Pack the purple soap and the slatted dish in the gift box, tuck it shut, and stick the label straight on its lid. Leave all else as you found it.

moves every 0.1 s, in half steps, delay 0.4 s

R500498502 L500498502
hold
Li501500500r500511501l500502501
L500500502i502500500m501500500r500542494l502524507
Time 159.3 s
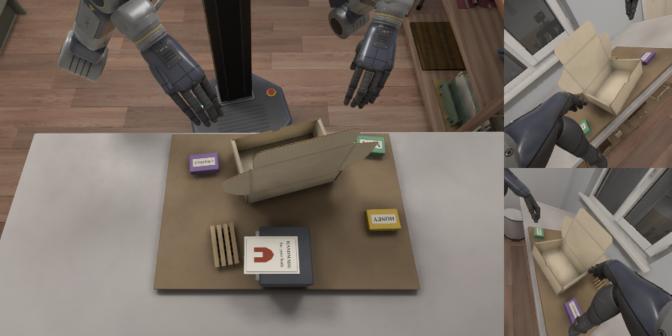C566 R468627350512599500566491426096t515488623i521606624m504606625r487607622l472604602e395636387 L554645372487599493524510597096t515512623i521394624m504394625r487393622l472396602e566660444

Lm502500500r502564467l506554496
Lr503552448l507562468
Li501500500r502525456l504539454
Ll502512462
hold
Lr500500495l501500494
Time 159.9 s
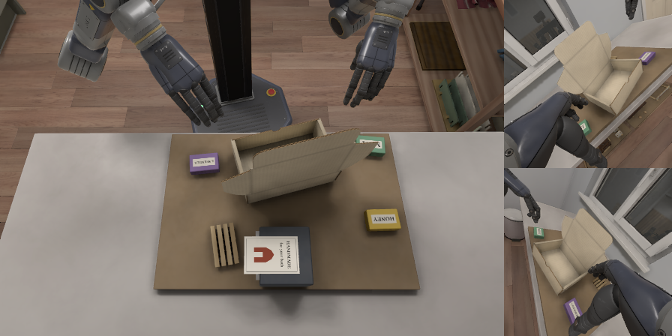C566 R468627350512599500566492426096t515488623i521606624m504606625r487607622l472604602e395636387 L554645372487599493524510597096t515512623i523395624m505394625r488436615l474422609e566660444

Lr500500498l500500498
Ri501500500r500489501l500498501 Lr500500498
Ri502500500m501500500r500458494l502476507 Lr500500498
Rm502500500r502436467l506446496
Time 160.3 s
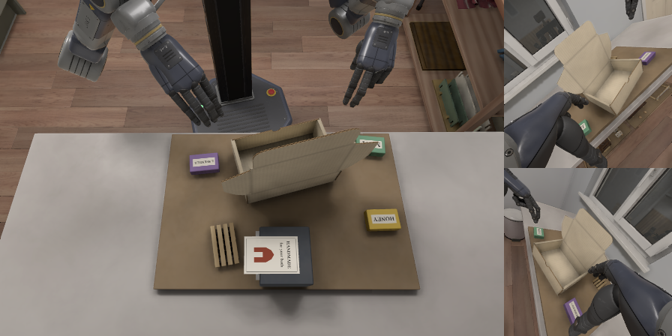C566 R468627350512599500566492426096t515488623i521606624m504606625r487607622l472604602e395636387 L554645372487599493524510597096t515512623i524395624m506394625r490461571l479461562e566660444

Rm502500500r503448447l507438468
Ri501500500r502475456l504461454 Lr500499499
Rl502488462
hold
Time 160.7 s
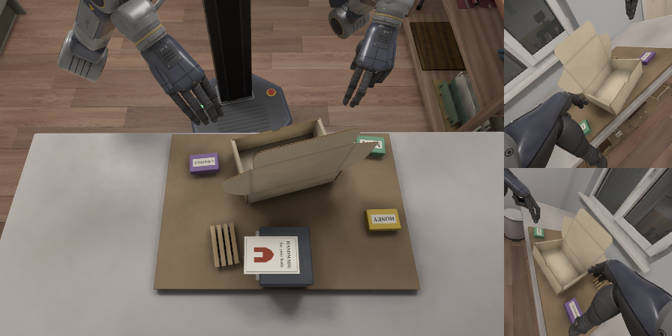C566 R468627350512599500566492426096t515488623i522605624m504606625r487591623l472598605e395636387 L554645372487599493524510597096t515512623i524395624m506394625r490461568l478461560e566660444

Rt500501500i500499500m500499500r500501495l501500494
R508514512502506498500t500509501i500492501m500491500l500500498
R524538526506516492500t500511501i500492501m500488500
R528562532508524488500t500508501i500493501m500495500
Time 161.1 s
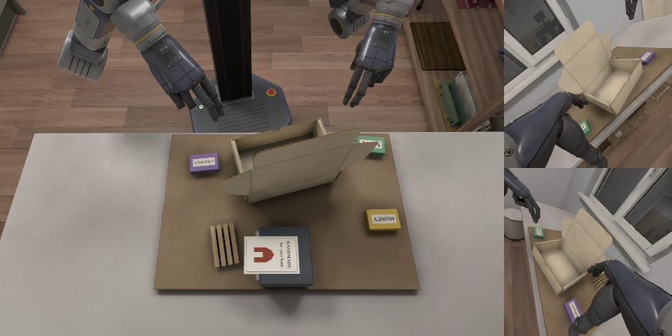C566 R468627350512599500566492426096t515488623i524605624m506606625r490539571l478539565e395636387 L554645372487599493524510597096t515512623i524395624m506394625r490460566l478461560e566660444

R522576530510530486500t500504500i500496500m500496500
R504586518512530484500t500506501i500497500m500498500r500500499l500500499
R484592500512530484500t500501500l501500500e526578616
R468590482510530482500e532566620
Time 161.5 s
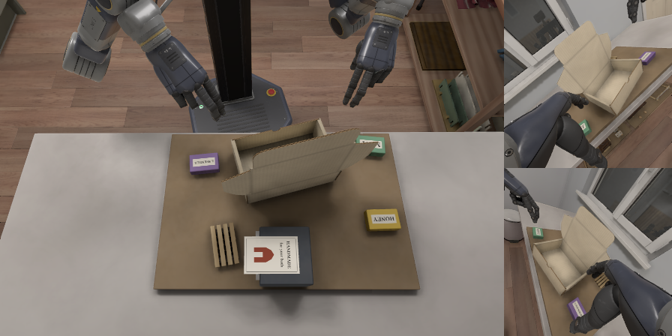C566 R470631352515599501562492422089t515495624i524599625m506599625r490540567l479539560e397640389 L554645372487599493524510597096t515512623i524395624m506394625r490460566l478461560e566660444

R456582465510530482500e543550605
R457560449512530482500e531526558
R463532437512528480500e506502508
R473514434510524482500e488492480
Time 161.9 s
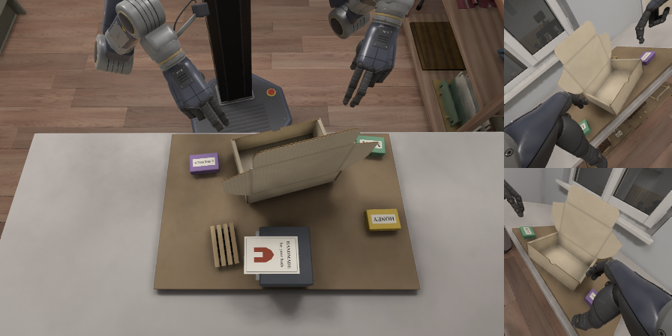C566 R472649355527596505542493409078t515501625i523594625m506595625r490540566l478539559e402657410 L554645372487599493524510597096t515512623i524395624m506394625r490460566l478461560e566660444

R485508440506520484500e486490472
R497504460504512490500e492494480
R500500486500506496500e498498490
Re500500498
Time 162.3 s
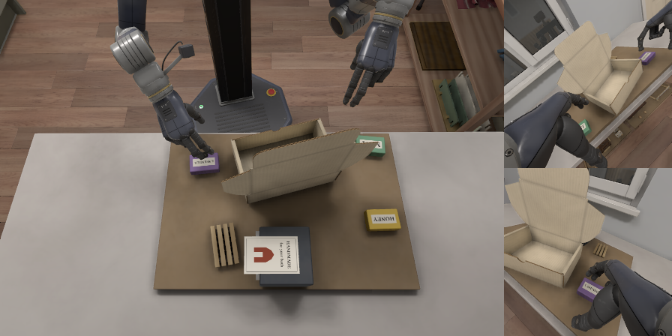C566 R464662345542591506520497402080t515500624i523594625m506595625r490540566l479539560e408664423 L554645372487599493524510597096t515512623i524395624m506394625r490460566l478461560e566660444

hold
R500498502500500500500
hold
R498504502t500505500i500495500m500495500
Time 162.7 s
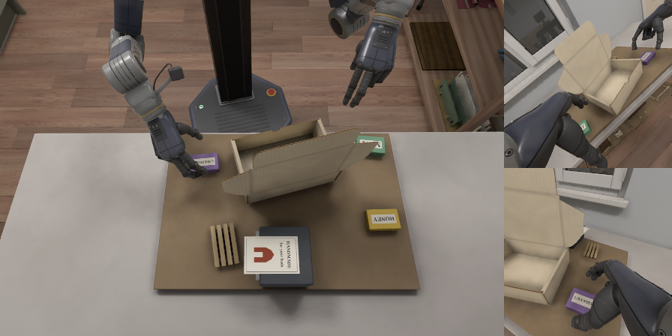C566 R462664336549587505510500401080t515500624i523594625m506595625r490540566l479539560e406662419 L554645372487599493524510597096t515512623i524395624m506394625r490460566l478461560e566660444

R498522502t500512500i500488500m500488500
R498542500t500512500m500488500
R498550500t500511500i500489500m500488500
R498548500500500500500t500511500i500488500m500488500
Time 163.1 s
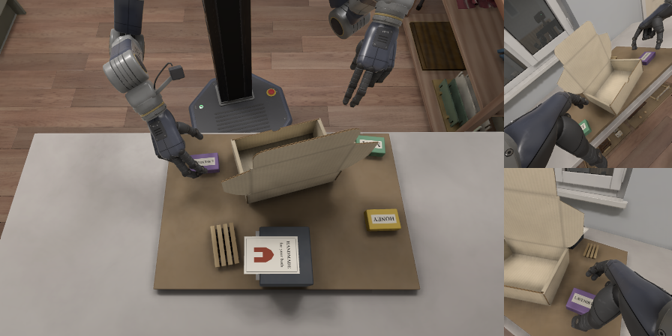C566 R462664336550587505510500400080t515500624i523594625m506595625r490540566l479539560e406662419 L554645372487599493524510597096t515512623i524395624m506394625r490460566l478461560e566660444

R500538502t500510500i500488500m500488500
R500524502t500509500i500495500m500497500
R500514504t500503499m500499499
Rt500511498i499494499m500495498r500500498l500500498
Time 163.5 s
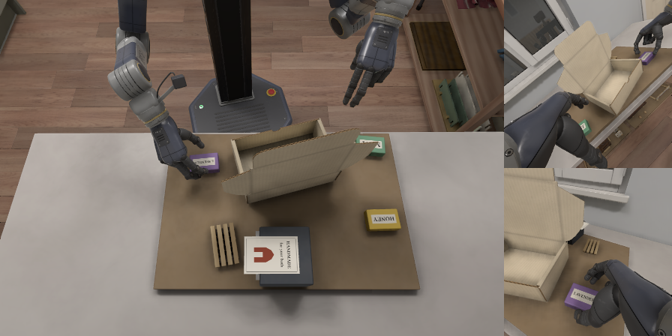C566 R462670335550587505510500400058t515510624i523583625m506583625r490540566l479539560e409664424 L554645372487599493524510597096t515512623i524395624m506394625r490460566l478461560e566660444

Rt500518496i499489498m500490497r500500497
Rt500520496m500489497l501500497
Rt500521496i499487497m500488497r500500497
Rr500500497l501501497
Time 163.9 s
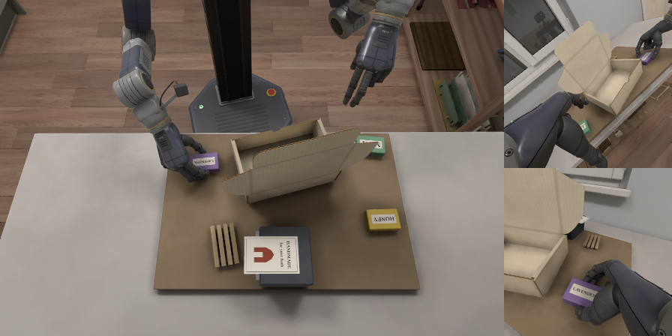C566 R462677335550587505510500400045t516516625i524576626m506577626r490540566l479539560e412666427 L554645372487599493524510597096t515512623i524395624m506394625r490460566l478461560e566660444

hold
R500498502r500500497l500500498
R500480504l500500498
R500454502i498488498r500501497l500500498
R504426502
R516412502498504498500t502522495r500501498l500501498e463472443
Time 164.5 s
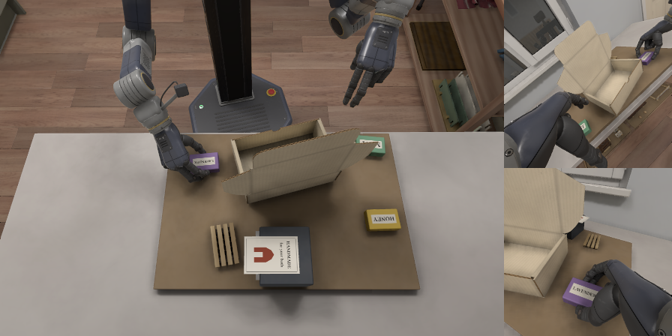C566 R462677335550587505510500400043t516517624i524575625m507575625r490540561l479540555e412666427 L554645372487599493524510597096t515512623i524395624m506394625r490460566l478461560e566660444

R542412501496510498500
R566424501494514498500
R586444503494518498500r500501499l500501499
R598466505494522498500
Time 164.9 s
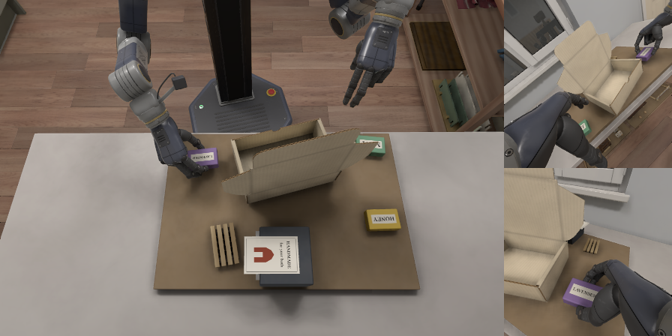C566 R462670335549587505510500400043t515517624i524575625m507575625r490540559l479540553e408664422 L554645372487599493524510597096t515512623i524395624m506394625r490460566l478461560e566660444

R604488507498520498500
R606502507500518498500t503522496r499501499e549480441
R606506505502516500500e557472437
R606502501504514500500e567468435
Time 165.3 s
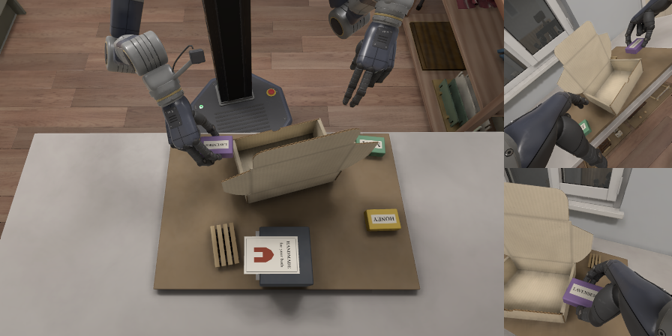C566 R476652335551586497500496400043t515517624i524575625m507575625r490541557l478541551e407658408 L554645372487599493524510597096t515512623i524395624m506394625r490460566l478461560e566660444

R606500499504512500500e577464441
R602502499504510500500e577464451
R586510499504506500500e566472467
R564516501504504500500e550482483
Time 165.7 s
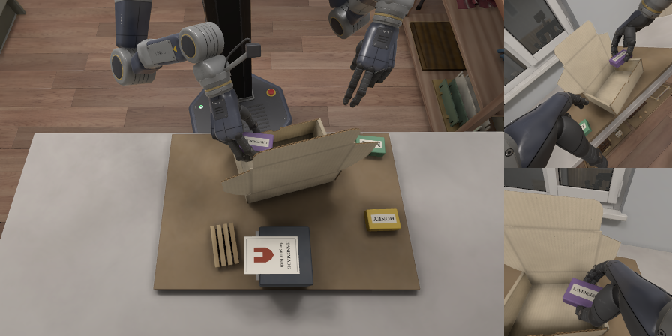C566 R499651336550586490486496401043t516517624i524575625m507575625r490542556l478542551e418654394 L554645372487599493524510597096t515512623i524395624m506394625r490460566l478461560e566660444

R534510500
hold
hold
hold
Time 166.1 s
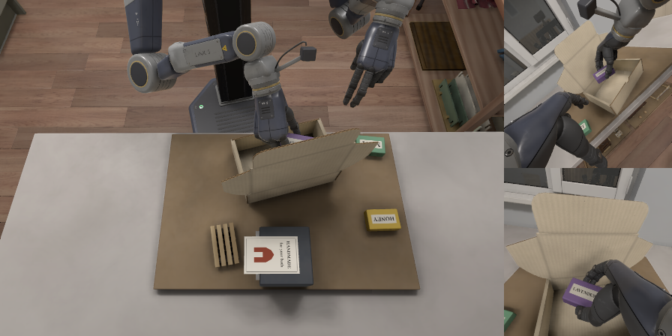C566 R521653335548587489479499402043t516517624i524575625m507575625r490542556l478542551e434647384 L555645372487599493524510597096t515512623i524395624m506394625r490460566l478461560e566660444

hold
hold
R496498502
R496498504
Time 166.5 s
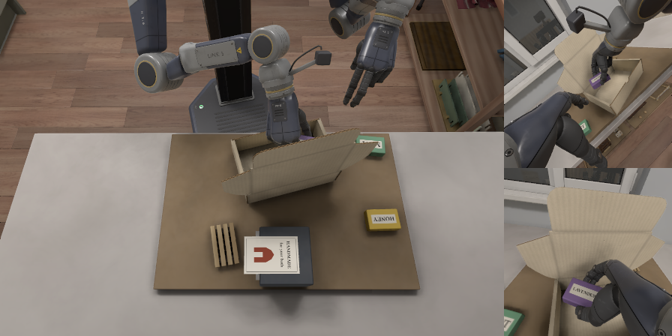C566 R525654335548587489478500403043t516517624i524575625m507575625r490542556l478542551e438645383 L555645372487599493524510597096t515512623i524395624m506394625r490460566l478461560e566660444

hold
R498498502
hold
hold
R498520500
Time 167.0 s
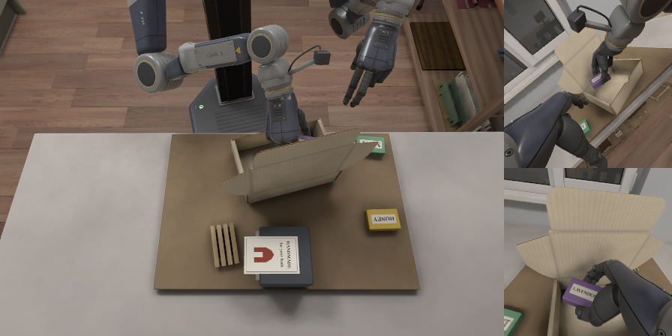C566 R525654335548587489478500403043t516517624i524575625m507575625r490542556l478542551e437646383 L555645372487599493524510597096t515512623i524395624m506394625r490460566l478461560e566660444

R496554496
R496578496
R498586498e484528530
R498572502e488520522
R498546502
R498522502
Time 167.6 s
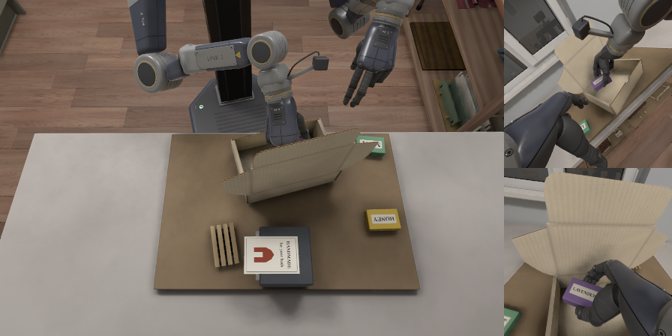C566 R525660335548587489478500403043t516517624i524575625m507575625r490542556l478542551e436648385 L555645372487599493524510597096t515512623i524395624m506394625r490460566l478461560e566660444

R498508502
Rt501522495i499489498m499490498r500501500
hold
Rt500521496
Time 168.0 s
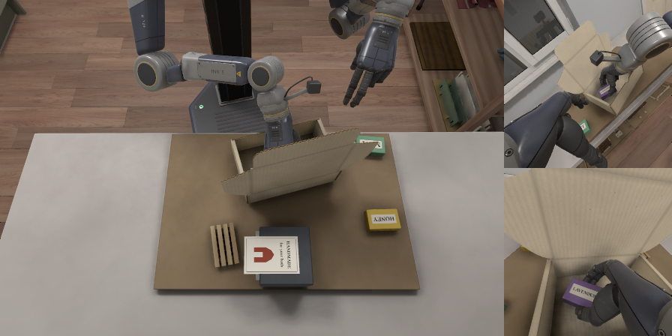C566 R525675334548587489478500402043t516517624i524575625m507575625r490542556l478542551e434653391 L555645372487599493524510597096t515512623i524395624m506394625r490460566l478461560e566660444

Rt500510499i500495499m500495499 L504500492500496498500
Rt500499500i500501500m501500500r500499500 L512502478500492496500
R500484502t500498500i500502500m500502500 L516502468500488494500
R500460502t500497500i500503500m500503500 L518504464498486494500
R500434502t500497500i500504500m500504500 L518504466498486494500
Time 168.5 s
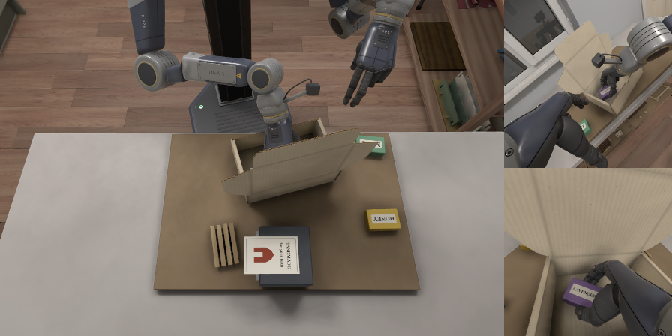C566 R525676334548587489478500402043t516517624i524575625m506575625r490543556l478542551e434653391 L555645372487599493524510597096t515512623i524395624m506394625r490460566l478461560e566660444

R498418502t500493500i500508500m500508500r500499502l500499502e510470468 L518502470500488494500
R498420502t500493500i500508500m500509500r500499504l500499503e510468466 L518502470500488494500
R498434500t499495500i500506500l501498506e512474472 L518502468500488492500
R498458500r500499506l500500504e508484484 L512502476500490494500
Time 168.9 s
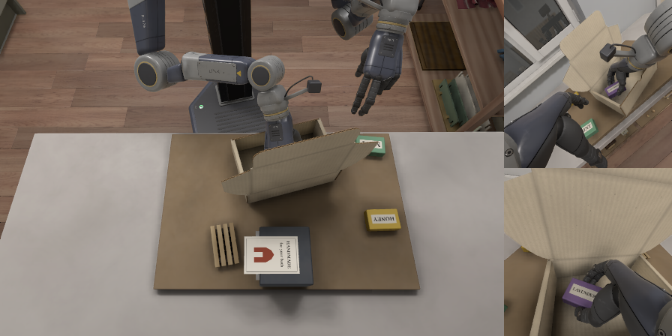C566 R525672334548587489478501403048t516514624i524577625m507577625r490542556l478542551e434652390 L558646366491599492517509598096t515512623i524395624m506394625r490460566l478461560e567658442

R498482502l500500502e504492494 L504500490498496498500
R498494502r500499504l500500502e500498498
Rr500500502
Rr500500502
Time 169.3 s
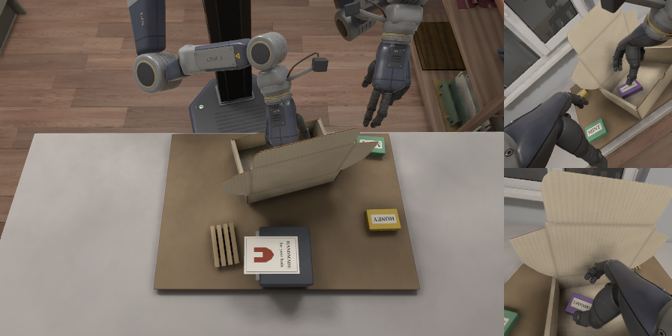C566 R525656334548587489478500403064t516507624i524585625m507586625r490541559l478540554e437647384 L563647359497600492508508599096t515512623i524395624m506394625r490460566l478461560e569656438

Rl501500502 L498498502
hold
L496496504
Rl500499501
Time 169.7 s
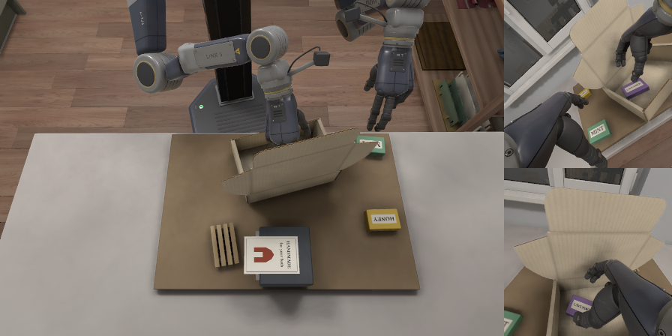C566 R525654334548587489478500402066t515506624i524586625m507587625r490540565l478540557e437646383 L564647357498600491506509599096t515512623i524395624m506394625r490460566l478461560e569656438

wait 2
B500499499
B499492493
B496480481
B493467468
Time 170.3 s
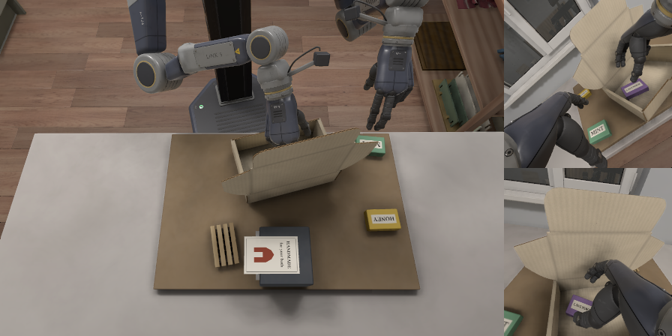C566 R525654334548587489478500403066t515506624i524586625m507587625r490540566l478539560e437646383 L564647358498600491506509599096t515512623i524395624m506394625r490460566l478461560e569656438

B490456458
B488448450
B486442445
B485440443
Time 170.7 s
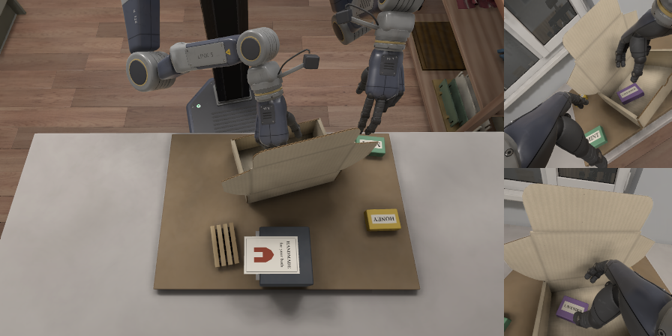C566 R515654332547587487474500403066t515506624i524586625m507587625r490540566l478539560e431646384 L555647354496600491510509599096t515512623i524395624m506394625r490460566l478461560e564656435

B486441444
B487446447
B489452453
B491461462
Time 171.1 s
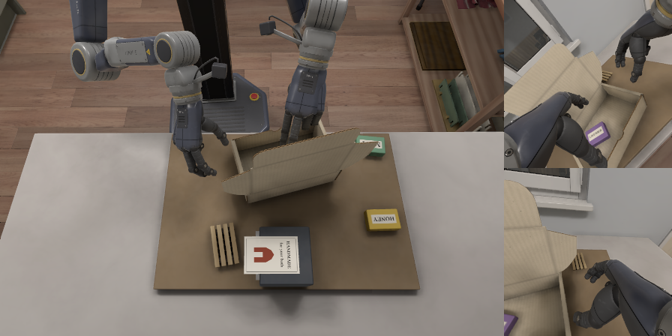C566 R474654329546587481461501408066t515506624i524586625m507587625r490540566l478539560e397646392 L517647345496600492523509597096t515512623i524395624m506394625r490460566l478461560e536656424

B494472473
B497486486
L508502500
hold
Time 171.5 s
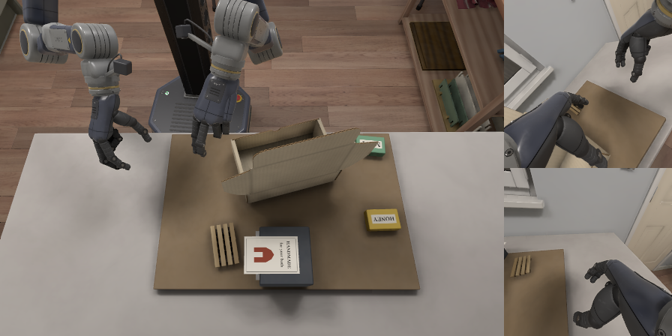C566 R423654333542587473446501416066t515506624i524586625m507587625r490540566l478539560e361646407 L467647342495600493540509591096t515512623i524395624m506394625r490460566l478461560e504656416

hold
hold
hold
hold
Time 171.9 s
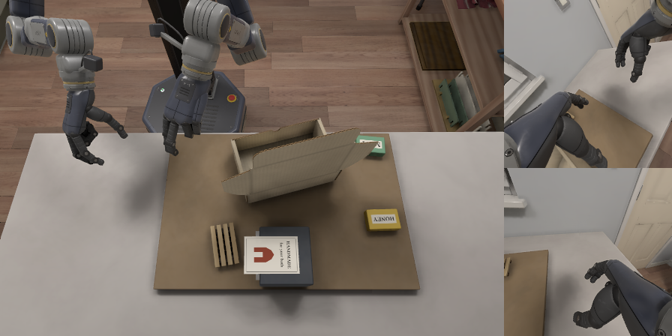C566 R413654335541587472443501418066t515506624i524586625m507587625r490540566l478539560e350645413 L458647342495600493543509590096t515512623i524395624m506394625r490460566l478461560e493656415

hold
R502500502
hold
hold
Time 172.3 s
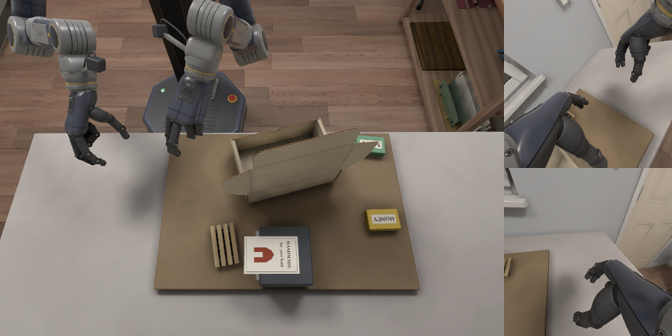C566 R413654335541587472443500418066t515506624i524586625m507587625r490540566l478539560e350646413 L458647342495600493543509590096t515512623i524395624m506394625r490460566l478461560e493656415

R498498502 L502498470504492494500
L507496436510484488500
L509498414516480484500
L511502406516478482500
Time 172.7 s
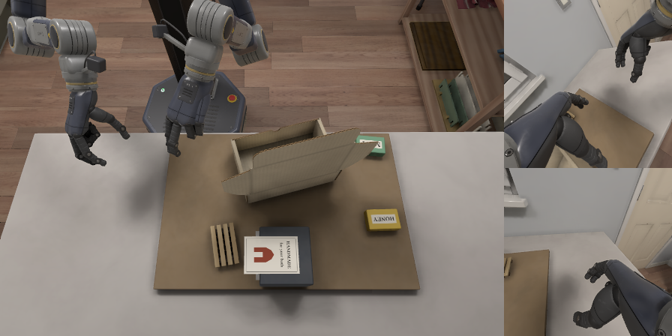C566 R413654335541587472443500418066t515506624i524586625m507587625r490540566l478539560e350646413 L458647342494600493543509590096t515512623i524395624m506394625r490460566l478461560e493656415

L509504402516476482500
L507508402514474482500
L507518402510472484500
L509528406504472484500
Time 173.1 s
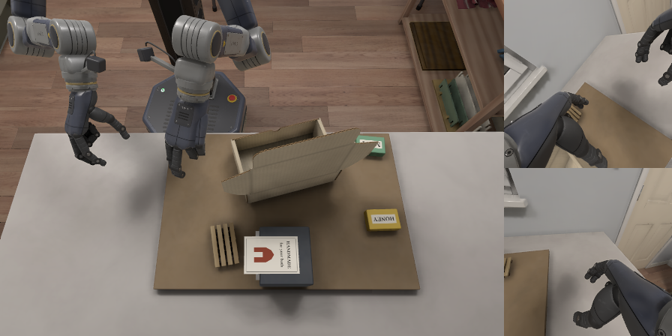C566 R413654335541587472443500418066t515506624i524586625m507587625r490540566l478539560e350646413 L460647328504600502532497595096t515512623i524395624m506394625r490460566l478461560e494649404

L519534414496472486500
L531534424486472486500
L545532435478476486500
L553532443474478488500e504496498
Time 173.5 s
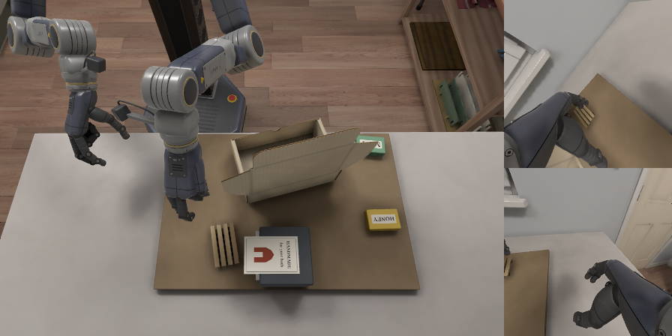C566 R413654335541587472443500418066t515506624i524586625m507587625r490540566l478539560e350646413 L463650306514598515512483598096t515512623i524395624m506394625r490460566l478461560e488634388

L547536457476484490500
L536538470482488492500
L520528486490494496500
hold
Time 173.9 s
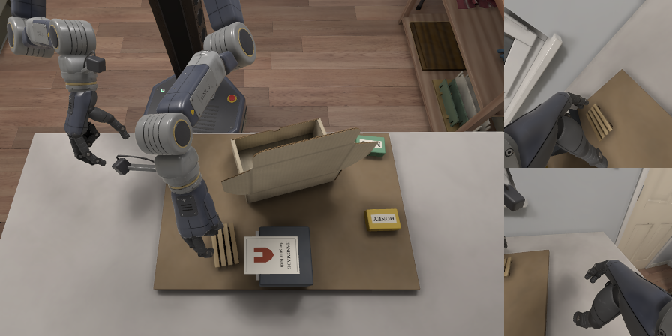C566 R413654335541587472443500418066t515506624i524586625m507587625r490540566l478539560e350646413 L471658290522597509491493599096t515512623i524395624m506394625r490460566l478461560e483627383

hold
hold
L498520504
L498542502
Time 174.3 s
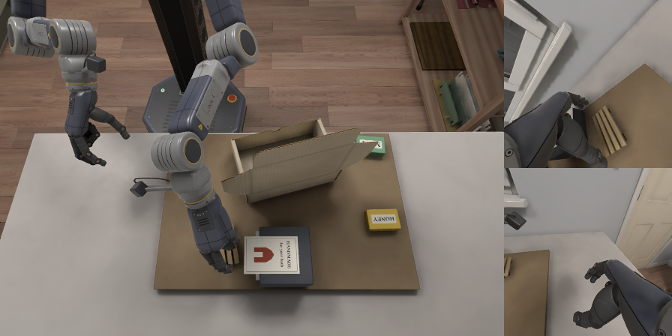C566 R413654335541587472443500418066t515506624i524586625m507587625r490540566l478539560e350646413 L477664284526597501484503599096t515512623i524395624m506394625r490460566l478461560e484628383

L498550502
L498546502
L500536504
L500522504498500500500
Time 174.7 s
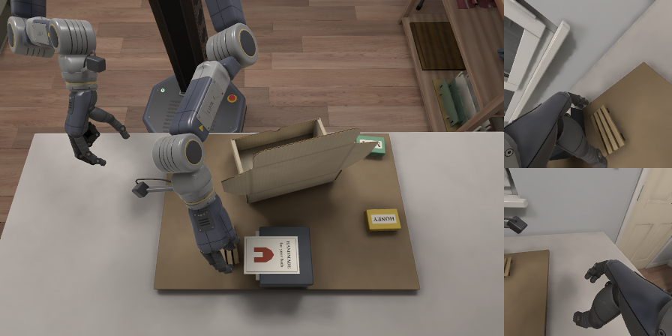C566 R413654335541587472443500418066t515506624i524586625m507587625r490540566l478539560e350646413 L477667284526597501484504599096t515512623i524395624m506394625r490460566l478461560e484629384

L500510504
hold
L500498502
hold
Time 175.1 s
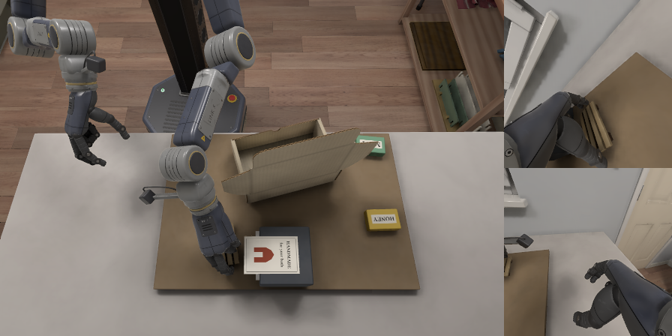C566 R413654335541587472443500418066t515506624i524586625m507587625r490540566l478539560e350646413 L477677284526597501484504599096t515512623i524395624m506394625r490460566l478461560e482631385

Lt500496501i500507501m500504500
Lt500488501i500508501m500512500
Lt500489501i500507501m500512500
Lt500496501i500501500m500499500
Lt500493503i500504502m500499501r500500499l501500499
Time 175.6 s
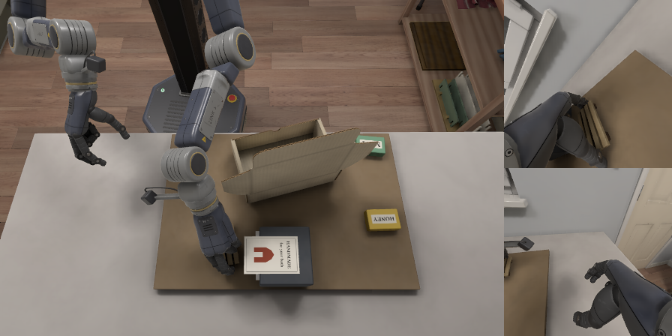C566 R413654335541587472443500418066t515506624i524586625m507587625r490540566l478539560e350646413 L477678284526597500484504599096t515512623i524395624m506394625r490460566l478461560e482632386

Lt500488503i499507502m500503501r500500497l501500497
L498494502t500486503i499509502m500506501
L498476504r500500497l501500497
L498454504t501487502m500505500r500500497l501500497
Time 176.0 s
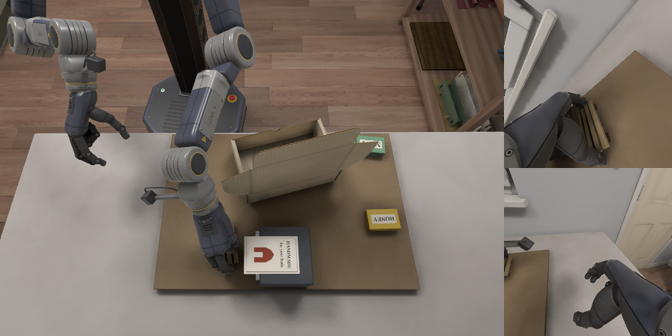C566 R413654335541587472443500418066t515506624i524586625m507587625r490540566l478539560e350646413 L477678284526597500484504599094t515508624i524399625m506399625r490460566l478461560e482632386

L492434512500502496500
L478426524500504494500r500500497l500500498
L459442549500510490500r500499497l500500498
L445468575500516484500e516534526
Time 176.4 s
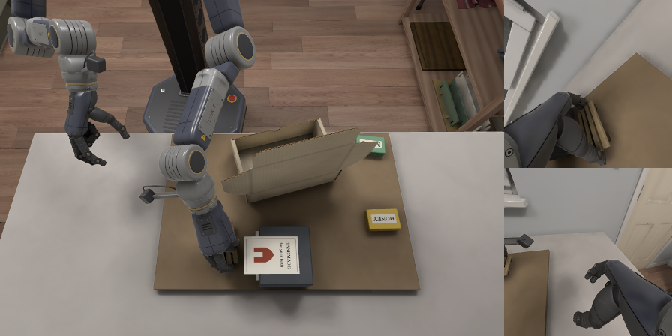C566 R413654335541587472443500418066t515506624i524586625m507587625r490540566l478539560e350646413 L477675284526597500484504599093t515507624i523400625m506399626r490460563l479461556e483632385

L451486595500520484500r500499498l500499498
L467492604500520486500
L495490606500520490500
L521484602500518494500r500499499l500499499
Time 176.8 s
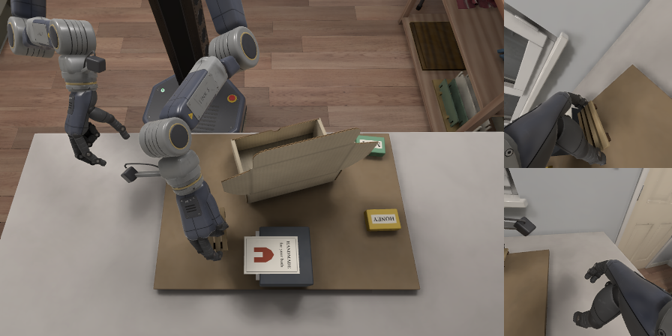C566 R413654335541587472443500418066t515506624i524586625m507587625r490540566l478539560e350646413 L471662291532595498490506599092t515507624i523400625m506400626r490460559l479461554e485633386

L545480595502518498500
L563478585504520502500e545532569
L579478569504520506500r499499499l500499499e545524567
L591480553504520510500e541516561
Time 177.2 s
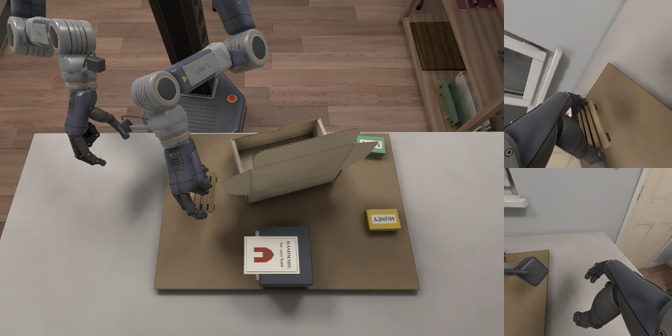C566 R413654335541587472443500418066t515506624i524586625m507587625r490540566l478539560e350646413 L467659312539591491506507600092t515507624i523400625m506400626r490459558l479460552e491644398

L602484537506520512500
L604488525506520512500
L590500513506518512500
L570510505506514510500
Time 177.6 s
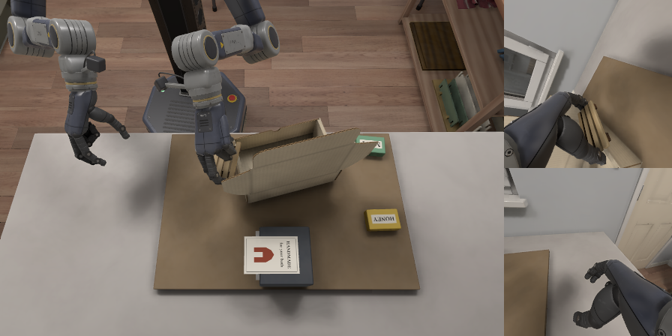C566 R413654335541587472443500418066t515506624i524586625m507587625r490540566l478539560e350646413 L479655328537592487518506598092t515507624i523400625m506400626r490458557l478459551e500653413

L538510503
hold
L498498502
hold
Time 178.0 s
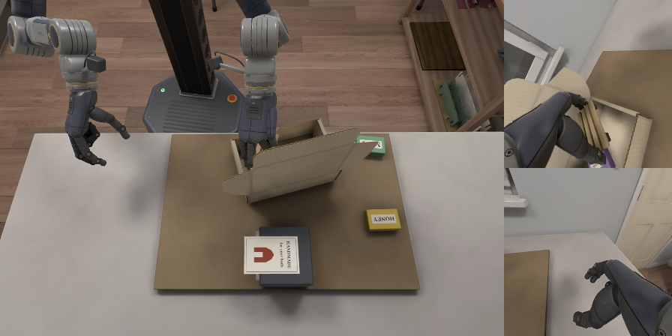C566 R413654335541587472443500418066t515506624i524586625m507587625r490540566l478539560e350646413 L499653333526596486532505595092t515507624i523400625m506400626r490458556l478458551e507653423

L498504502
L496534500500498500500
L494564498
L496582500
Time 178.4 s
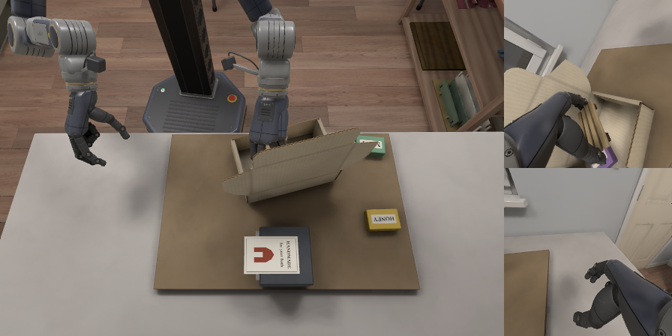C566 R413654335541587472443500418066t515506624i524586625m507587625r490540566l478539560e350646413 L504654333523596487535504594092t515507624i523400625m506400626r490458556l478458551e508653424

L498582502
L498562504e480518528
L498536502
L500516502
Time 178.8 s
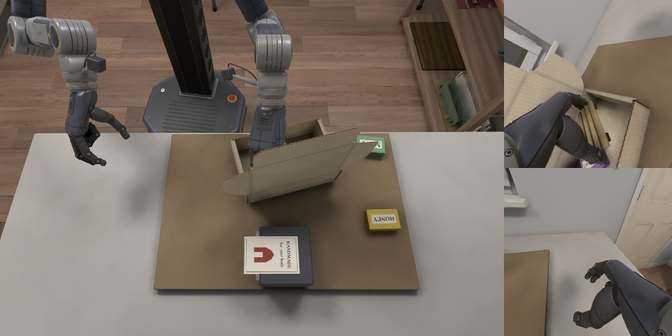C566 R413654335541587472443500418066t515506624i524586625m507587625r490540566l478539560e350646413 L504662333523596487534504594092t515507624i523400625m506400626r490458556l478458551e505656426

hold
hold
hold
hold
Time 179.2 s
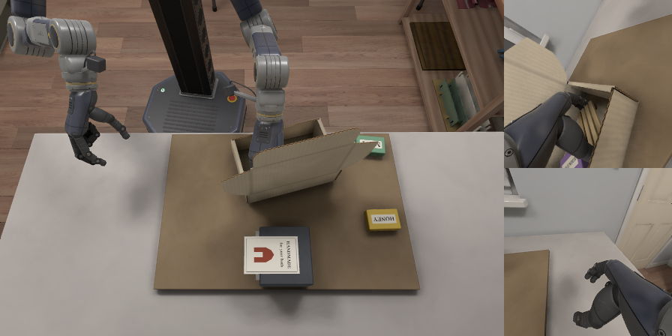C566 R413654335541587472443500418066t515506624i524586625m507587625r490540566l478539560e350646413 L504676333523596487534504594092t515507624i523400625m506400626r490458556l478458551e500660432

hold
L498496502
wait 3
R488498502t500508500i500491500m500492500 Lt500494501i500505501m500502500
R478498502498500498500t500512500i500488500m500488500 L498492502t499500500i500501500m500501500
R474496500498500496500t500511500i500488500m500488500 L498468502t500501500i500498500m500498500
R476496500t500510500i500495500m500495500 L498440502t500502500i500499501m500497500
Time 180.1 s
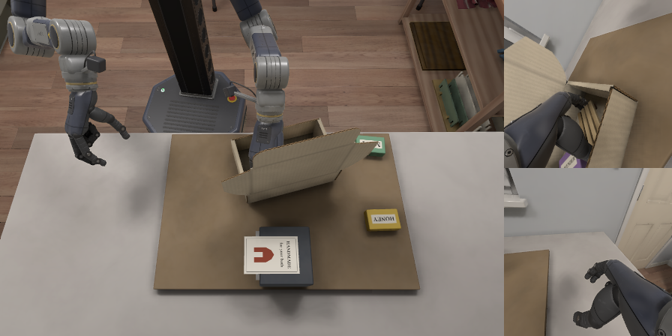C566 R413654335541587472443500418066t515506624i524586625m507587625r490540566l478539560e350646413 L504677333523596487534504594092t515507624i523400625m506400626r490458556l478458551e500661432

R476498500498500498500t500503500i500496500m500495500 L500418502t500502499i500499500m500496500
R476498500t500503500 L496408502t500503499i500497499m500497500
R476496500498500498500t500500499m500499500 L490408508502498504500r500500503l500501503
R476496502498500498500t500508499i499496499m500497499r500500499l501500499 L480418516504496508500m500498500r500501504
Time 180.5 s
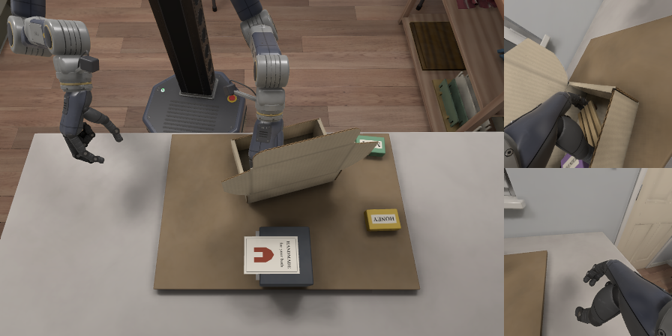C566 R410654335542586471443501418045t515516625i524575625m507576625r490540566l478539560e348647415 L504674333523596487534504594095t515509624i524399625m506399626r490458556l478458551e501660431

R476498502498500498500t500502500i499499500m500498500r500501500l501500500 L458454533506494516500r501503504l501502506e508488484
R478498500498500498500t500506499i499497499m500496499r500500499l500501499 L439492549508490524500r500501505l501501503e488512508
R478498500498500496500t500498500i500502500m500501500r500500501l500500501 L437508549510490524500r500500504l500500503
R480498502 L449508539508492520500r500500504l500500502
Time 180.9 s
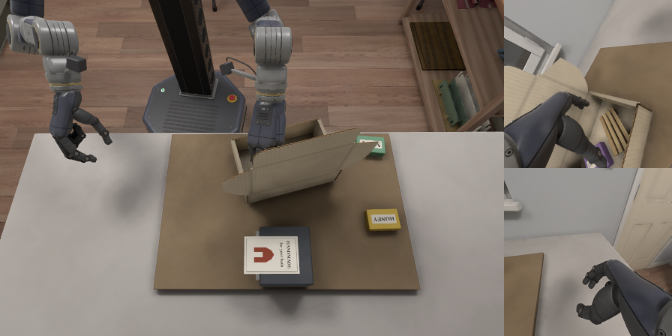C566 R405653334543585470443500418037t515521624i524572625m507572625r490540566l478539560e346648417 L503655333522597488534504594096t515512623i524397625m506395626r490458557l478458551e507654423

R486498502t500497501m500502501l500500501 L472506522504496512500r500500502
L490502508r500500502
Ll501500501
hold
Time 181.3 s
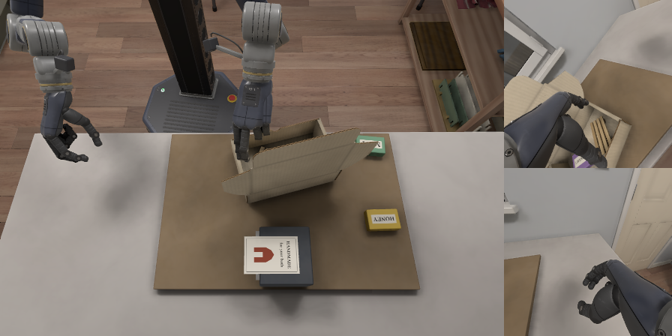C566 R400653334545584469443500418029t515525624i523569625m507569625r490540565l479539559e343650420 L492651342508599494527504596096t515512623i524396625m506394626r490460563l478460556e506654423

L500498502r500500501
Ll500501501
B500502503
B501508513
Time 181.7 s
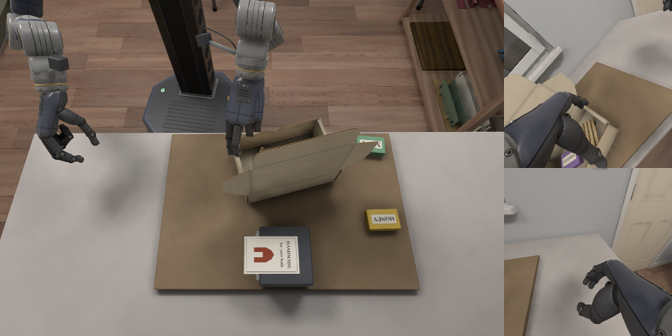C566 R399653334545584469443501418034t515522624i523571625m507571625r490540566l479539560e343650421 L488651345503600496525503597096t515512623i524396625m506394626r490460565l478460558e504656424

B502516528
B503524542
R508500500 B504531553
B504537562
B504540569
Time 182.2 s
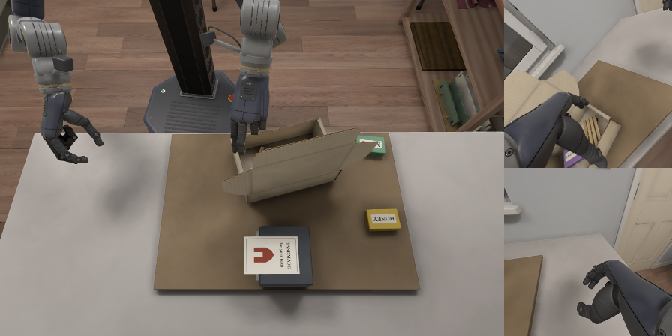C566 R403653333546584470445501416034t515522624i523571625m507571626r490540566l478539560e345650419 L492651346504600496523503597096t515512623i524396625m506394626r490460566l478461559e506656425

R502498504498500500500 B504542572
B503542572
B503540569
B503536564
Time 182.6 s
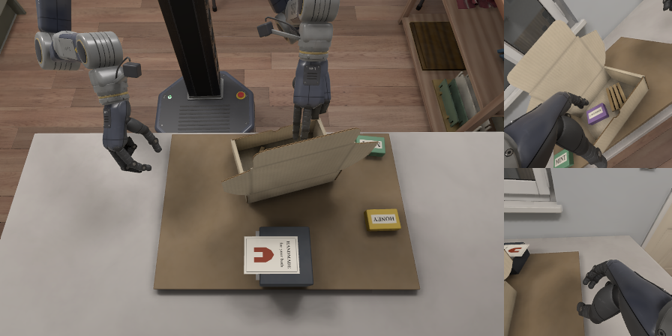C566 R443653328550584479460501408034t515522624i523571625m507571626r490540566l478539560e367650405 L528651356504600497506503600096t515512623i524396625m506394626r490460566l478461559e526656436

B504531555
B503525544
B502518530
B501510516
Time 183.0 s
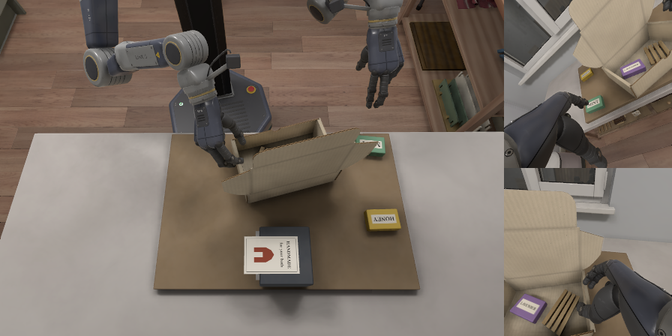C566 R493653333554584490481500402034t515522624i523571625m507571626r490540566l478539560e402650392 L570652379504600497484503599096t515512623i524396625m506394626r490460566l478461559e550656456

hold
hold
hold
hold
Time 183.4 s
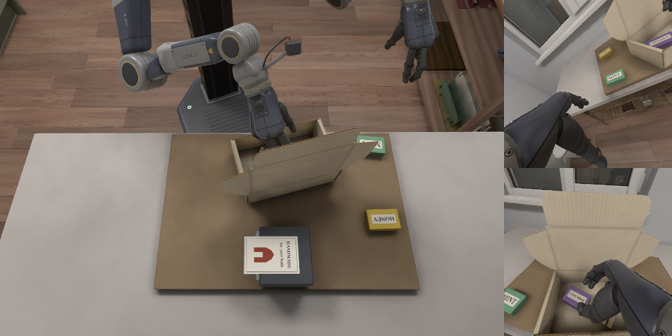C566 R519653341555584496493500400034t515522624i523571625m507571626r490540566l478539560e425650387 L590652395505600498473503596096t515512623i524396625m506394626r490460566l478461559e563656471

R502498502
hold
hold
hold
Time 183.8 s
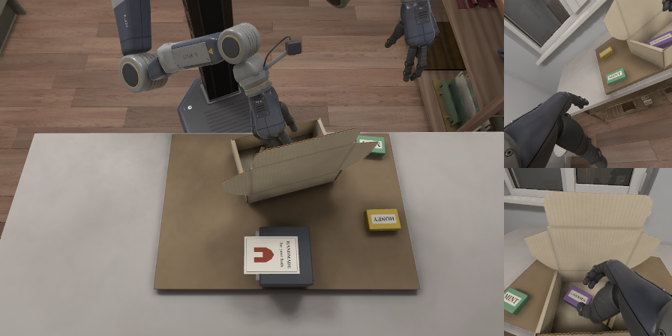C566 R518653340555583496493500400034t515522624i523571625m507571626r490540566l478539560e426650387 L589651395505600498472503596096t515512623i524396625m506394626r490460566l478461559e563656472

R466494490492502492500 L484504470494496508500t500493502i500504501m500504500
R432488479486504484500 L473510440486492518500t500486502i500512501m500512500
R410486471482504480500 L463510419482490524500t500485501i500511500
R402484469480504480500e439544579 L459506411480488526500m500511500
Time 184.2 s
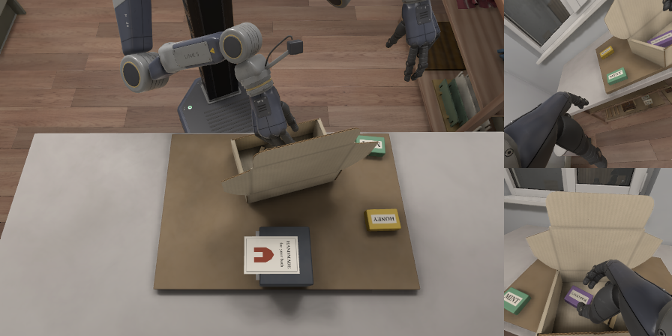C566 R519653341555584496493500400034t515522624i523571625m507571626r490540566l478539560e426650387 L590651396505600498472503596096t515512623i524396625m506394626r490460566l478461559e563656472

R400486467480504478500e449538585 L455502409480488528500i500507499m500511500
R400488467482504478500e463534588 L453496411480488530500i500511500m500511500
R400490465484504480500e475526580 L451484413480488530500t500499498i500512500m500512500
R400490463488502482500e479514558 L453474413482488530500t500491500i500511500m500512500
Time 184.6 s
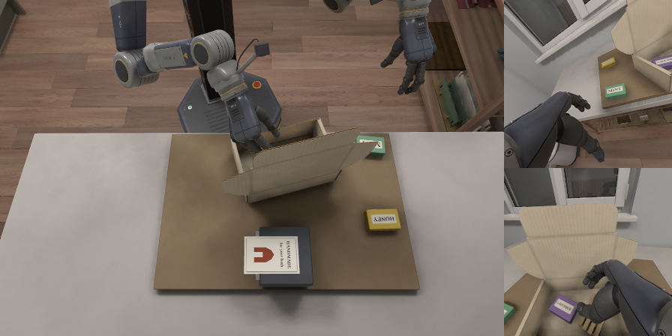C566 R505651335564576486490491401034t515522624i523571625m507571626r490540566l479539560e417657396 L584653381491599488466509594078t514500625i523408626m506405626r490460566l478461559e562657468

R407488453496500486500e470496516 L461464413484490532500t500489500i500511500m500512500
R415486441504496490500e452478469 L471458414488490534500t500489500i500505500m500506500
R439476425516490496500 L487454410492492536500t500490500i500505500m500504500
R467464418526486500500 L501454410496494534500t500499500m500503499
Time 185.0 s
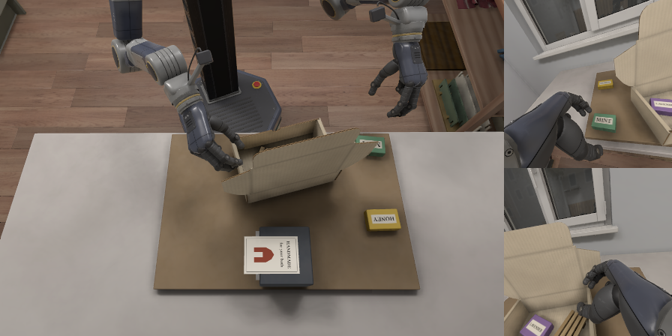C566 R484648327574562476485480403034t515522624i523571625m507571626r490540566l479539560e409664415 L573651361472592472455513588061t515495624i523419625m506418626r490460566l478461559e560656460

R501458430526486502500 L501462422498496528500t501496499i500505499m500505498r500500498l501500499
R523464454520490502500 L493474442498498522500t500500499i500501500m500501500r500501500l501500500
R520478480510496500500 L494484470t500494499i500502500m500502500r500500499
L498492494t500498500i500498500m500498500r500500501l500500501
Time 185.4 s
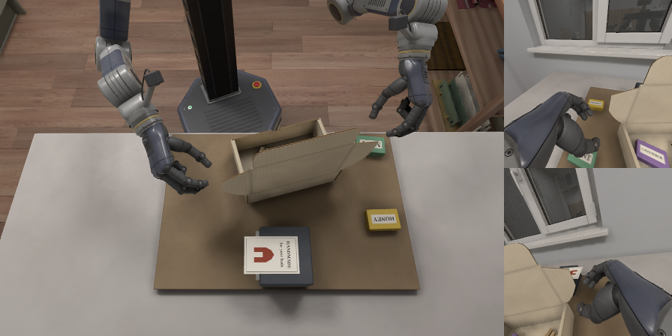C566 R468643312579559484489488401034t515522624i523571625m507571626r490540566l479539560e399660409 L568642341451579463447506584039t515482625i523428626m506427626r490460566l478461559e563649447

R500498504 L500498504500500500500t500497500i500501500m500501500
Li500498500m500498500
L500500502i500499500
hold
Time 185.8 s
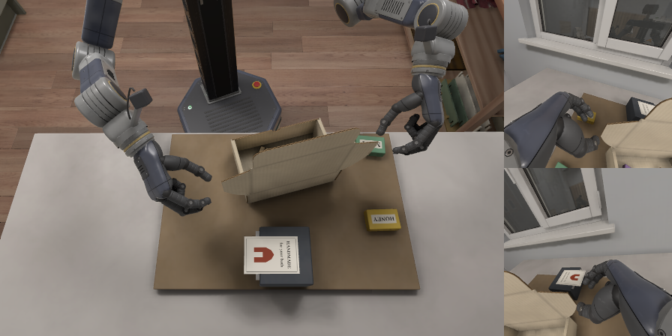C566 R471638303579561496495500400034t515522624i523571625m507571626r490540566l479539560e395646390 L567637329442572462445500584034t515479624i523430625m506430625r490460565l479461559e564641436

hold
R502498504 L500500504
L502500504
hold
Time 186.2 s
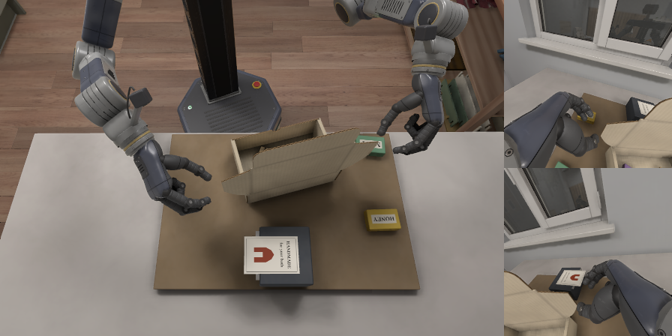C566 R471638304579561496495500400034t515522624i523571625m507571626r490540566l479539560e395646391 L567637329442572462445499584034t515477624i523429625m506429625r490460566l479461560e564641436

hold
hold
R516498508t500505500i500497501m500495500 L484498498t500497500i500503500m500504500
R532498514t500506500 L468496494i500504500
R538498515i500496500m500494500 L462498491t500497500i500504500m500504500
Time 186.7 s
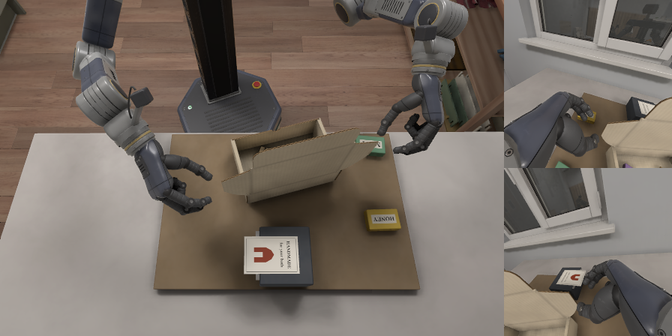C566 R471638304579561496495500400034t515522624i523571625m507571626r490540566l479539560e395646391 L567637330442572462445500584034t515477624i524429625m506428625r490460566l479461560e564641437

R536498512t500505500i500494500m500494500e510496490 L462498493498500500500t500497500i500504500m500504500
R536498512t500504500i500494500m500494500 L462498493i500504500m500504500
R532498510t500504500i500495500m500494500 L466498494t500497500i500504500m500504500e496498496
R522498506t500505500i500494500m500494500 L480498496i500504500m500504500
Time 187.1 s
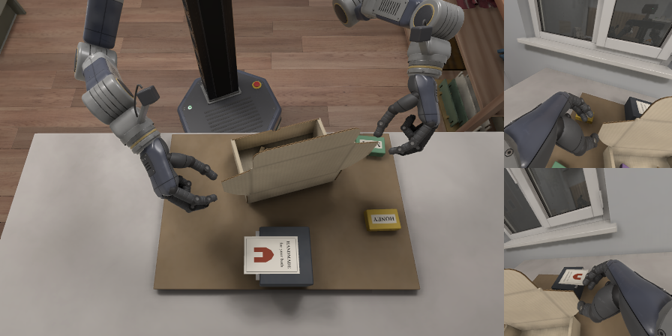C566 R475638305579561496495500400028t515526625i523570626m507568626r490540566l478539560e397647390 L564637329442572462445500584029t515475624i524431625m506431625r490460566l479461560e563642436

R508498504i500494500m500494500 Lt500497500i500504500m500504500
Rt500505500i500494500m500494500 Lt500497500i500505500m500504500
Rt500505500i500494500m500494500 Lt499497500i500505500m500504500
Rt500505500i500494500m500495500 Lt499497500i500505500m500504500
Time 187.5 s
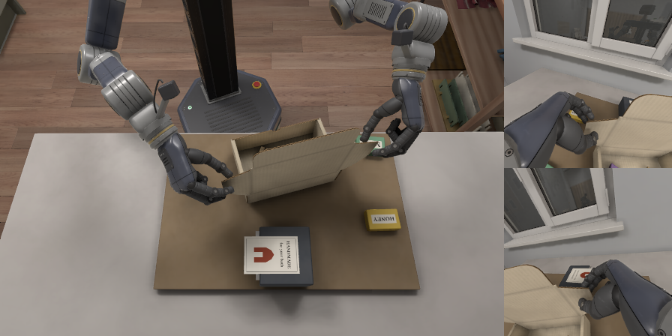C566 R482638307579561496495500400016t515531625i523563626m507561626r490540566l479539560e399646389 L556637327442572462445500584022t515473624i524436625m506436625r490460566l479461560e561642435

R500500504500502500500t500501500m500498499 L498498504500498500500t500497500i500505500m500504500
R502500510500512500500t500506497i500497498m499496497r500500499l500500499 L494500510500488500500t500497500i500505500m500505500
R504500518500522500500t501512495i499496497m499493495r500500497l501500497 L490500514500478500500t500497500i500505500m500505500
R506500524500530500500t501516494i499495497m499491495 L486500518500472500500t500497501i500504500m501500500
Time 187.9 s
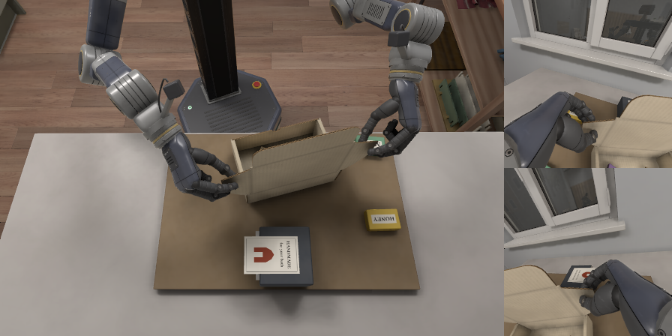C566 R483638307579561496495500400005t515536625i523556626m507555626r490540566l479539560e400646388 L555637326442572462445500584013t515469624i524441625m506441625r490460566l479461560e561642435

R506500526500534500500i499496498r500500497 L482500522500468500500t500496501
R510500528500534500500m499490495r500500497l501500497 L478500522500464500500t500499500m500503499
R514500530500534500500t503513495e532514504 L476500520500464500500t501493497i499504498m499507497r500500498l500500498
R518502532500534500500m498488495r500500497e534510498 L470502520502466500500t502489495i498506497m499511496r500500497l501500497
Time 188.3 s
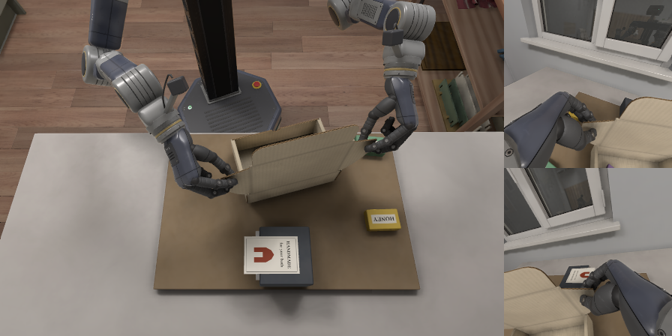C566 R483638309578561489486500401000t515538624i523551624m507554626r490540565l479539559e401648390 L554637327445572457438500579005t515466624i524447626m506445626r490460566l479461560e560645436

R522502534500534500500r500500497l500500498e540506497 L468504520502466500500t503487495i498506497m499511495
R528504536500532500500e544502493 L458504517500468500500i498507497m499512494r500500497l501499497
R535506538500530500500t504511497m499487494r500501497l500500498 L450506515500472502500t505492497i498508497m499513494r500500497
R535510538502526500500t502511496i498492497m500492496l500501498 L448510515500474502500l500500498
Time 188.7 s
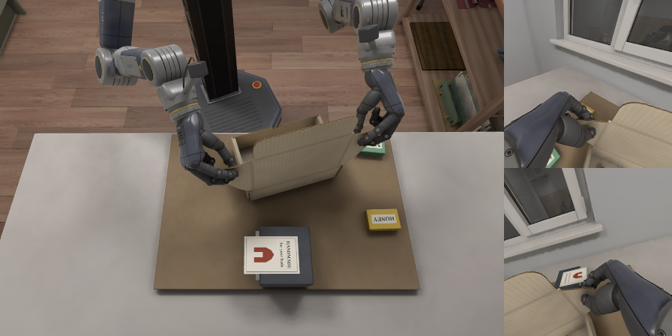C566 R484638313573561469461500408000t514540623i523551624m507555626r490540561l479539555e407653393 L551637331459572444420501560002t514463624i524450625m507443626r490460566l479461559e554650438

R532512536502520500500t500513495i498493497m500495497 L448514513500480500500m499513494r500500497l500500498
R531516540502512500500 L446518515502488500500t504491497i498508497m499511495l500500498
R529520542502504500500t498512496m500492496r499501499l500501499 L448522515502494502500
R526518528t497510497i497486496m500489495 L462520507r500499497l500499498
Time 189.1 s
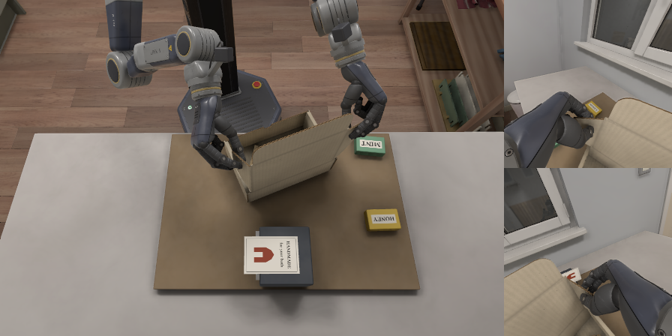C566 R488638320562561451439499421000t517539624i524555625m505551625r490540559l479539553e416654393 L546637335474572435407501538000t513459622i523450625m507443626r490460562l479460556e548652437

R522514514t498512496r500501499l500501499
hold
Rt498513495i498484495r500502499
R520512508t498514494i498483494m499487493 L474514492504506500500t501487495i497514495m498509496r500499499l500499499
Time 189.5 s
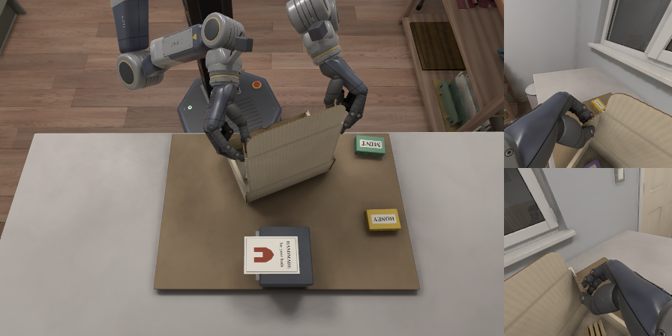C566 R490639326554560442427499431004t519541623i525563627m506556627r490541557l479541552e422655393 L540639340484571431403501524000t515460623i524445627m507447625r490460559l479460553e543654437

R520514516504482500500t498516493i497482494m499486493 L462516495504502500500t501485494i497515494
R520518526504474500500 L448518501504498500500
R520524534504476500500 L438520503504496502500m499509495r499498499
R519530538i497480494 L432520503504498502500
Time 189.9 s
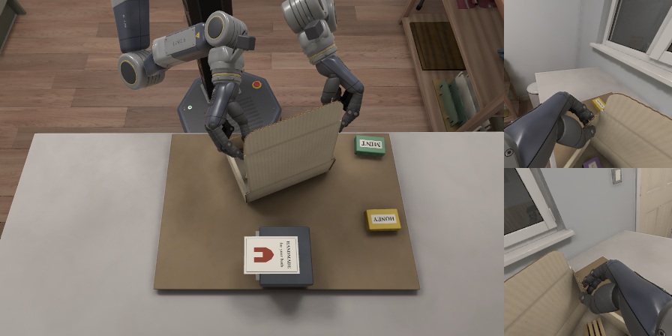C566 R490640327553561441426499432005t519541624i524563627m507557627r490542556l478542551e422655393 L539639341485571431403501523000t516461623i524444627m507447625r490459557l478459552e543655437

R519532538504486498500e490516528 L438526505502506502500e490506504
R519536538504490498500e492514528 L448536509498516502500
R520538536504494498500 L460542511494518502500
R518538532502496498500 L466548512490516504500
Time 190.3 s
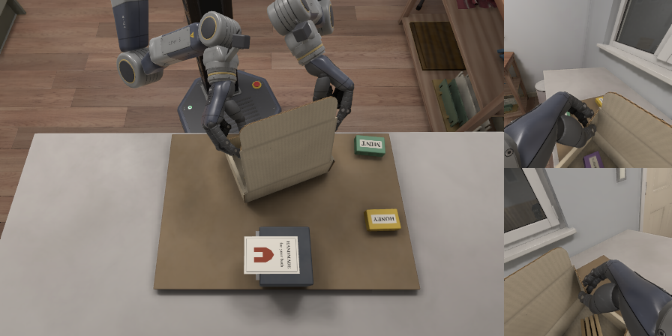C566 R489642329556561444430498428007t521541623i524566628m508559628r490543556l478542551e420658397 L536640342490571430401501515001t518460623i527440628m505447626r490458556l478458551e540655436

R510536526500496498500 L474550510490514506500
R502534522500498496500 L482550510490510506500
R494532516496500492500m498492496 L492548510492506504500
R488530510494502492500 L502546510494502502500
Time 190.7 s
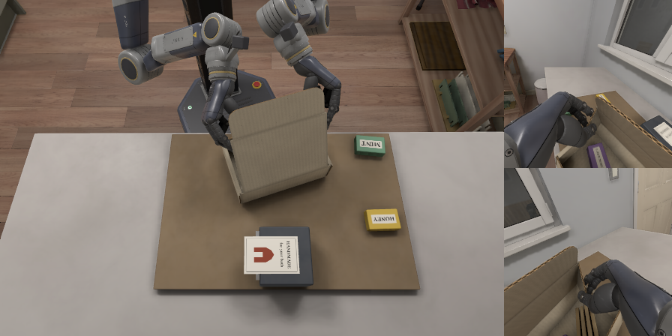C566 R488648335554561442428499431007t522541623i524570629m508555627r490543556l478542551e418661403 L531644346491567426401502514002t519459623i529436628m505448625r490457556l478458551e539658442

R482526508494504492500t498517493i497479494 L510544508494500504500
R482522506494504494500i497482494 L514540508494500504500t500484494i494515495
R490514504496502496500t501519492i497486495 L510526506496500502500t501483493i494512496
Rt502518492i497489496
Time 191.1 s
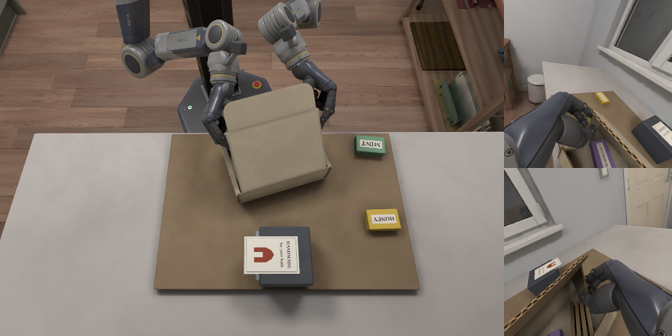C566 R485655338552557437423499436002t520541623i525565628m506551625r490543556l478542551e417665412 L531652350488557419401501515001t518461623i528441627m505449624r490457556l478458551e535665455

R500502500 Li496509497m501505498
Rt503520491i497490497
R500496500502498500500t502513495i498494498m500496498 L506510500506498500500t498487495i499506498m500504498
R500474492506494504500t500504498i500498499m500498499 L506488496512498498500t499495499i500502499m499502499
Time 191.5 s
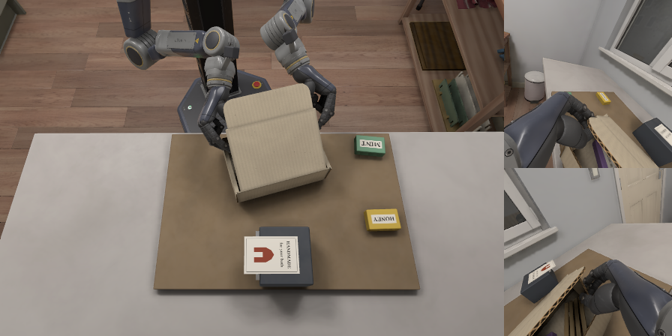C566 R482659339552553433421500439000t518540624i525559627m505551625r490543556l478542551e416668423 L532656351488552415401501514000t519463623i525446626m505450623r490457556l478458551e532667464

R498452484510488508500t500499500i501501500m500501500e493482430 L504466492516498498500t499501500i500499500m499500500
R502448480508488506500t500498500i501503500m500502500 L502458486t500502500i499498500m500498500
R500458488502492502500t499497500i500504500m500504500 L502464488504504500500t499504500i500497500m500496500
R482466514498494502500t499496500i500505500m500504500 L512462508502506500500t499504500i500497500m500496500
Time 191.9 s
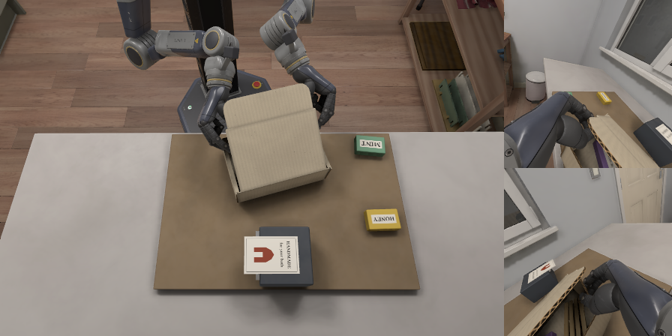C566 R482658339552554434421500438000t518540624i524559627m505551625r490543556l478542551e416668423 L533656351489554416401500513000t519463623i524446626m506450624r490457556l478458551e532667463

R463472540496496508500t498488501i500510499m500513500r500498504l500499504 L524456530502508500500i500498500m499497500
R465470546492492518500t498486501i500511499m500520500l500499503 L532454528504514502500t499500500i499495499m500495500r500501502l500501501
R475466540486488526500t498488500i499508499m501515500r500498507l501498506 L536458512506520502500t499498500e532488490
R488464532482486528500i499503500r500500504l500500503 L534464490508526500500t498498500r500500503l500500502
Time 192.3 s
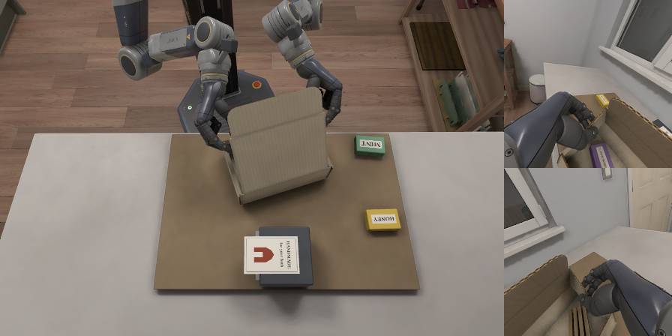C566 R482649335554559440426499433007t518537624i525562626m505554625r490543556l478542551e416664410 L534648348489559420401500514006t519466624i524443627m505447624r490457556l478458551e536664453

R494462530482486528500r500500503l500500503e494502520 L534470476510530500500i500499500m501497501r500500504l501501503
R502458532480486528500t499499500r500500502l500500502e492500506 L531476462508530502500t498500500i500501500r500501504
R508454532478486528500r500500502 L527482448508530502500r500500504l501502504
R518448530480484526500r500500502 L519494434508530502500t499501501m500499501r500500502
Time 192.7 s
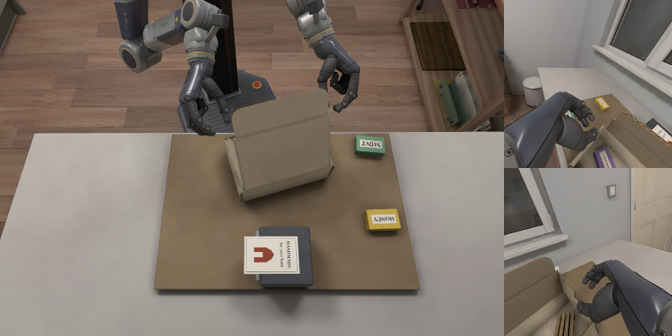C566 R475642344549562439432483429035t516523624i524573625m506572625r490541561l478540556e414666419 L540639353479562424403498526011t518467624i523438626m505442624r490458557l478459552e540663453

R528442526480484526500r500500502l501500501 L511508426508530504500t499501501r500500502l501501503
R536440522480484526500 L499522426508530504500r500500502l500500502
R546442519480484526500r500499501 L487530432508528502500
R550448515480486528500l500499501e531460412 L477536442508528502500r500501501l500500502
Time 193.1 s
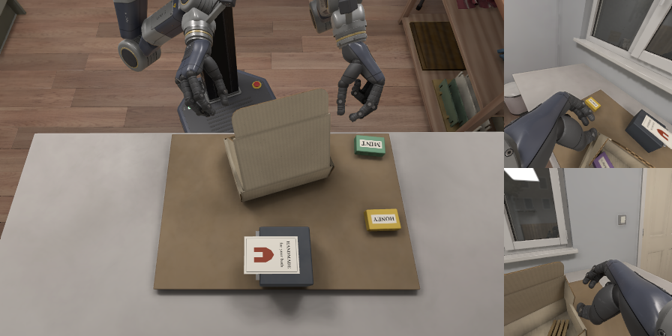C566 R476633351543562434446459426037t515521624i524573626m506573625r490541564l478540558e413667421 L546634343462566436412495547012t516466624i523439626m506440625r490458562l479461556e550656445

R552456511482486528500e531460424 L471540450508530502500r500501501
R552468507482486528500e527466444 L467544456508530502500
R552476503480486528500e517472458 L465546460508530502500r500501501
R550486499478486526500e506476468 L460548463508530500500
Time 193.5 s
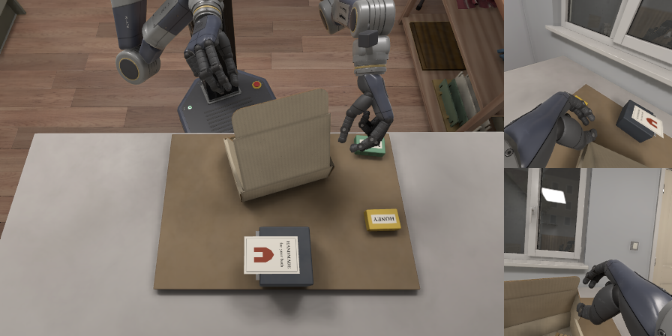C566 R484620355539560430465439429037t515521624i524573626m506573625r490540566l479540559e416662405 L545640328447569451425489565013t515467625i523439626m506440625r490458564l478461558e555648436

R548492495478486526500 L460550465508528500500
R548500493476486526500 L456552471508528500500
R548506493476486522500 L456550475508526500500
R546514491478488518500 L458548485508522498500
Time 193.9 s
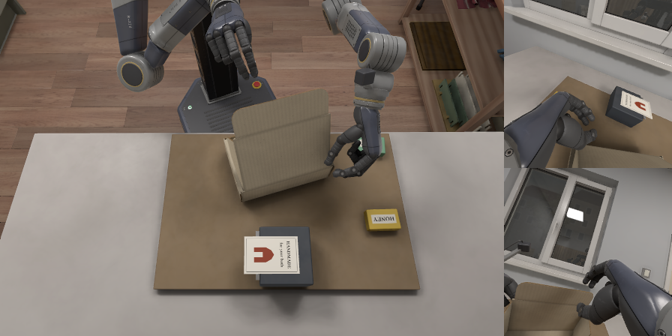C566 R496613355534557425487424437037t515521624i524573626m506573625r490540566l479539560e423654391 L538649319436570469442483580013t515467625i523439626m506440625r490459565l478461560e555642429

R542520489482490514500 L462542493504516498500
R526514492490494508500 L478524500502510500500
R508504500496498502500 L492506502
hold
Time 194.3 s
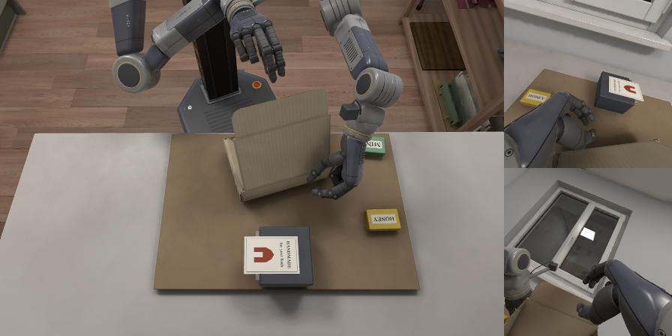C566 R507614353532549419508413451037t515521624i524573626m506573625r490540566l479539560e422650386 L529660313432572487460477589013t515467625i523439626m506440625r490460566l479461560e551636421

hold
hold
hold
R498498500
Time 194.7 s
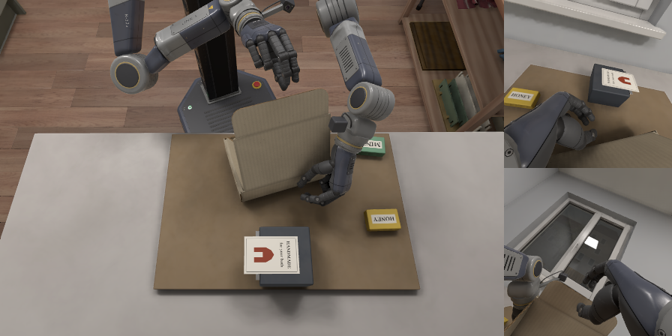C566 R512616351533544417514410458037t515521624i524573626m506573625r490540566l479539560e421649385 L525665312431572493466476591013t515467625i523439626m506440625r490460566l479461560e548634418

hold
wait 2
R506496486502502500500t500505500i500494499m500496500e504490490 L500500504
R510498470e506486486 L500500506
R510510470i500494500m500496500e498494494 L498500506
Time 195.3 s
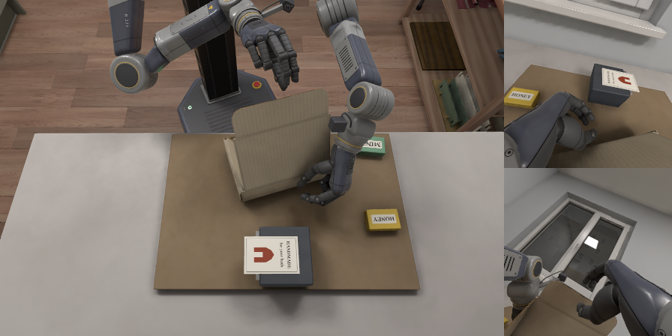C566 R511616351533545417514411457037t515521624i524573626m506573625r490540566l479539560e421649385 L525665312431572493465476591013t515467625i523439626m506440625r490460566l479461560e548634418

R506524480496500498500t500504500i500496500m500496500e490504502
R504528486494500498500t500504500i500496500m500496500 L498498506
R504526488494500498500t500504500i500495500m500496500
R502516494496500498500t500504500m500496500 L500500506
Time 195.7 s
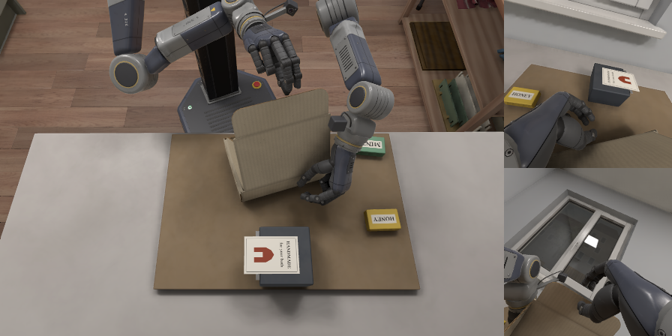C566 R513616347532546417513411456028t515525624i524568625m506569625r490540566l479539560e422647384 L525665313431572493465476591013t515467625i523439626m506440625r490460566l479461560e548634419

Rt500504500i500496500m500496500 L498500506
Rt500504500i500495500m500496500 L498500506
Rt500504500i500495500m500496500 L498500506
Rt500504500i500495500m500496500 L498500506
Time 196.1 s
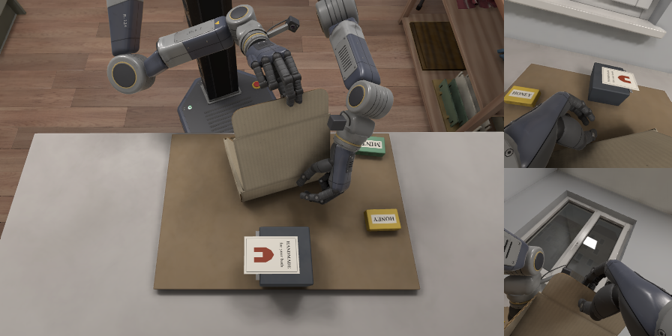C566 R514622343532542415512409460020t515529624i524563625m506565625r490540566l479539560e420648385 L525665313431572493465476591013t515467625i523439626m506440625r490460566l479461560e548635419

R498500502498500500500t499504500i499500500m500496500
R498504506490500498500t499504500m500496500 L498498506
R496508510480500494500t500505500m500496500 L498498508
R496510512472500492500t500499500m500498500 L498500508
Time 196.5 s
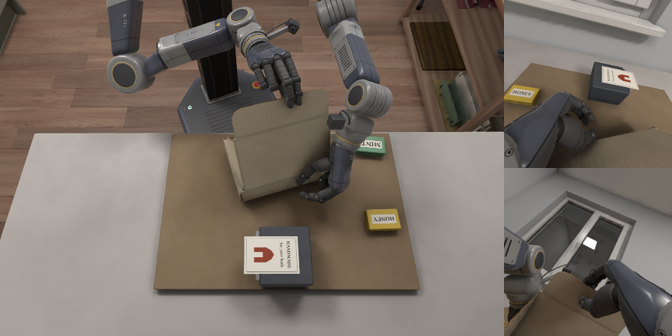C566 R514622343533542415512409460010t516534624i524558626m506560625r490540566l479539560e419648385 L524666314431572493465476591013t515467625i523439626m506440625r490460566l479461560e548636420

R496514512468500492500t501508497i499493498m500496498r500500499l500500499 L498500506
R496516512466500490500t502517493i498488496m499492495r500500497l501500497 L498500506t499501500
R496516514468500490500t503524489i498484494m499488493e498494496 L498500508t499502500
R496520516468500490500r500500497l501501497
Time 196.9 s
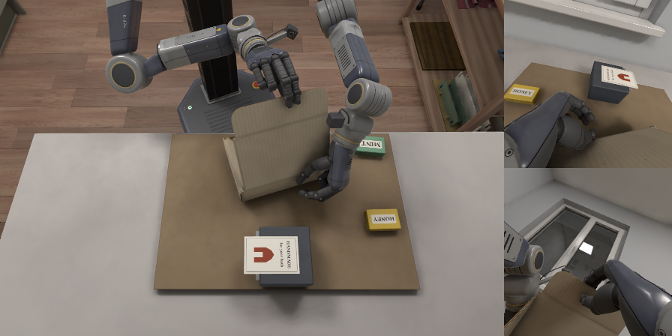C566 R514623344534532411509405470006t515538625i523559626m506557626r490540566l479539560e418649386 L524666315431572493465476591012t515466625i523439626m506440625r490460566l479461560e549637421

R496524518466500492500t502522491r500500497l501501497 L498500506t498504500
R496528518466500492500t502521491r500500497 L498500506t498505500
R496532516468500492500r500500497l500500498 L498500506
R498542514478500494500i497488495r500500497l500500498 L498500506t498507501
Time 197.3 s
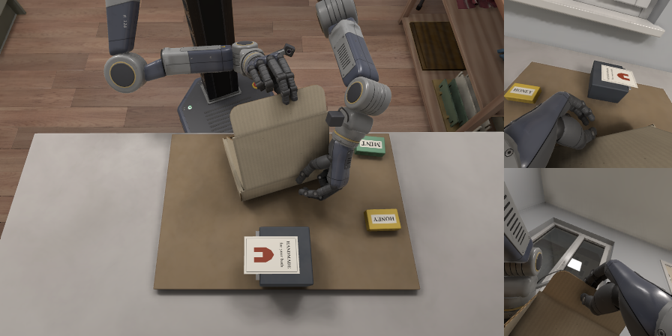C566 R513625347535507407501400493002t515540623i524557625m506555625r490540563l479539557e416650387 L524666316431572493465476591010t516464624i523439626m506440625r490460566l479461560e549638421

R498548512488502498500 L498500506
R498552510496502500500r500501498l500501498 L498500506t498509502
R496554510 L498502506
R496554512 Lt497510503
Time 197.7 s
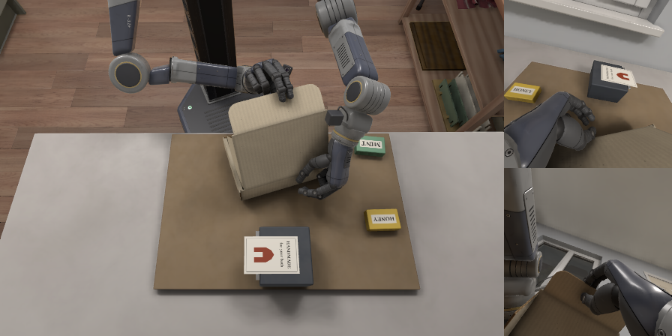C566 R512630351535482408494402517000t516541623i525556625m507555624r490540560l479540554e418650387 L524666316431572493465476591009t516463623i523439626m506440625r490460566l479461560e549638422

R496546512i497490497r499501499l500501499 Lt497511503
R498530506 Lt496511502
Lt496512502
Ri498492497m499490496r500501499 Lt496513502
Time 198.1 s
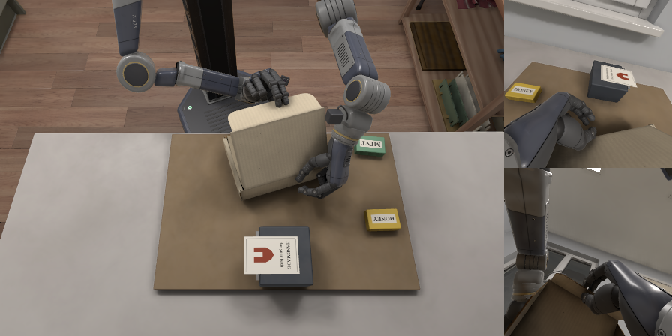C566 R511641354535478409493402521000t515542623i524554624m507554623r491541558l479541552e421652390 L524665316431572493465476591009t516464623i523439626m506440625r490460566l479461560e549638422

hold
Rt502516493i499494497m499492497 Lt496514502
R500506492t501506498i500498499m500497499 Lt495514502
R500508492t500499500i500501500m500501500r500499501 Lt495515502
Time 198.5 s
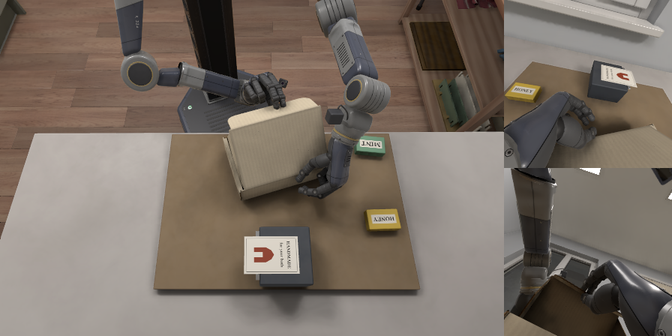C566 R510645356535478409493403521000t515541624i523554624m506555623r490542556l478541551e422654392 L524665316431572492465476591010t516464624i523439626m506440625r490460566l479461560e549638422

R500510490508502502500t500498500i500502500m500502500 L496502506
R502510490514500504500t500497500i500503500m500503500 Lt495515502
R500508492522500506500t500496500i500503500m500503500 L496502508500500498500t495516502
R500508494528502508500t500489500i500509500m500508500r500500502l500500503 L496498510t495516501
R498508494532502510500t501488500i500509500m500509501r500499506l500499503 L492486516496498492500
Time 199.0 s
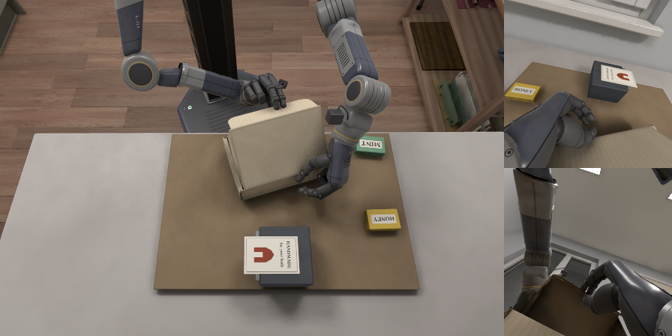C566 R510646356535478409493402521002t515539624i523556625m506557624r490541557l478541551e422654392 L524665316431572492465476591011t516465624i523439626m506440625r490460566l479461560e549638422

R498506494536502510500i500509500m500508501l501498506 L490472524490496486500
R500506496538502511500t500497500r500500503 L485458538488492480500e516526530
R500506496538500513500t500501501r500500502l500500503 L481448548488490476500t500510502
R500502496538500513500i500498500m500497500r500500502l500500502 L481456548490490478500
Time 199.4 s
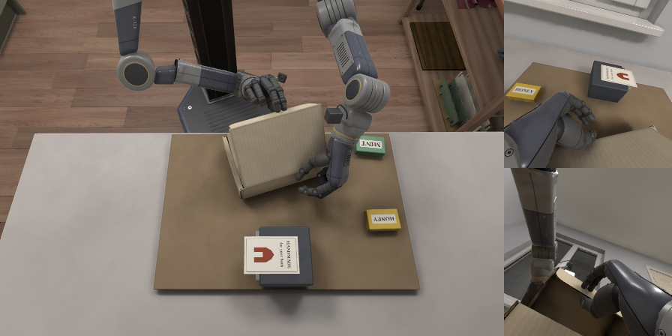C566 R511648355536495407498400505018t515532624i523564625m507566624r490541558l478541553e419655394 L524665317432573492464477590015t513469625i523439626m506440625r490460566l479461560e549638422

R500500496536500510500t500501500i500497500m499494500l500500502 L483468538494492484500t499508502
R500500496522500506500i500496501m499493501r500500502 L490484522t499509502
Rm500494501r500500502 L496496510502500496500t499509501
Ri500499500 Lt499509501
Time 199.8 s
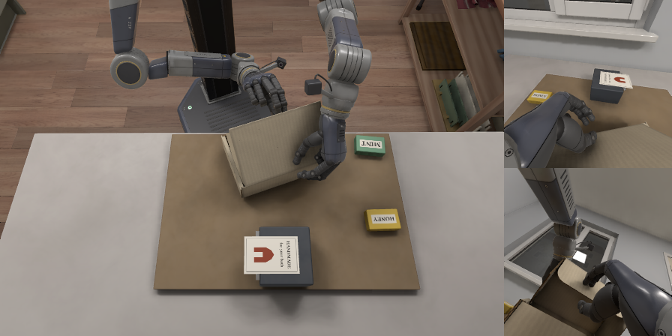C566 R510650354534522409506402479032t515526624i523570625m507575625r490540563l479540557e414657397 L522656324445582481456491589016t514470624i523439626m506440625r490460566l479461560e552643428

Rm500498500 Lt498508501
hold
R498502500504498502500 Lt498507501
R496500504518494506500m500501500 L498502508502496502500
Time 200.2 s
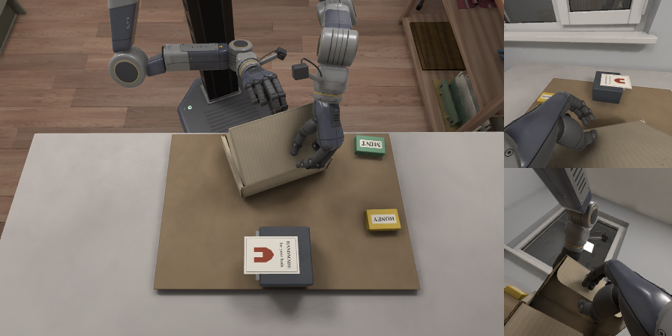C566 R510650354533534412510406467026t515527624i523567626m506568626r490540566l479540559e412658399 L521652327451584478453495588015t515469625i523439626m506440625r490460566l479461560e552645430

R494498510530492508500e482496502 L500502512502492502500
R492502518534494510500 L498504518496494498500t497507501
R492512522532498510500m501502500 L496506522488498496500t497506501
R494522520522500508500 L492510524484500494500t496506501
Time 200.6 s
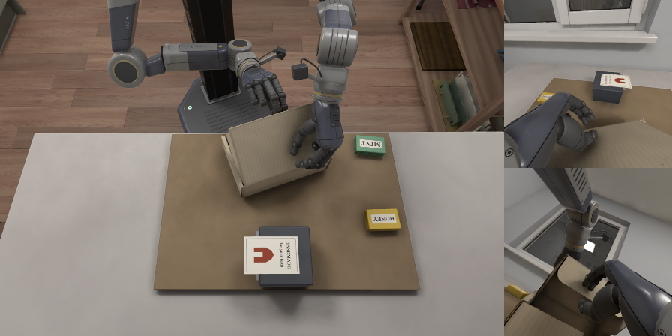C566 R510651355534537414511407465025t515527624i523567625m506567625r490540566l479540559e412658399 L521653327451584478452495588015t515469625i523439626m506440625r490460566l479461560e552645430

R494530518512500504500 L490514526482500494500
R494538516i501500501m500502501 L490516526482500494500
R496542512500500500500 L490518524482500494500t495510502
R498540508496500500500 L492518522482502494500t494511502
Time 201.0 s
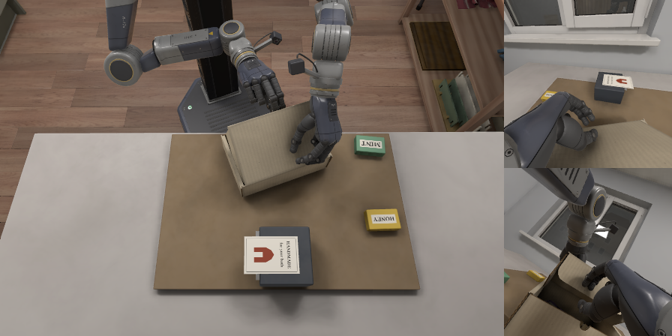C566 R509653359533558426519419445025t515527624i523566625m506567625r490540566l479540559e409659401 L521653330453584472449500586013t517467624i523439626m506440625r490460566l479461560e551648433

R498534504496500500500i500500499m500503501 L492518520484502494500t493513503
R498522502 L494520516484500492500t493515503
R498510504 L494524514482500492500t492516503
R494502510 L494528512484502494500t491518503
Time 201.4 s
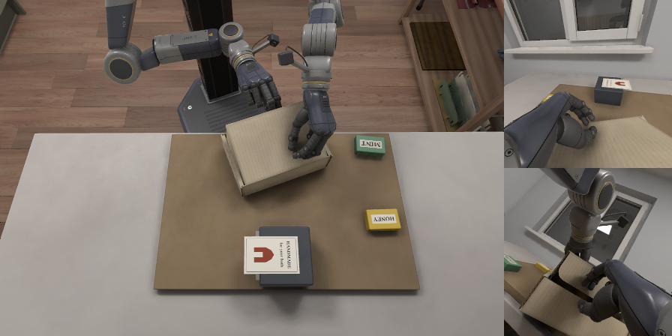C566 R508661362533560427519420443025t515527624i524566626m506567625r490540566l479540559e408659403 L519655334457581460449515585008t517463623i523439626m506440625r490460566l479461560e548656442

R488496516m500505501 L494532510486502494500t490520503
R480492520m500506502 L494530508488500494500t489522503
R476492522 L496524506492500496500t489523502
R476492520m500498500 L496516504496500498500t490520501
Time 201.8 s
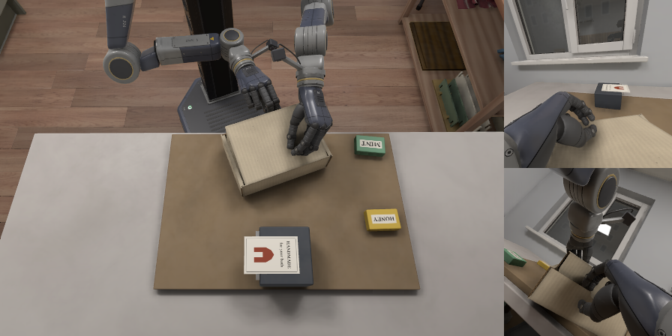C566 R507665364533559426519419445025t515527624i524566625m506566625r490540566l479540559e407659404 L519657336461576448450530582006t518460623i523439626m506440625r490460566l479461560e544661451

R480492514m500495499 L496518504t491519501
R490496508 Lt491519501
Lt490520502
hold
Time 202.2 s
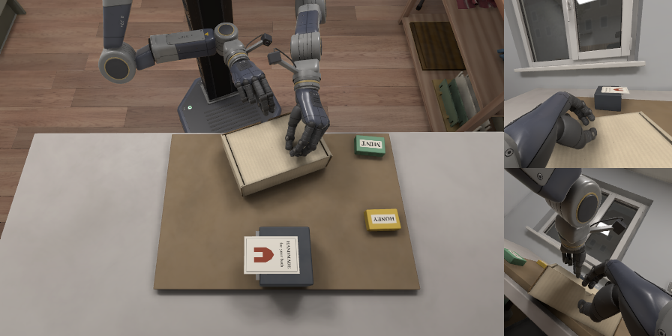C566 R503664368533559426519419444027t515527624i524567625m506572626r490540566l479540559e404658403 L518660337463573442452539579012t516466624i523439626m506440625r490460566l479461560e540665458

R500498500 Lt490521502
R498494498498500500500t500496501i499504501m500504500
R488474486492498496500t500496501 L498512502t490521502
R476452472484494494500t500497500i500503500m500503500 L498506504t490522502
R471440452482492494500 L498502504
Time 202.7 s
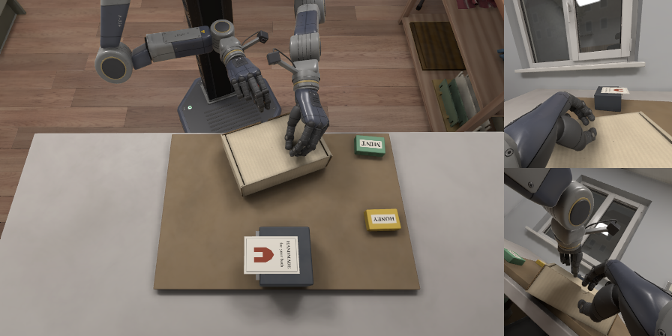C566 R501663369533559426519419444025t515527624i524567625m506567625r490540566l479540559e402657402 L518660337464572441452539578011t516466624i523439626m506440625r490460566l479461560e540665458

R471440436484492494500 L496500502
R475448422488492496500 L496498502t491517501
R479460414492490498500 L498496504t493514501
R481478408496490500500 L498496504t495510500
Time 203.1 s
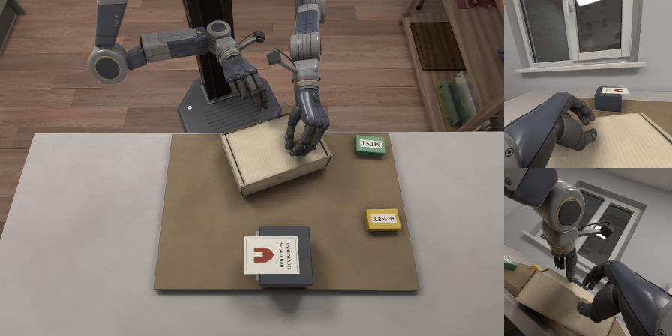C566 R499659367535555424519417448031t515524625i523570626m506570625r490540566l479540559e399654398 L519660337464572441452539578013t515467624i523439626m506440625r490460566l479461560e540665458

R481492404500492502500 L498494502t497506500e510496496
R479504404502494502500 L500492502t498502500
R479512404502494502500e484456478 L500488502t501498500
R477520406504494504500 L500486502t504491499
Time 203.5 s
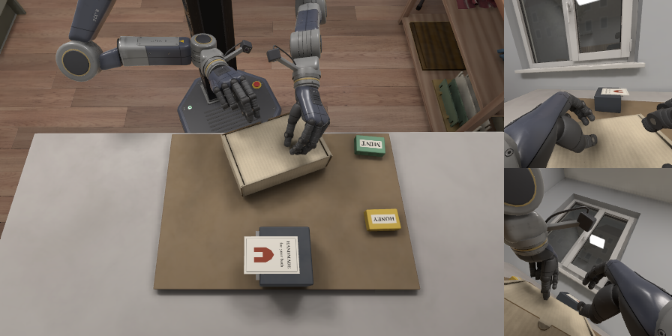C566 R493647349543545422519411459032t515523624i524570625m506570625r490540566l479540559e388642391 L518657337464573442452539579023t510477626i523439626m506440625r490460566l479461560e540664457

R477524408504494504500 L500486502t506488499
R479530410504494504500 L500488502t505489499
R481532410506494506500e514476474 L500488502
R481532410506496506500e522472468 L502488502t502497499
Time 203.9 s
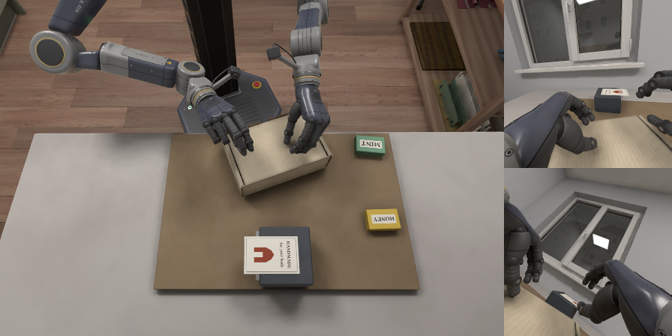C566 R489647328546547425523412459032t515523624i524570625m506570625r490540566l479540559e383631386 L518656337464573442452538579027t508481626i523439626m506440625r490460566l479461560e542664456

R485532412506496504500 L502488502
R493528424504496504500 L500488502
R501522440 L500490502
R504510468502500500500 L500492504
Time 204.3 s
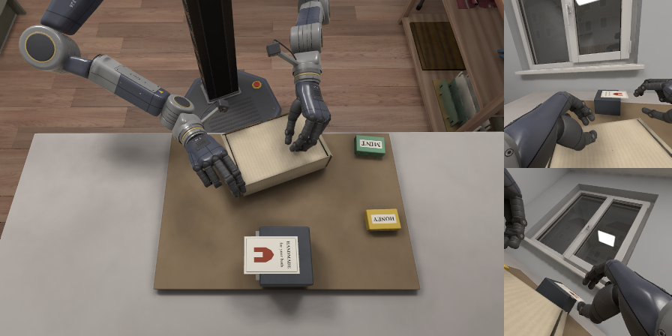C566 R485654307548551429528414457032t515523624i524570625m506570625r490540566l479540559e384626381 L518654337464573442452538579014t514469625i523439626m506440625r490460566l479461560e542663455

L500496504
R500498502
hold
hold
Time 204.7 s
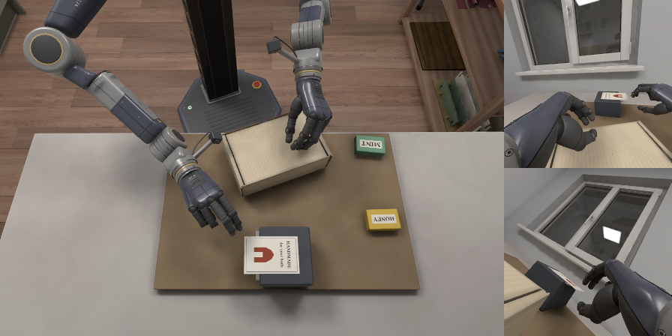C566 R483660289548555432532416456032t515523624i524570625m506570625r490540566l479540559e391622375 L518651337464573442452538579013t515468624i523439626m506440625r490460566l479461560e543663454

hold
hold
R502498504
hold
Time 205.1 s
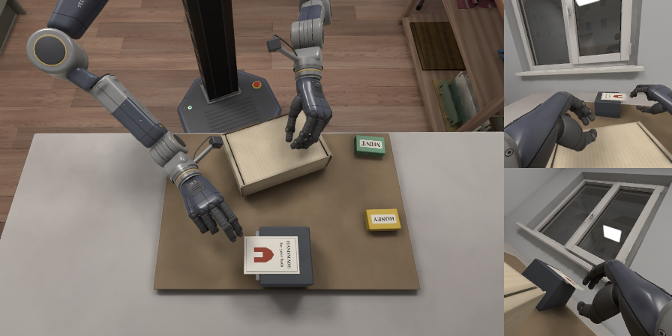C566 R483661288549555432531417455032t515523624i524570625m506570625r490540566l479540559e392622375 L518651337464573442452538579013t515468624i523439626m506440625r490460566l479461560e543663454

R502498504
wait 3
R512500494500500502500t500506500i500496500m500495500 Lt500496500i500506500m500505500
R524500486
R528500484i500496500m500495500 Li500506500m500505500
R526500486498500500500t500504500i500496500m500494500 Lt500496500i500507499m500505499
R526500486t500504500i500496500m500495500 Lm500505500
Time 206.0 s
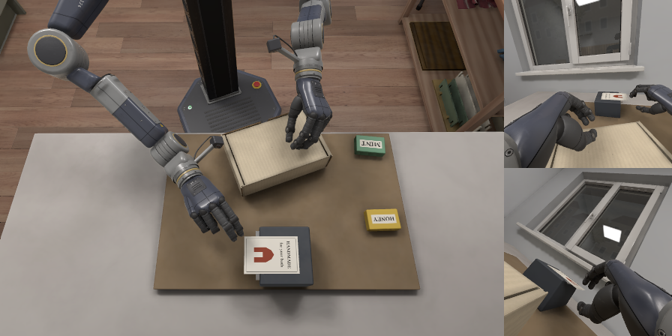C566 R484661288548555432531417455032t515523624i524570625m506570625r490540566l479540559e392622375 L518651337464573442452538579013t515468624i523439626m506440625r490460566l479461560e543663454

R524500488i500496500m500494500 Lt500496500
R514500494t500504500i500496500m500494500 Lt500496500i500501500
Rt500504500i500496500m500494500 Lt500496500
Rt500504500i500495500m500494500 Lt500497499i500501500m500502499
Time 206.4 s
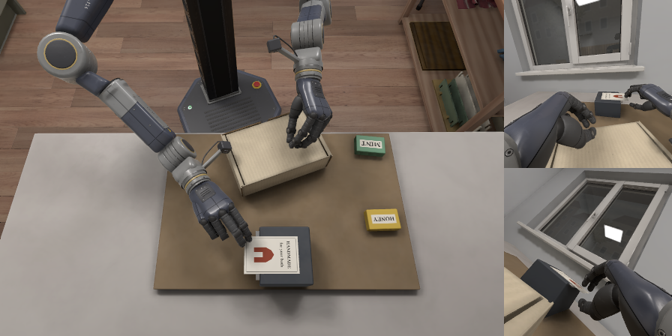C566 R489662285548555432532417455021t515529624i524566625m506564626r490540566l479540559e398623372 L518651337464573442452538579003t515463624i524446626m506445625r490460566l479461560e543663454

Rt500504500i500495500m500494499 Lt501489496i498506498m500506497r500500498l500499498
Rt500504500i500495500m500499499 Lt502481492i497511496m499510495r500500497l501500497
R500496502t500505500i500495500 Lt502480491i497511495m499510494r500500497l501499497
R502478502t500505500i500498500 Lt501489496i499506498m500505498r500500497l501499497
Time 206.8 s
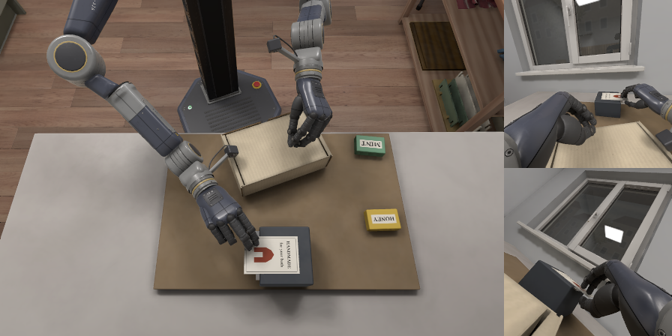C566 R492662283548555432532417455011t515533624i524561625m506558626r490540566l479540559e402623371 L518651337464573442452538579000t515460624i524449625m506449626r490460566l479461560e543663454

R504456502t500506500i499500500e490478494 Lt500499500i500501500m501500500r500500497
R508438502t500510497i498494498m499494498r500500499 Lr500500497l500500498
R512426508498498502500t501517492i497489496m499490495r500500497l500500498 Lt500499499i499501499r500499498l500500498
R516416526494494506500t503523488i497485494m499487494 Lm499500500
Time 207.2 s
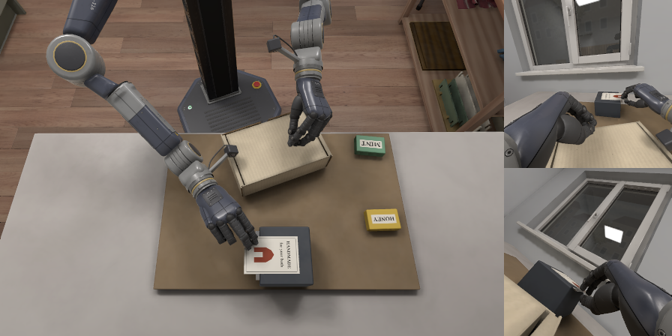C566 R492662283548555432532417455003t515537625i524556626m507555626r490540566l479540559e402623371 L518651337464573442452538579000t515457623i524451625m505452624r490460563l479461557e543663454

R521414548488490510500t502519491i498489496m500491496r500500497l501500497e474450496 Lr500499500l500500501
R521430568482484514500t502515494i498492497m500493498r500500497 Lt500496499r500500501l500500501
R521452584478480518500r500500497l501501498 Lm500501499
R521468592474478518500t501516493i497492496m499493496r500500497l500500498e474478508 Lt501496499
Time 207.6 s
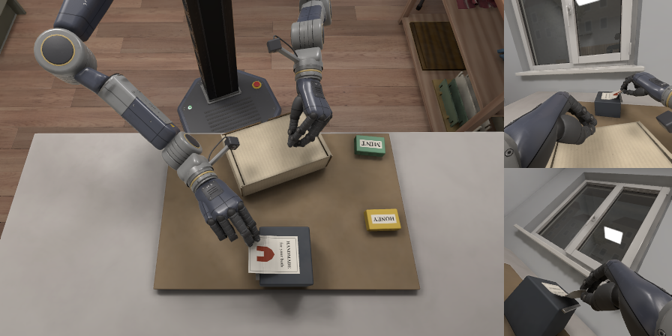C566 R494650283548555432533417456000t515543624i523553625m506552624r490540565l479540559e399618370 L518651337464573442452538579000t515459624i524450626m506450625r490460560l479460554e543663454

R521476594474478516500t502519492i498490496m499492496r500500497l500500498e478482508 L504500502500500498500
R523478596474478514500t502521490i498489495m498491495l500500498e480484508 L522508510500498494500
R525480600474476514500t502522489r500501497l500501498e484482506 L542512521500498486500i501499500
R525482604476474514500t502523489i496489495m499490494l500501498e484480506 L558504531500496480500
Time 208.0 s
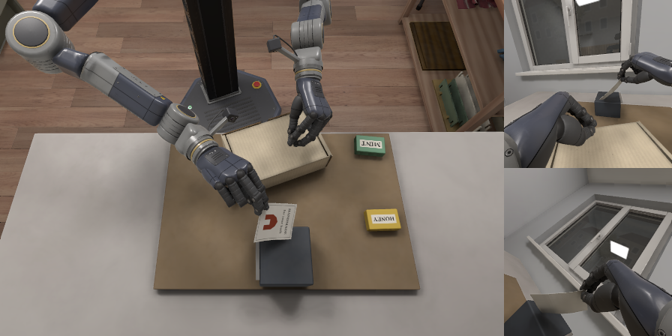C566 R498635297550552431545416470000t516543624i524552625m507551625r490540561l479540556e392608370 L518651337464573442452538579000t514460624i523452625m505450625r490459560l478460555e543663454

R523490606478474514500l500501498e488478504 L563496539498494476500
R517502602478474514500e488480504 L555498539496494480500t500497499i500498500
R511514598478474514500t502522490i498488495r499501499l500501499e490486504 L540506533496496486500
R505526582482478512500e496494502 L522506518498498492500
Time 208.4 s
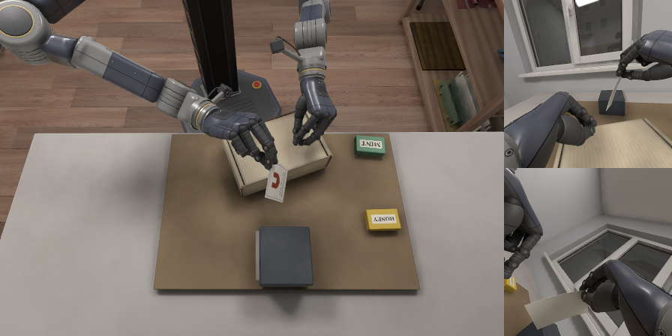C566 R503630317556543430558418496000t515544623i525551625m505551625r491540558l479540553e387604372 L523653339468575442453541578000t514460624i523452625m506451625r490459560l478460555e543663457

R503532564486482510500 Li501498500
R502522536492488506500t500522490m496489494r500502499
Rt499515494i497492497m497492496
hold
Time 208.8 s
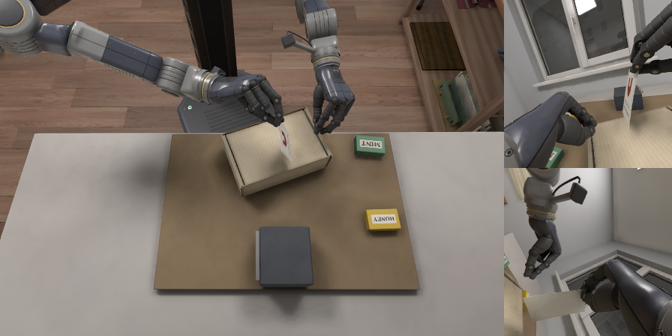C566 R507630340565538434564427521000t517544623i523552625m508551624r490541557l478541551e384600373 L535653346482578440457549576000t514460624i523452625m506451625r490459560l478460555e540666465

Rm502493496
Ri497491496
hold
L500498502
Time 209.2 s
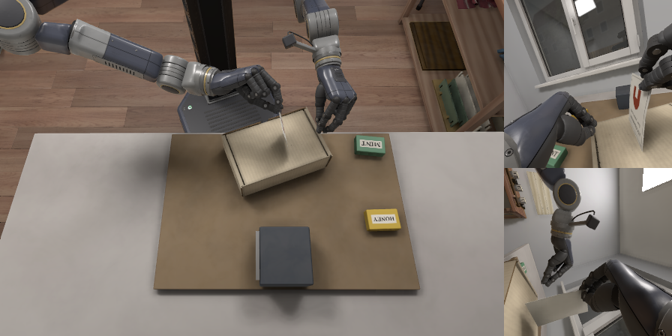C566 R507635348569537438565431532000t516544623i525552625m505551625r490542556l478542551e384600373 L536654347483578440457549576000t514460624i524452625m506451625r490459560l478460555e540666466

hold
hold
R502500500500494494500
R504504500498488488500
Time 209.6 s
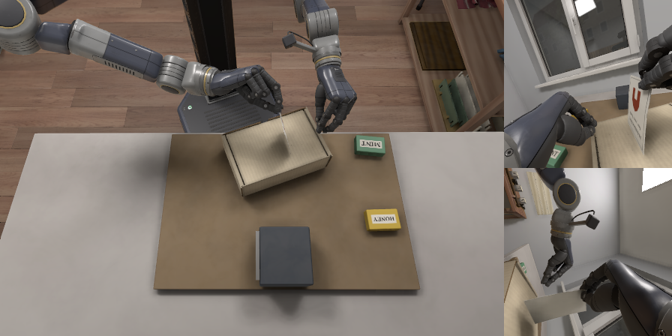C566 R507634348569537438565431532000t516544624i524552625m507551625r490543556l478542551e384600373 L536653347483578440457549576000t514460624i524452625m506451625r490459560l478460555e540666466

R504508502498484486500
R504512504498484486500
R504518504498488490500
R500524502
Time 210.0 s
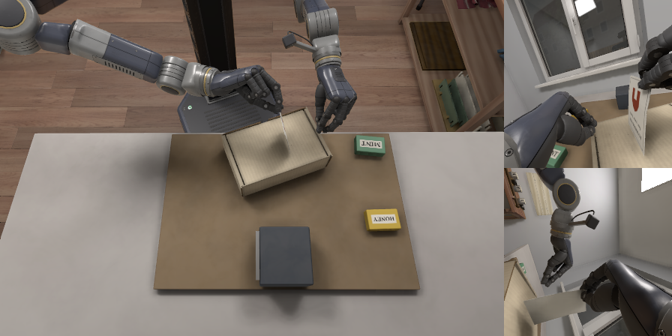C566 R507634348571536439564430533000t516544624i523553625m507551625r490543556l478542551e384600373 L536653347483578440457549576000t514460624i524452625m506451625r490459560l478460555e540666466

R486522498498500502500
R476520494498502506500t498515494i498490496
R472522492498502510500
R474524492496502510500t498514494 L496500502
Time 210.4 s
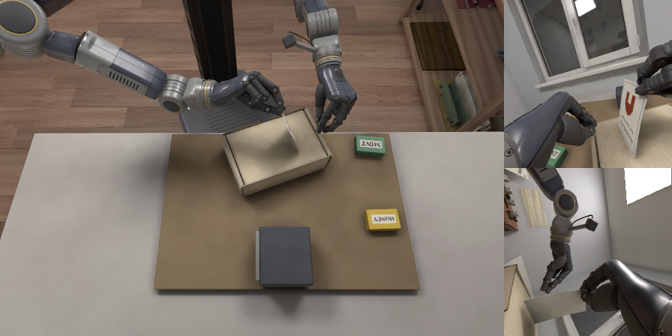C566 R508637348580528447553425540000t516544624i523553625m507551625r490543556l478542551e388601371 L536653347483578440457549576000t514460624i524452625m506451625r490459560l478460555e540666466

R476526494496502510500 L480504494500502498500
R478528494498504510500 L460508485502502498500
R482532496498504510500 L440510481502504498500
R486534498496502510500 L432510479502504498500
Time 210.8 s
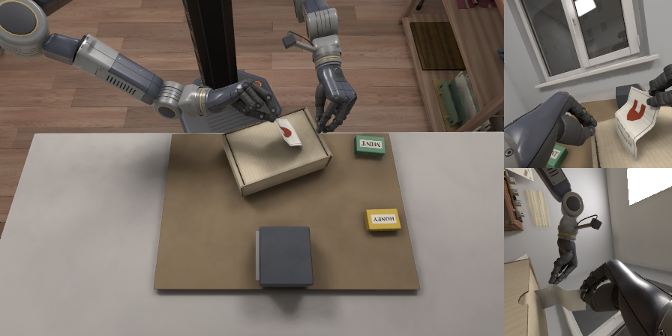C566 R504642347579530446556428541000t517543624i524553625m507551624r490543556l478542551e387600371 L536653347483578440457549576000t514460624i524452625m506451625r490459560l478460555e540666466

R488534500496502510500 L440510481502504498500
R492532500498502510500 L454508485502502500500
R496520500 L476504494
R500506502500502502500
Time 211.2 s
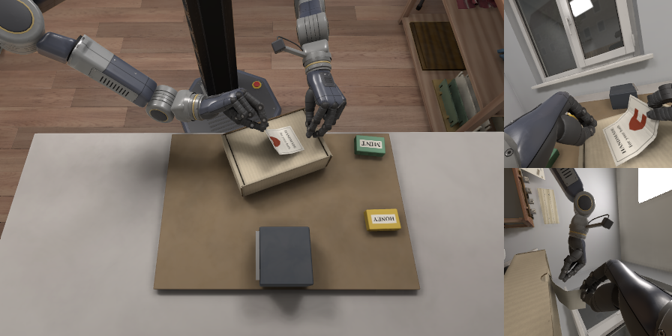C566 R499649345575534444562433541000t516543624i524553625m507551624r490543556l478542551e385600372 L528655344483579441459549577000t514460624i524452625m506451625r490459560l478460555e540666463

Rt498515494m498492496 L502498502
Rt499517493i497489496m498491495
Rt499520491i497488495m499490494
Rt500521490i497487494m500489494
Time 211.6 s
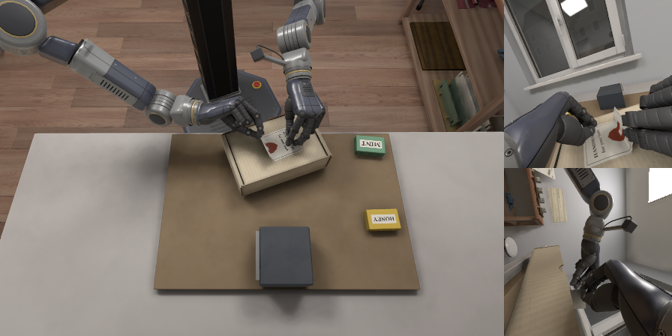C566 R497655344572538442566438542000t516543624i524553625m507551624r490543556l478542551e386601372 L518657340482580442461548579000t514460624i524452625m506451625r490459560l478460555e539665458

hold
L502498500
hold
hold
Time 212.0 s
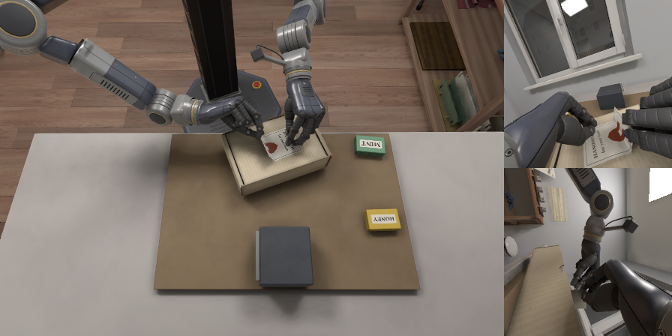C566 R497656345572538442566438541000t515544624i523553626m505551624r490543556l478542551e385601372 L518657340482580442461548578000t514460624i524452625m506451625r490459560l478460555e539665458

hold
R504502504t499511496i498494498m498494497 L500512500500502500500
R506502506t501500500i500499500m500499500 L498524500500504500500t500497498
R506504506t500498500i500502500m500502500 L498522500
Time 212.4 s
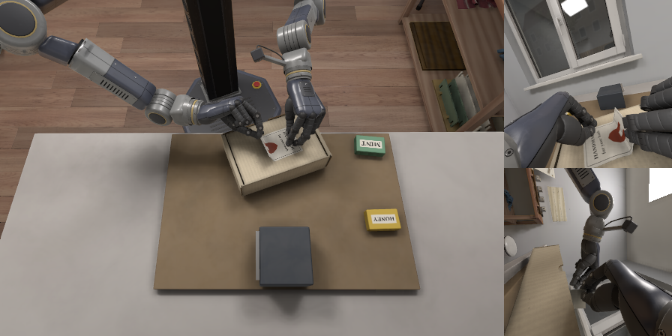C566 R497655344572537441566437541000t516543624i524552625m508551624r490543556l478542551e385601372 L518657340482580442461548578000t514460624i524452625m506451625r490459560l478460555e539664458

Rt500497500i500503500m501503500 L500512502
R502504504t500496500i500505500m501505500 Lt501490496i500502499m500505498
Rt500491501i500508500m501510501r500499502l500499501 Lt502481492i498506496m499510495r500499499l501500499
R498502502t500479500i500514500m500520500r500498506l500500503 Lt503477490i497508495m499511494r500499498l501499498
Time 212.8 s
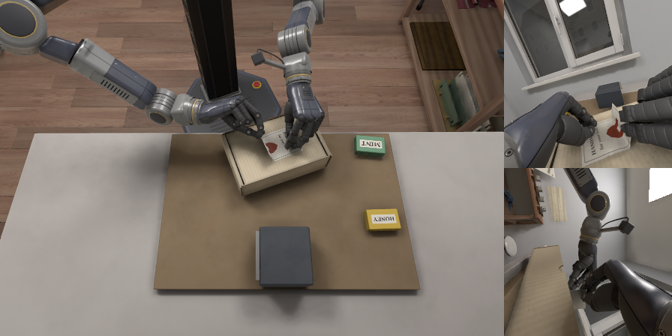C566 R498655345572537441566438541000t516543624i524553626m507551624r490543556l478542551e385601372 L518660340481580443462548579000t514460624i524452625m506451625r490459560l478460555e539665459

R494500500t501476500i500512500m499516500r500499504l500499503 Lr500499497
R490500498t502477500m498509500r500497504l501498506 Ll500499498
R488500494t501485500r500499505 L502508502502500500500i496510496r499499498l500499498
R482498492m499499501l500500503 Lt503483492r499499498
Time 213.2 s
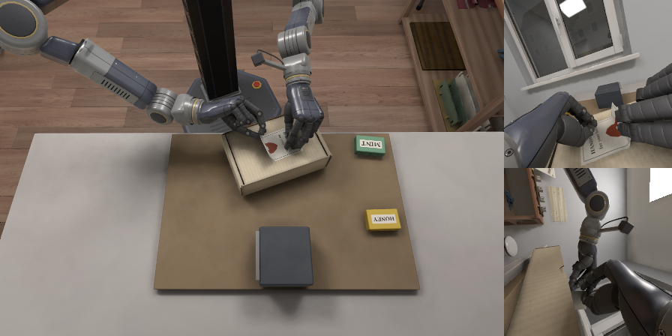C566 R498656345572538441566438541005t514539623i524560625m509558625r490542557l478542551e386602372 L517660340481579442462549579000t514456622i524452625m504451624r490459560l479460554e539665459

R476496492t496495500l500500502 Lt503482492i496511495
R474498494t495498500r500500502 Li496512495l500500499
R480500496t498506501 Lt502490496i498508497m501506497r500499498l500499498
Rt500509501r500500501 Lt501499499i500504499m501502499
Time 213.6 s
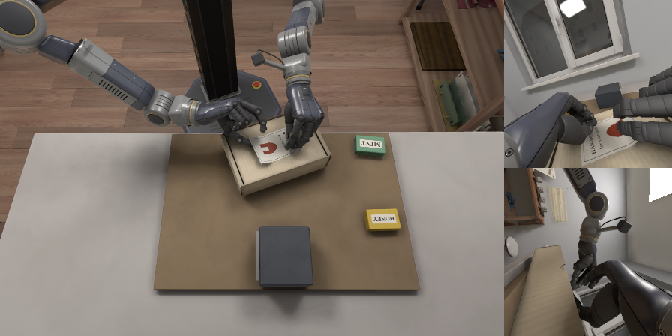C566 R496656344572538442566438541039t519516624i524570626m507571625r490540563l479539558e385601373 L518660340481579442462549579000t515453621i524450625m505451624r490458557l478458552e539665459

R498498500t500509501l500499501 Lt500504501i502502500m501500501l500500499
Rt500505500 Lt499503500m500499501r500501502l501501502
Lt499502500r500501504l501502503
R506500500500500502500t500504500i500495500m500495500 Lm499499501r500501504l501502504
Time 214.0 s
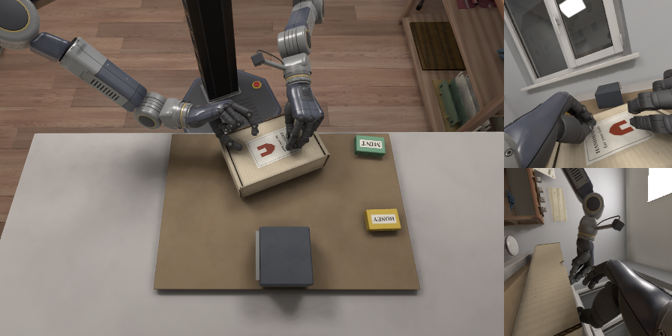C566 R491656343572538442566438541039t515516624i524570626m507570626r490540566l478540559e383599374 L518660340481579442462549579000t515453622i523449626m505451624r490457555l478458550e539665459

R526502492506500508500t500505500i500494500 Lr500501503
R550502489510500512500t500505500i500494500m500494500
R566504503t500505500i500494500m500494500 Lt500501500l500500501
R566506517502500504500t500505500i500494500m500494500 Lm500499501r500500501
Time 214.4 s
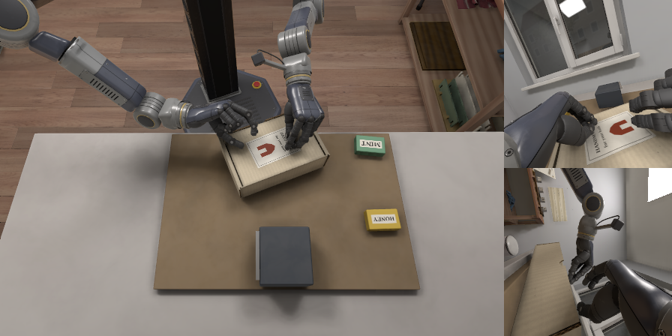C566 R491656343572538442567438541032t515523624i524570626m507570626r490540566l478539560e383598374 L518660340481579442462549579000t516456622i525449626m506451624r490458557l478459552e539665459

R536514516t500505500i500494500m500494500
R502516504t500505500i500494500m500494500
R470512490t500505500i500494500m500494500
R452504483t500504500i500493500m500494500
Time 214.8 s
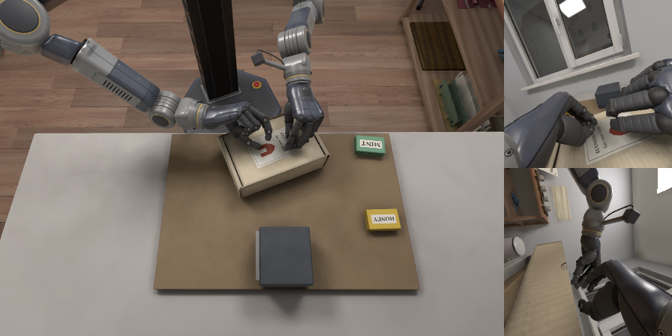C566 R500657341569545443570440539021t515528625i524563626m507564626r490540566l478539560e389598370 L517660340481579442462549579000t515456622i525450626m505451624r490459560l478460554e539665459

R448500481t500503500m500494499
R454500485t500504500 L498506500
R478502494t500504500i499498499 L486494496i499501499
R502504502t500504500 L468482490e512488468
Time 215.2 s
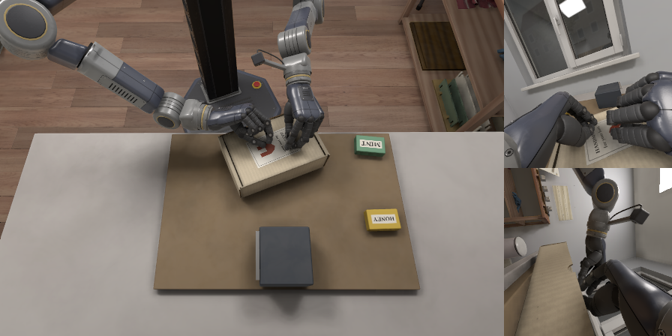C566 R502660342569545444570440538005t515536624i524556626m507556626r490540566l478539560e391601370 L518660340481579442462549579000t515457622i525450626m505451624r490458560l478460554e539665459

Rt501503499i499498499m499498499 L456484485
Rt502510496i498494498m499494497r500500498l501501498 L456498487
Rt503519492i497490496m499490495r500500497l501501497 L478508498
Rt503520491i497490495m499489494r500500497 L510510506
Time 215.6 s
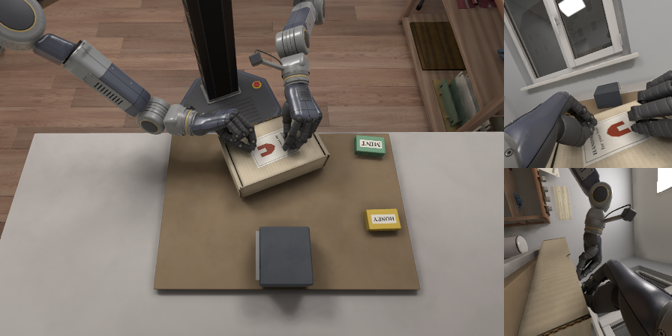C566 R493660339569545444570440538000t514540624i524550626m507551625r490540566l478539560e387597371 L515659339481580443462548579000t515457622i525450625m505450625r490458560l478460554e539665458

R502500502t503520491i498490495r500500497l501500497 L534506514
Rt503522490i497489495m498489494r500500497l501500498 L544502519
Rt503521490i497487495r500500497l500500498 L548500519
Rt502515493i497489496m498491496r500500497l500500498 L542500517
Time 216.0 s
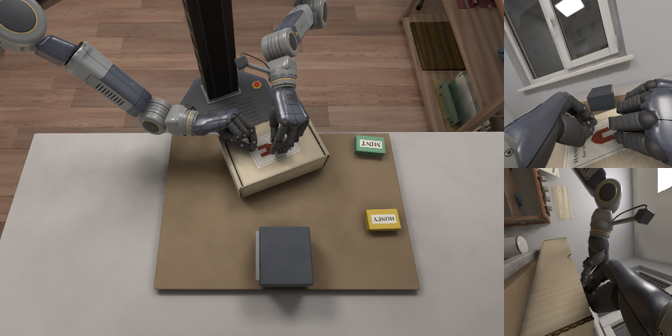C566 R494661339569545444571440538000t515543623i523549625m507550625r490540564l479540558e388597371 L509659337481580443462548579000t515457622i524449625m505450625r490458560l478460554e539663453

Rm499492496l500500498 L526500512
Rt501509496i496494497m500495497r500501498l500501498
Rt501501500i499498499m501499500r500501498l500501498 Lm501500500
Rt501501500r499502499l500501499
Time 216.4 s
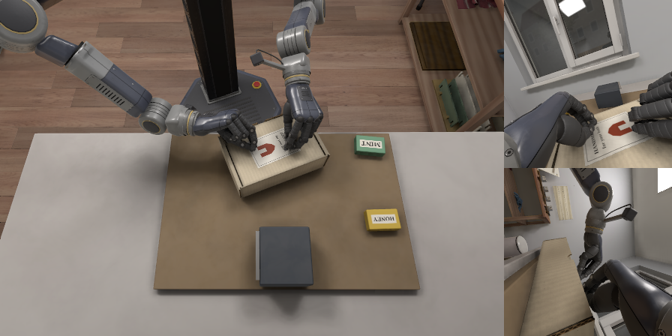C566 R494661339569545444570440538000t515544623i525548625m506549624r490540561l479540555e388598371 L518660340481580443462548579000t515457622i524449625m505450625r490458560l478460554e539665459

R500500502500500500500t501501500i500498500m500499500r499501500l500500501
Rt501502499r500501502
Rt501505498i499496499m499498499r500500503l500499502e494510504
Rt501506498i498496498m500497498l501499502e486522510
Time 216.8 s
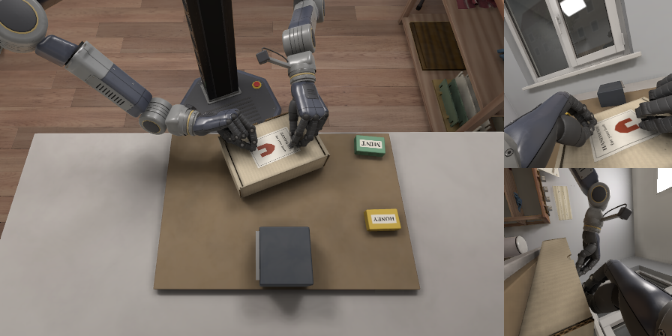C566 R494661339569545444570440538000t515542624i524548625m506549625r490541558l479541552e388598371 L520660341481580443462548579000t515457622i524449625m505450625r490458560l478460554e539665461

Re482530514
R498488502t501502499i499499499m500500499r500500501l501500502e474518518 L502486502t500504501i500498501m500497501l501500501
R494462502t500488502i502513503m500513502r500500502l500500502e474492516 L504460506t499517502i502487502m500484502r500500502l501500502
R482440510t500475502i503530503m500531503r500498503l500500503e470464518 L512440520t499531502i501474502m500471503r500501505l500500503
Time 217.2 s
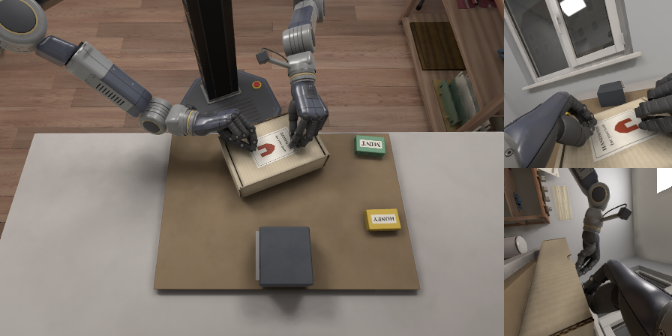C566 R494661339569545444570440538000t515541624i524548625m506549625r490541560l478540554e387598371 L520660341481580443462548579000t515457622i524449625m506450625r490458560l478460554e539665461

R460432517t500469501i500533500m500532500r500498504e460442525 L521434540t500532501i500473500m500471500l500500503
R446432523i499520498r500499503 L531434554t500521500i498483499m500480499r500501503
R440436525i498511498m500509498l500500502 L533436560i498488498m500490498r500500502e518500508
R446442523 L531442554r500500501l500501501
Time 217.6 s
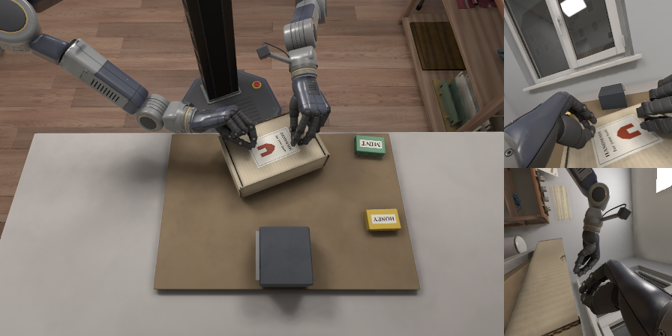C566 R493656339569545444570440538003t515537624i525555626m506556626r490541562l479540556e382601375 L521655342481580443462548579009t515466623i525443627m506442626r490459561l479460556e540665459

R456452517 L525452544
R472466512 L518468528t500499500
R488486506 L508486514l501500501
L502496504
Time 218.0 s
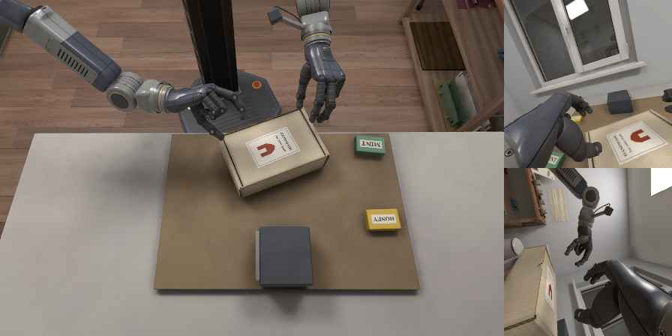C566 R481642344569545444571440538058t515510625i524582626m506583625r490540566l478539559e372587382 L527641353481580442462548579059t515492624i524418626m506416626r490460566l478460558e543664461

R500500502
hold
hold
hold
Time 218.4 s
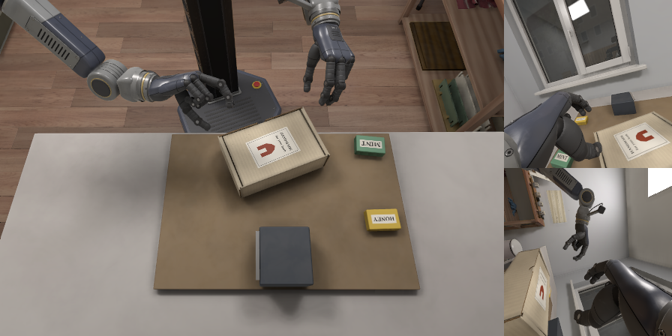C566 R476636346569545444571440538060t515509625i524584626m506584625r490540566l478539560e369578388 L530635358481580443462548579061t515491624i524415626m506415626r490460566l479461559e545664461

hold
hold
hold
hold
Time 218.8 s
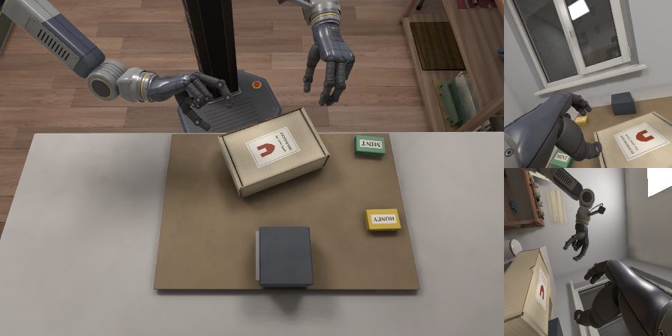C566 R476636346569545444570440538060t515509625i524584626m506584625r490540566l478539560e369578388 L530635358481580443462548579061t515491624i524415626m506415626r490460566l479461560e545664461

hold
hold
hold
hold
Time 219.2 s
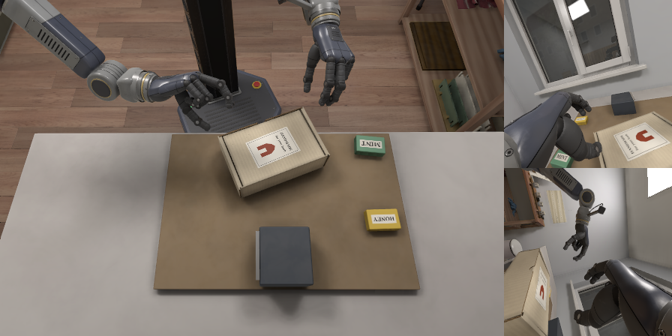C566 R476636346569545444570440538060t515509625i524584626m506584625r490540566l478539560e369578388 L530635358481580443462548579061t515491624i524415626m506415626r490460566l479461560e545664461

done
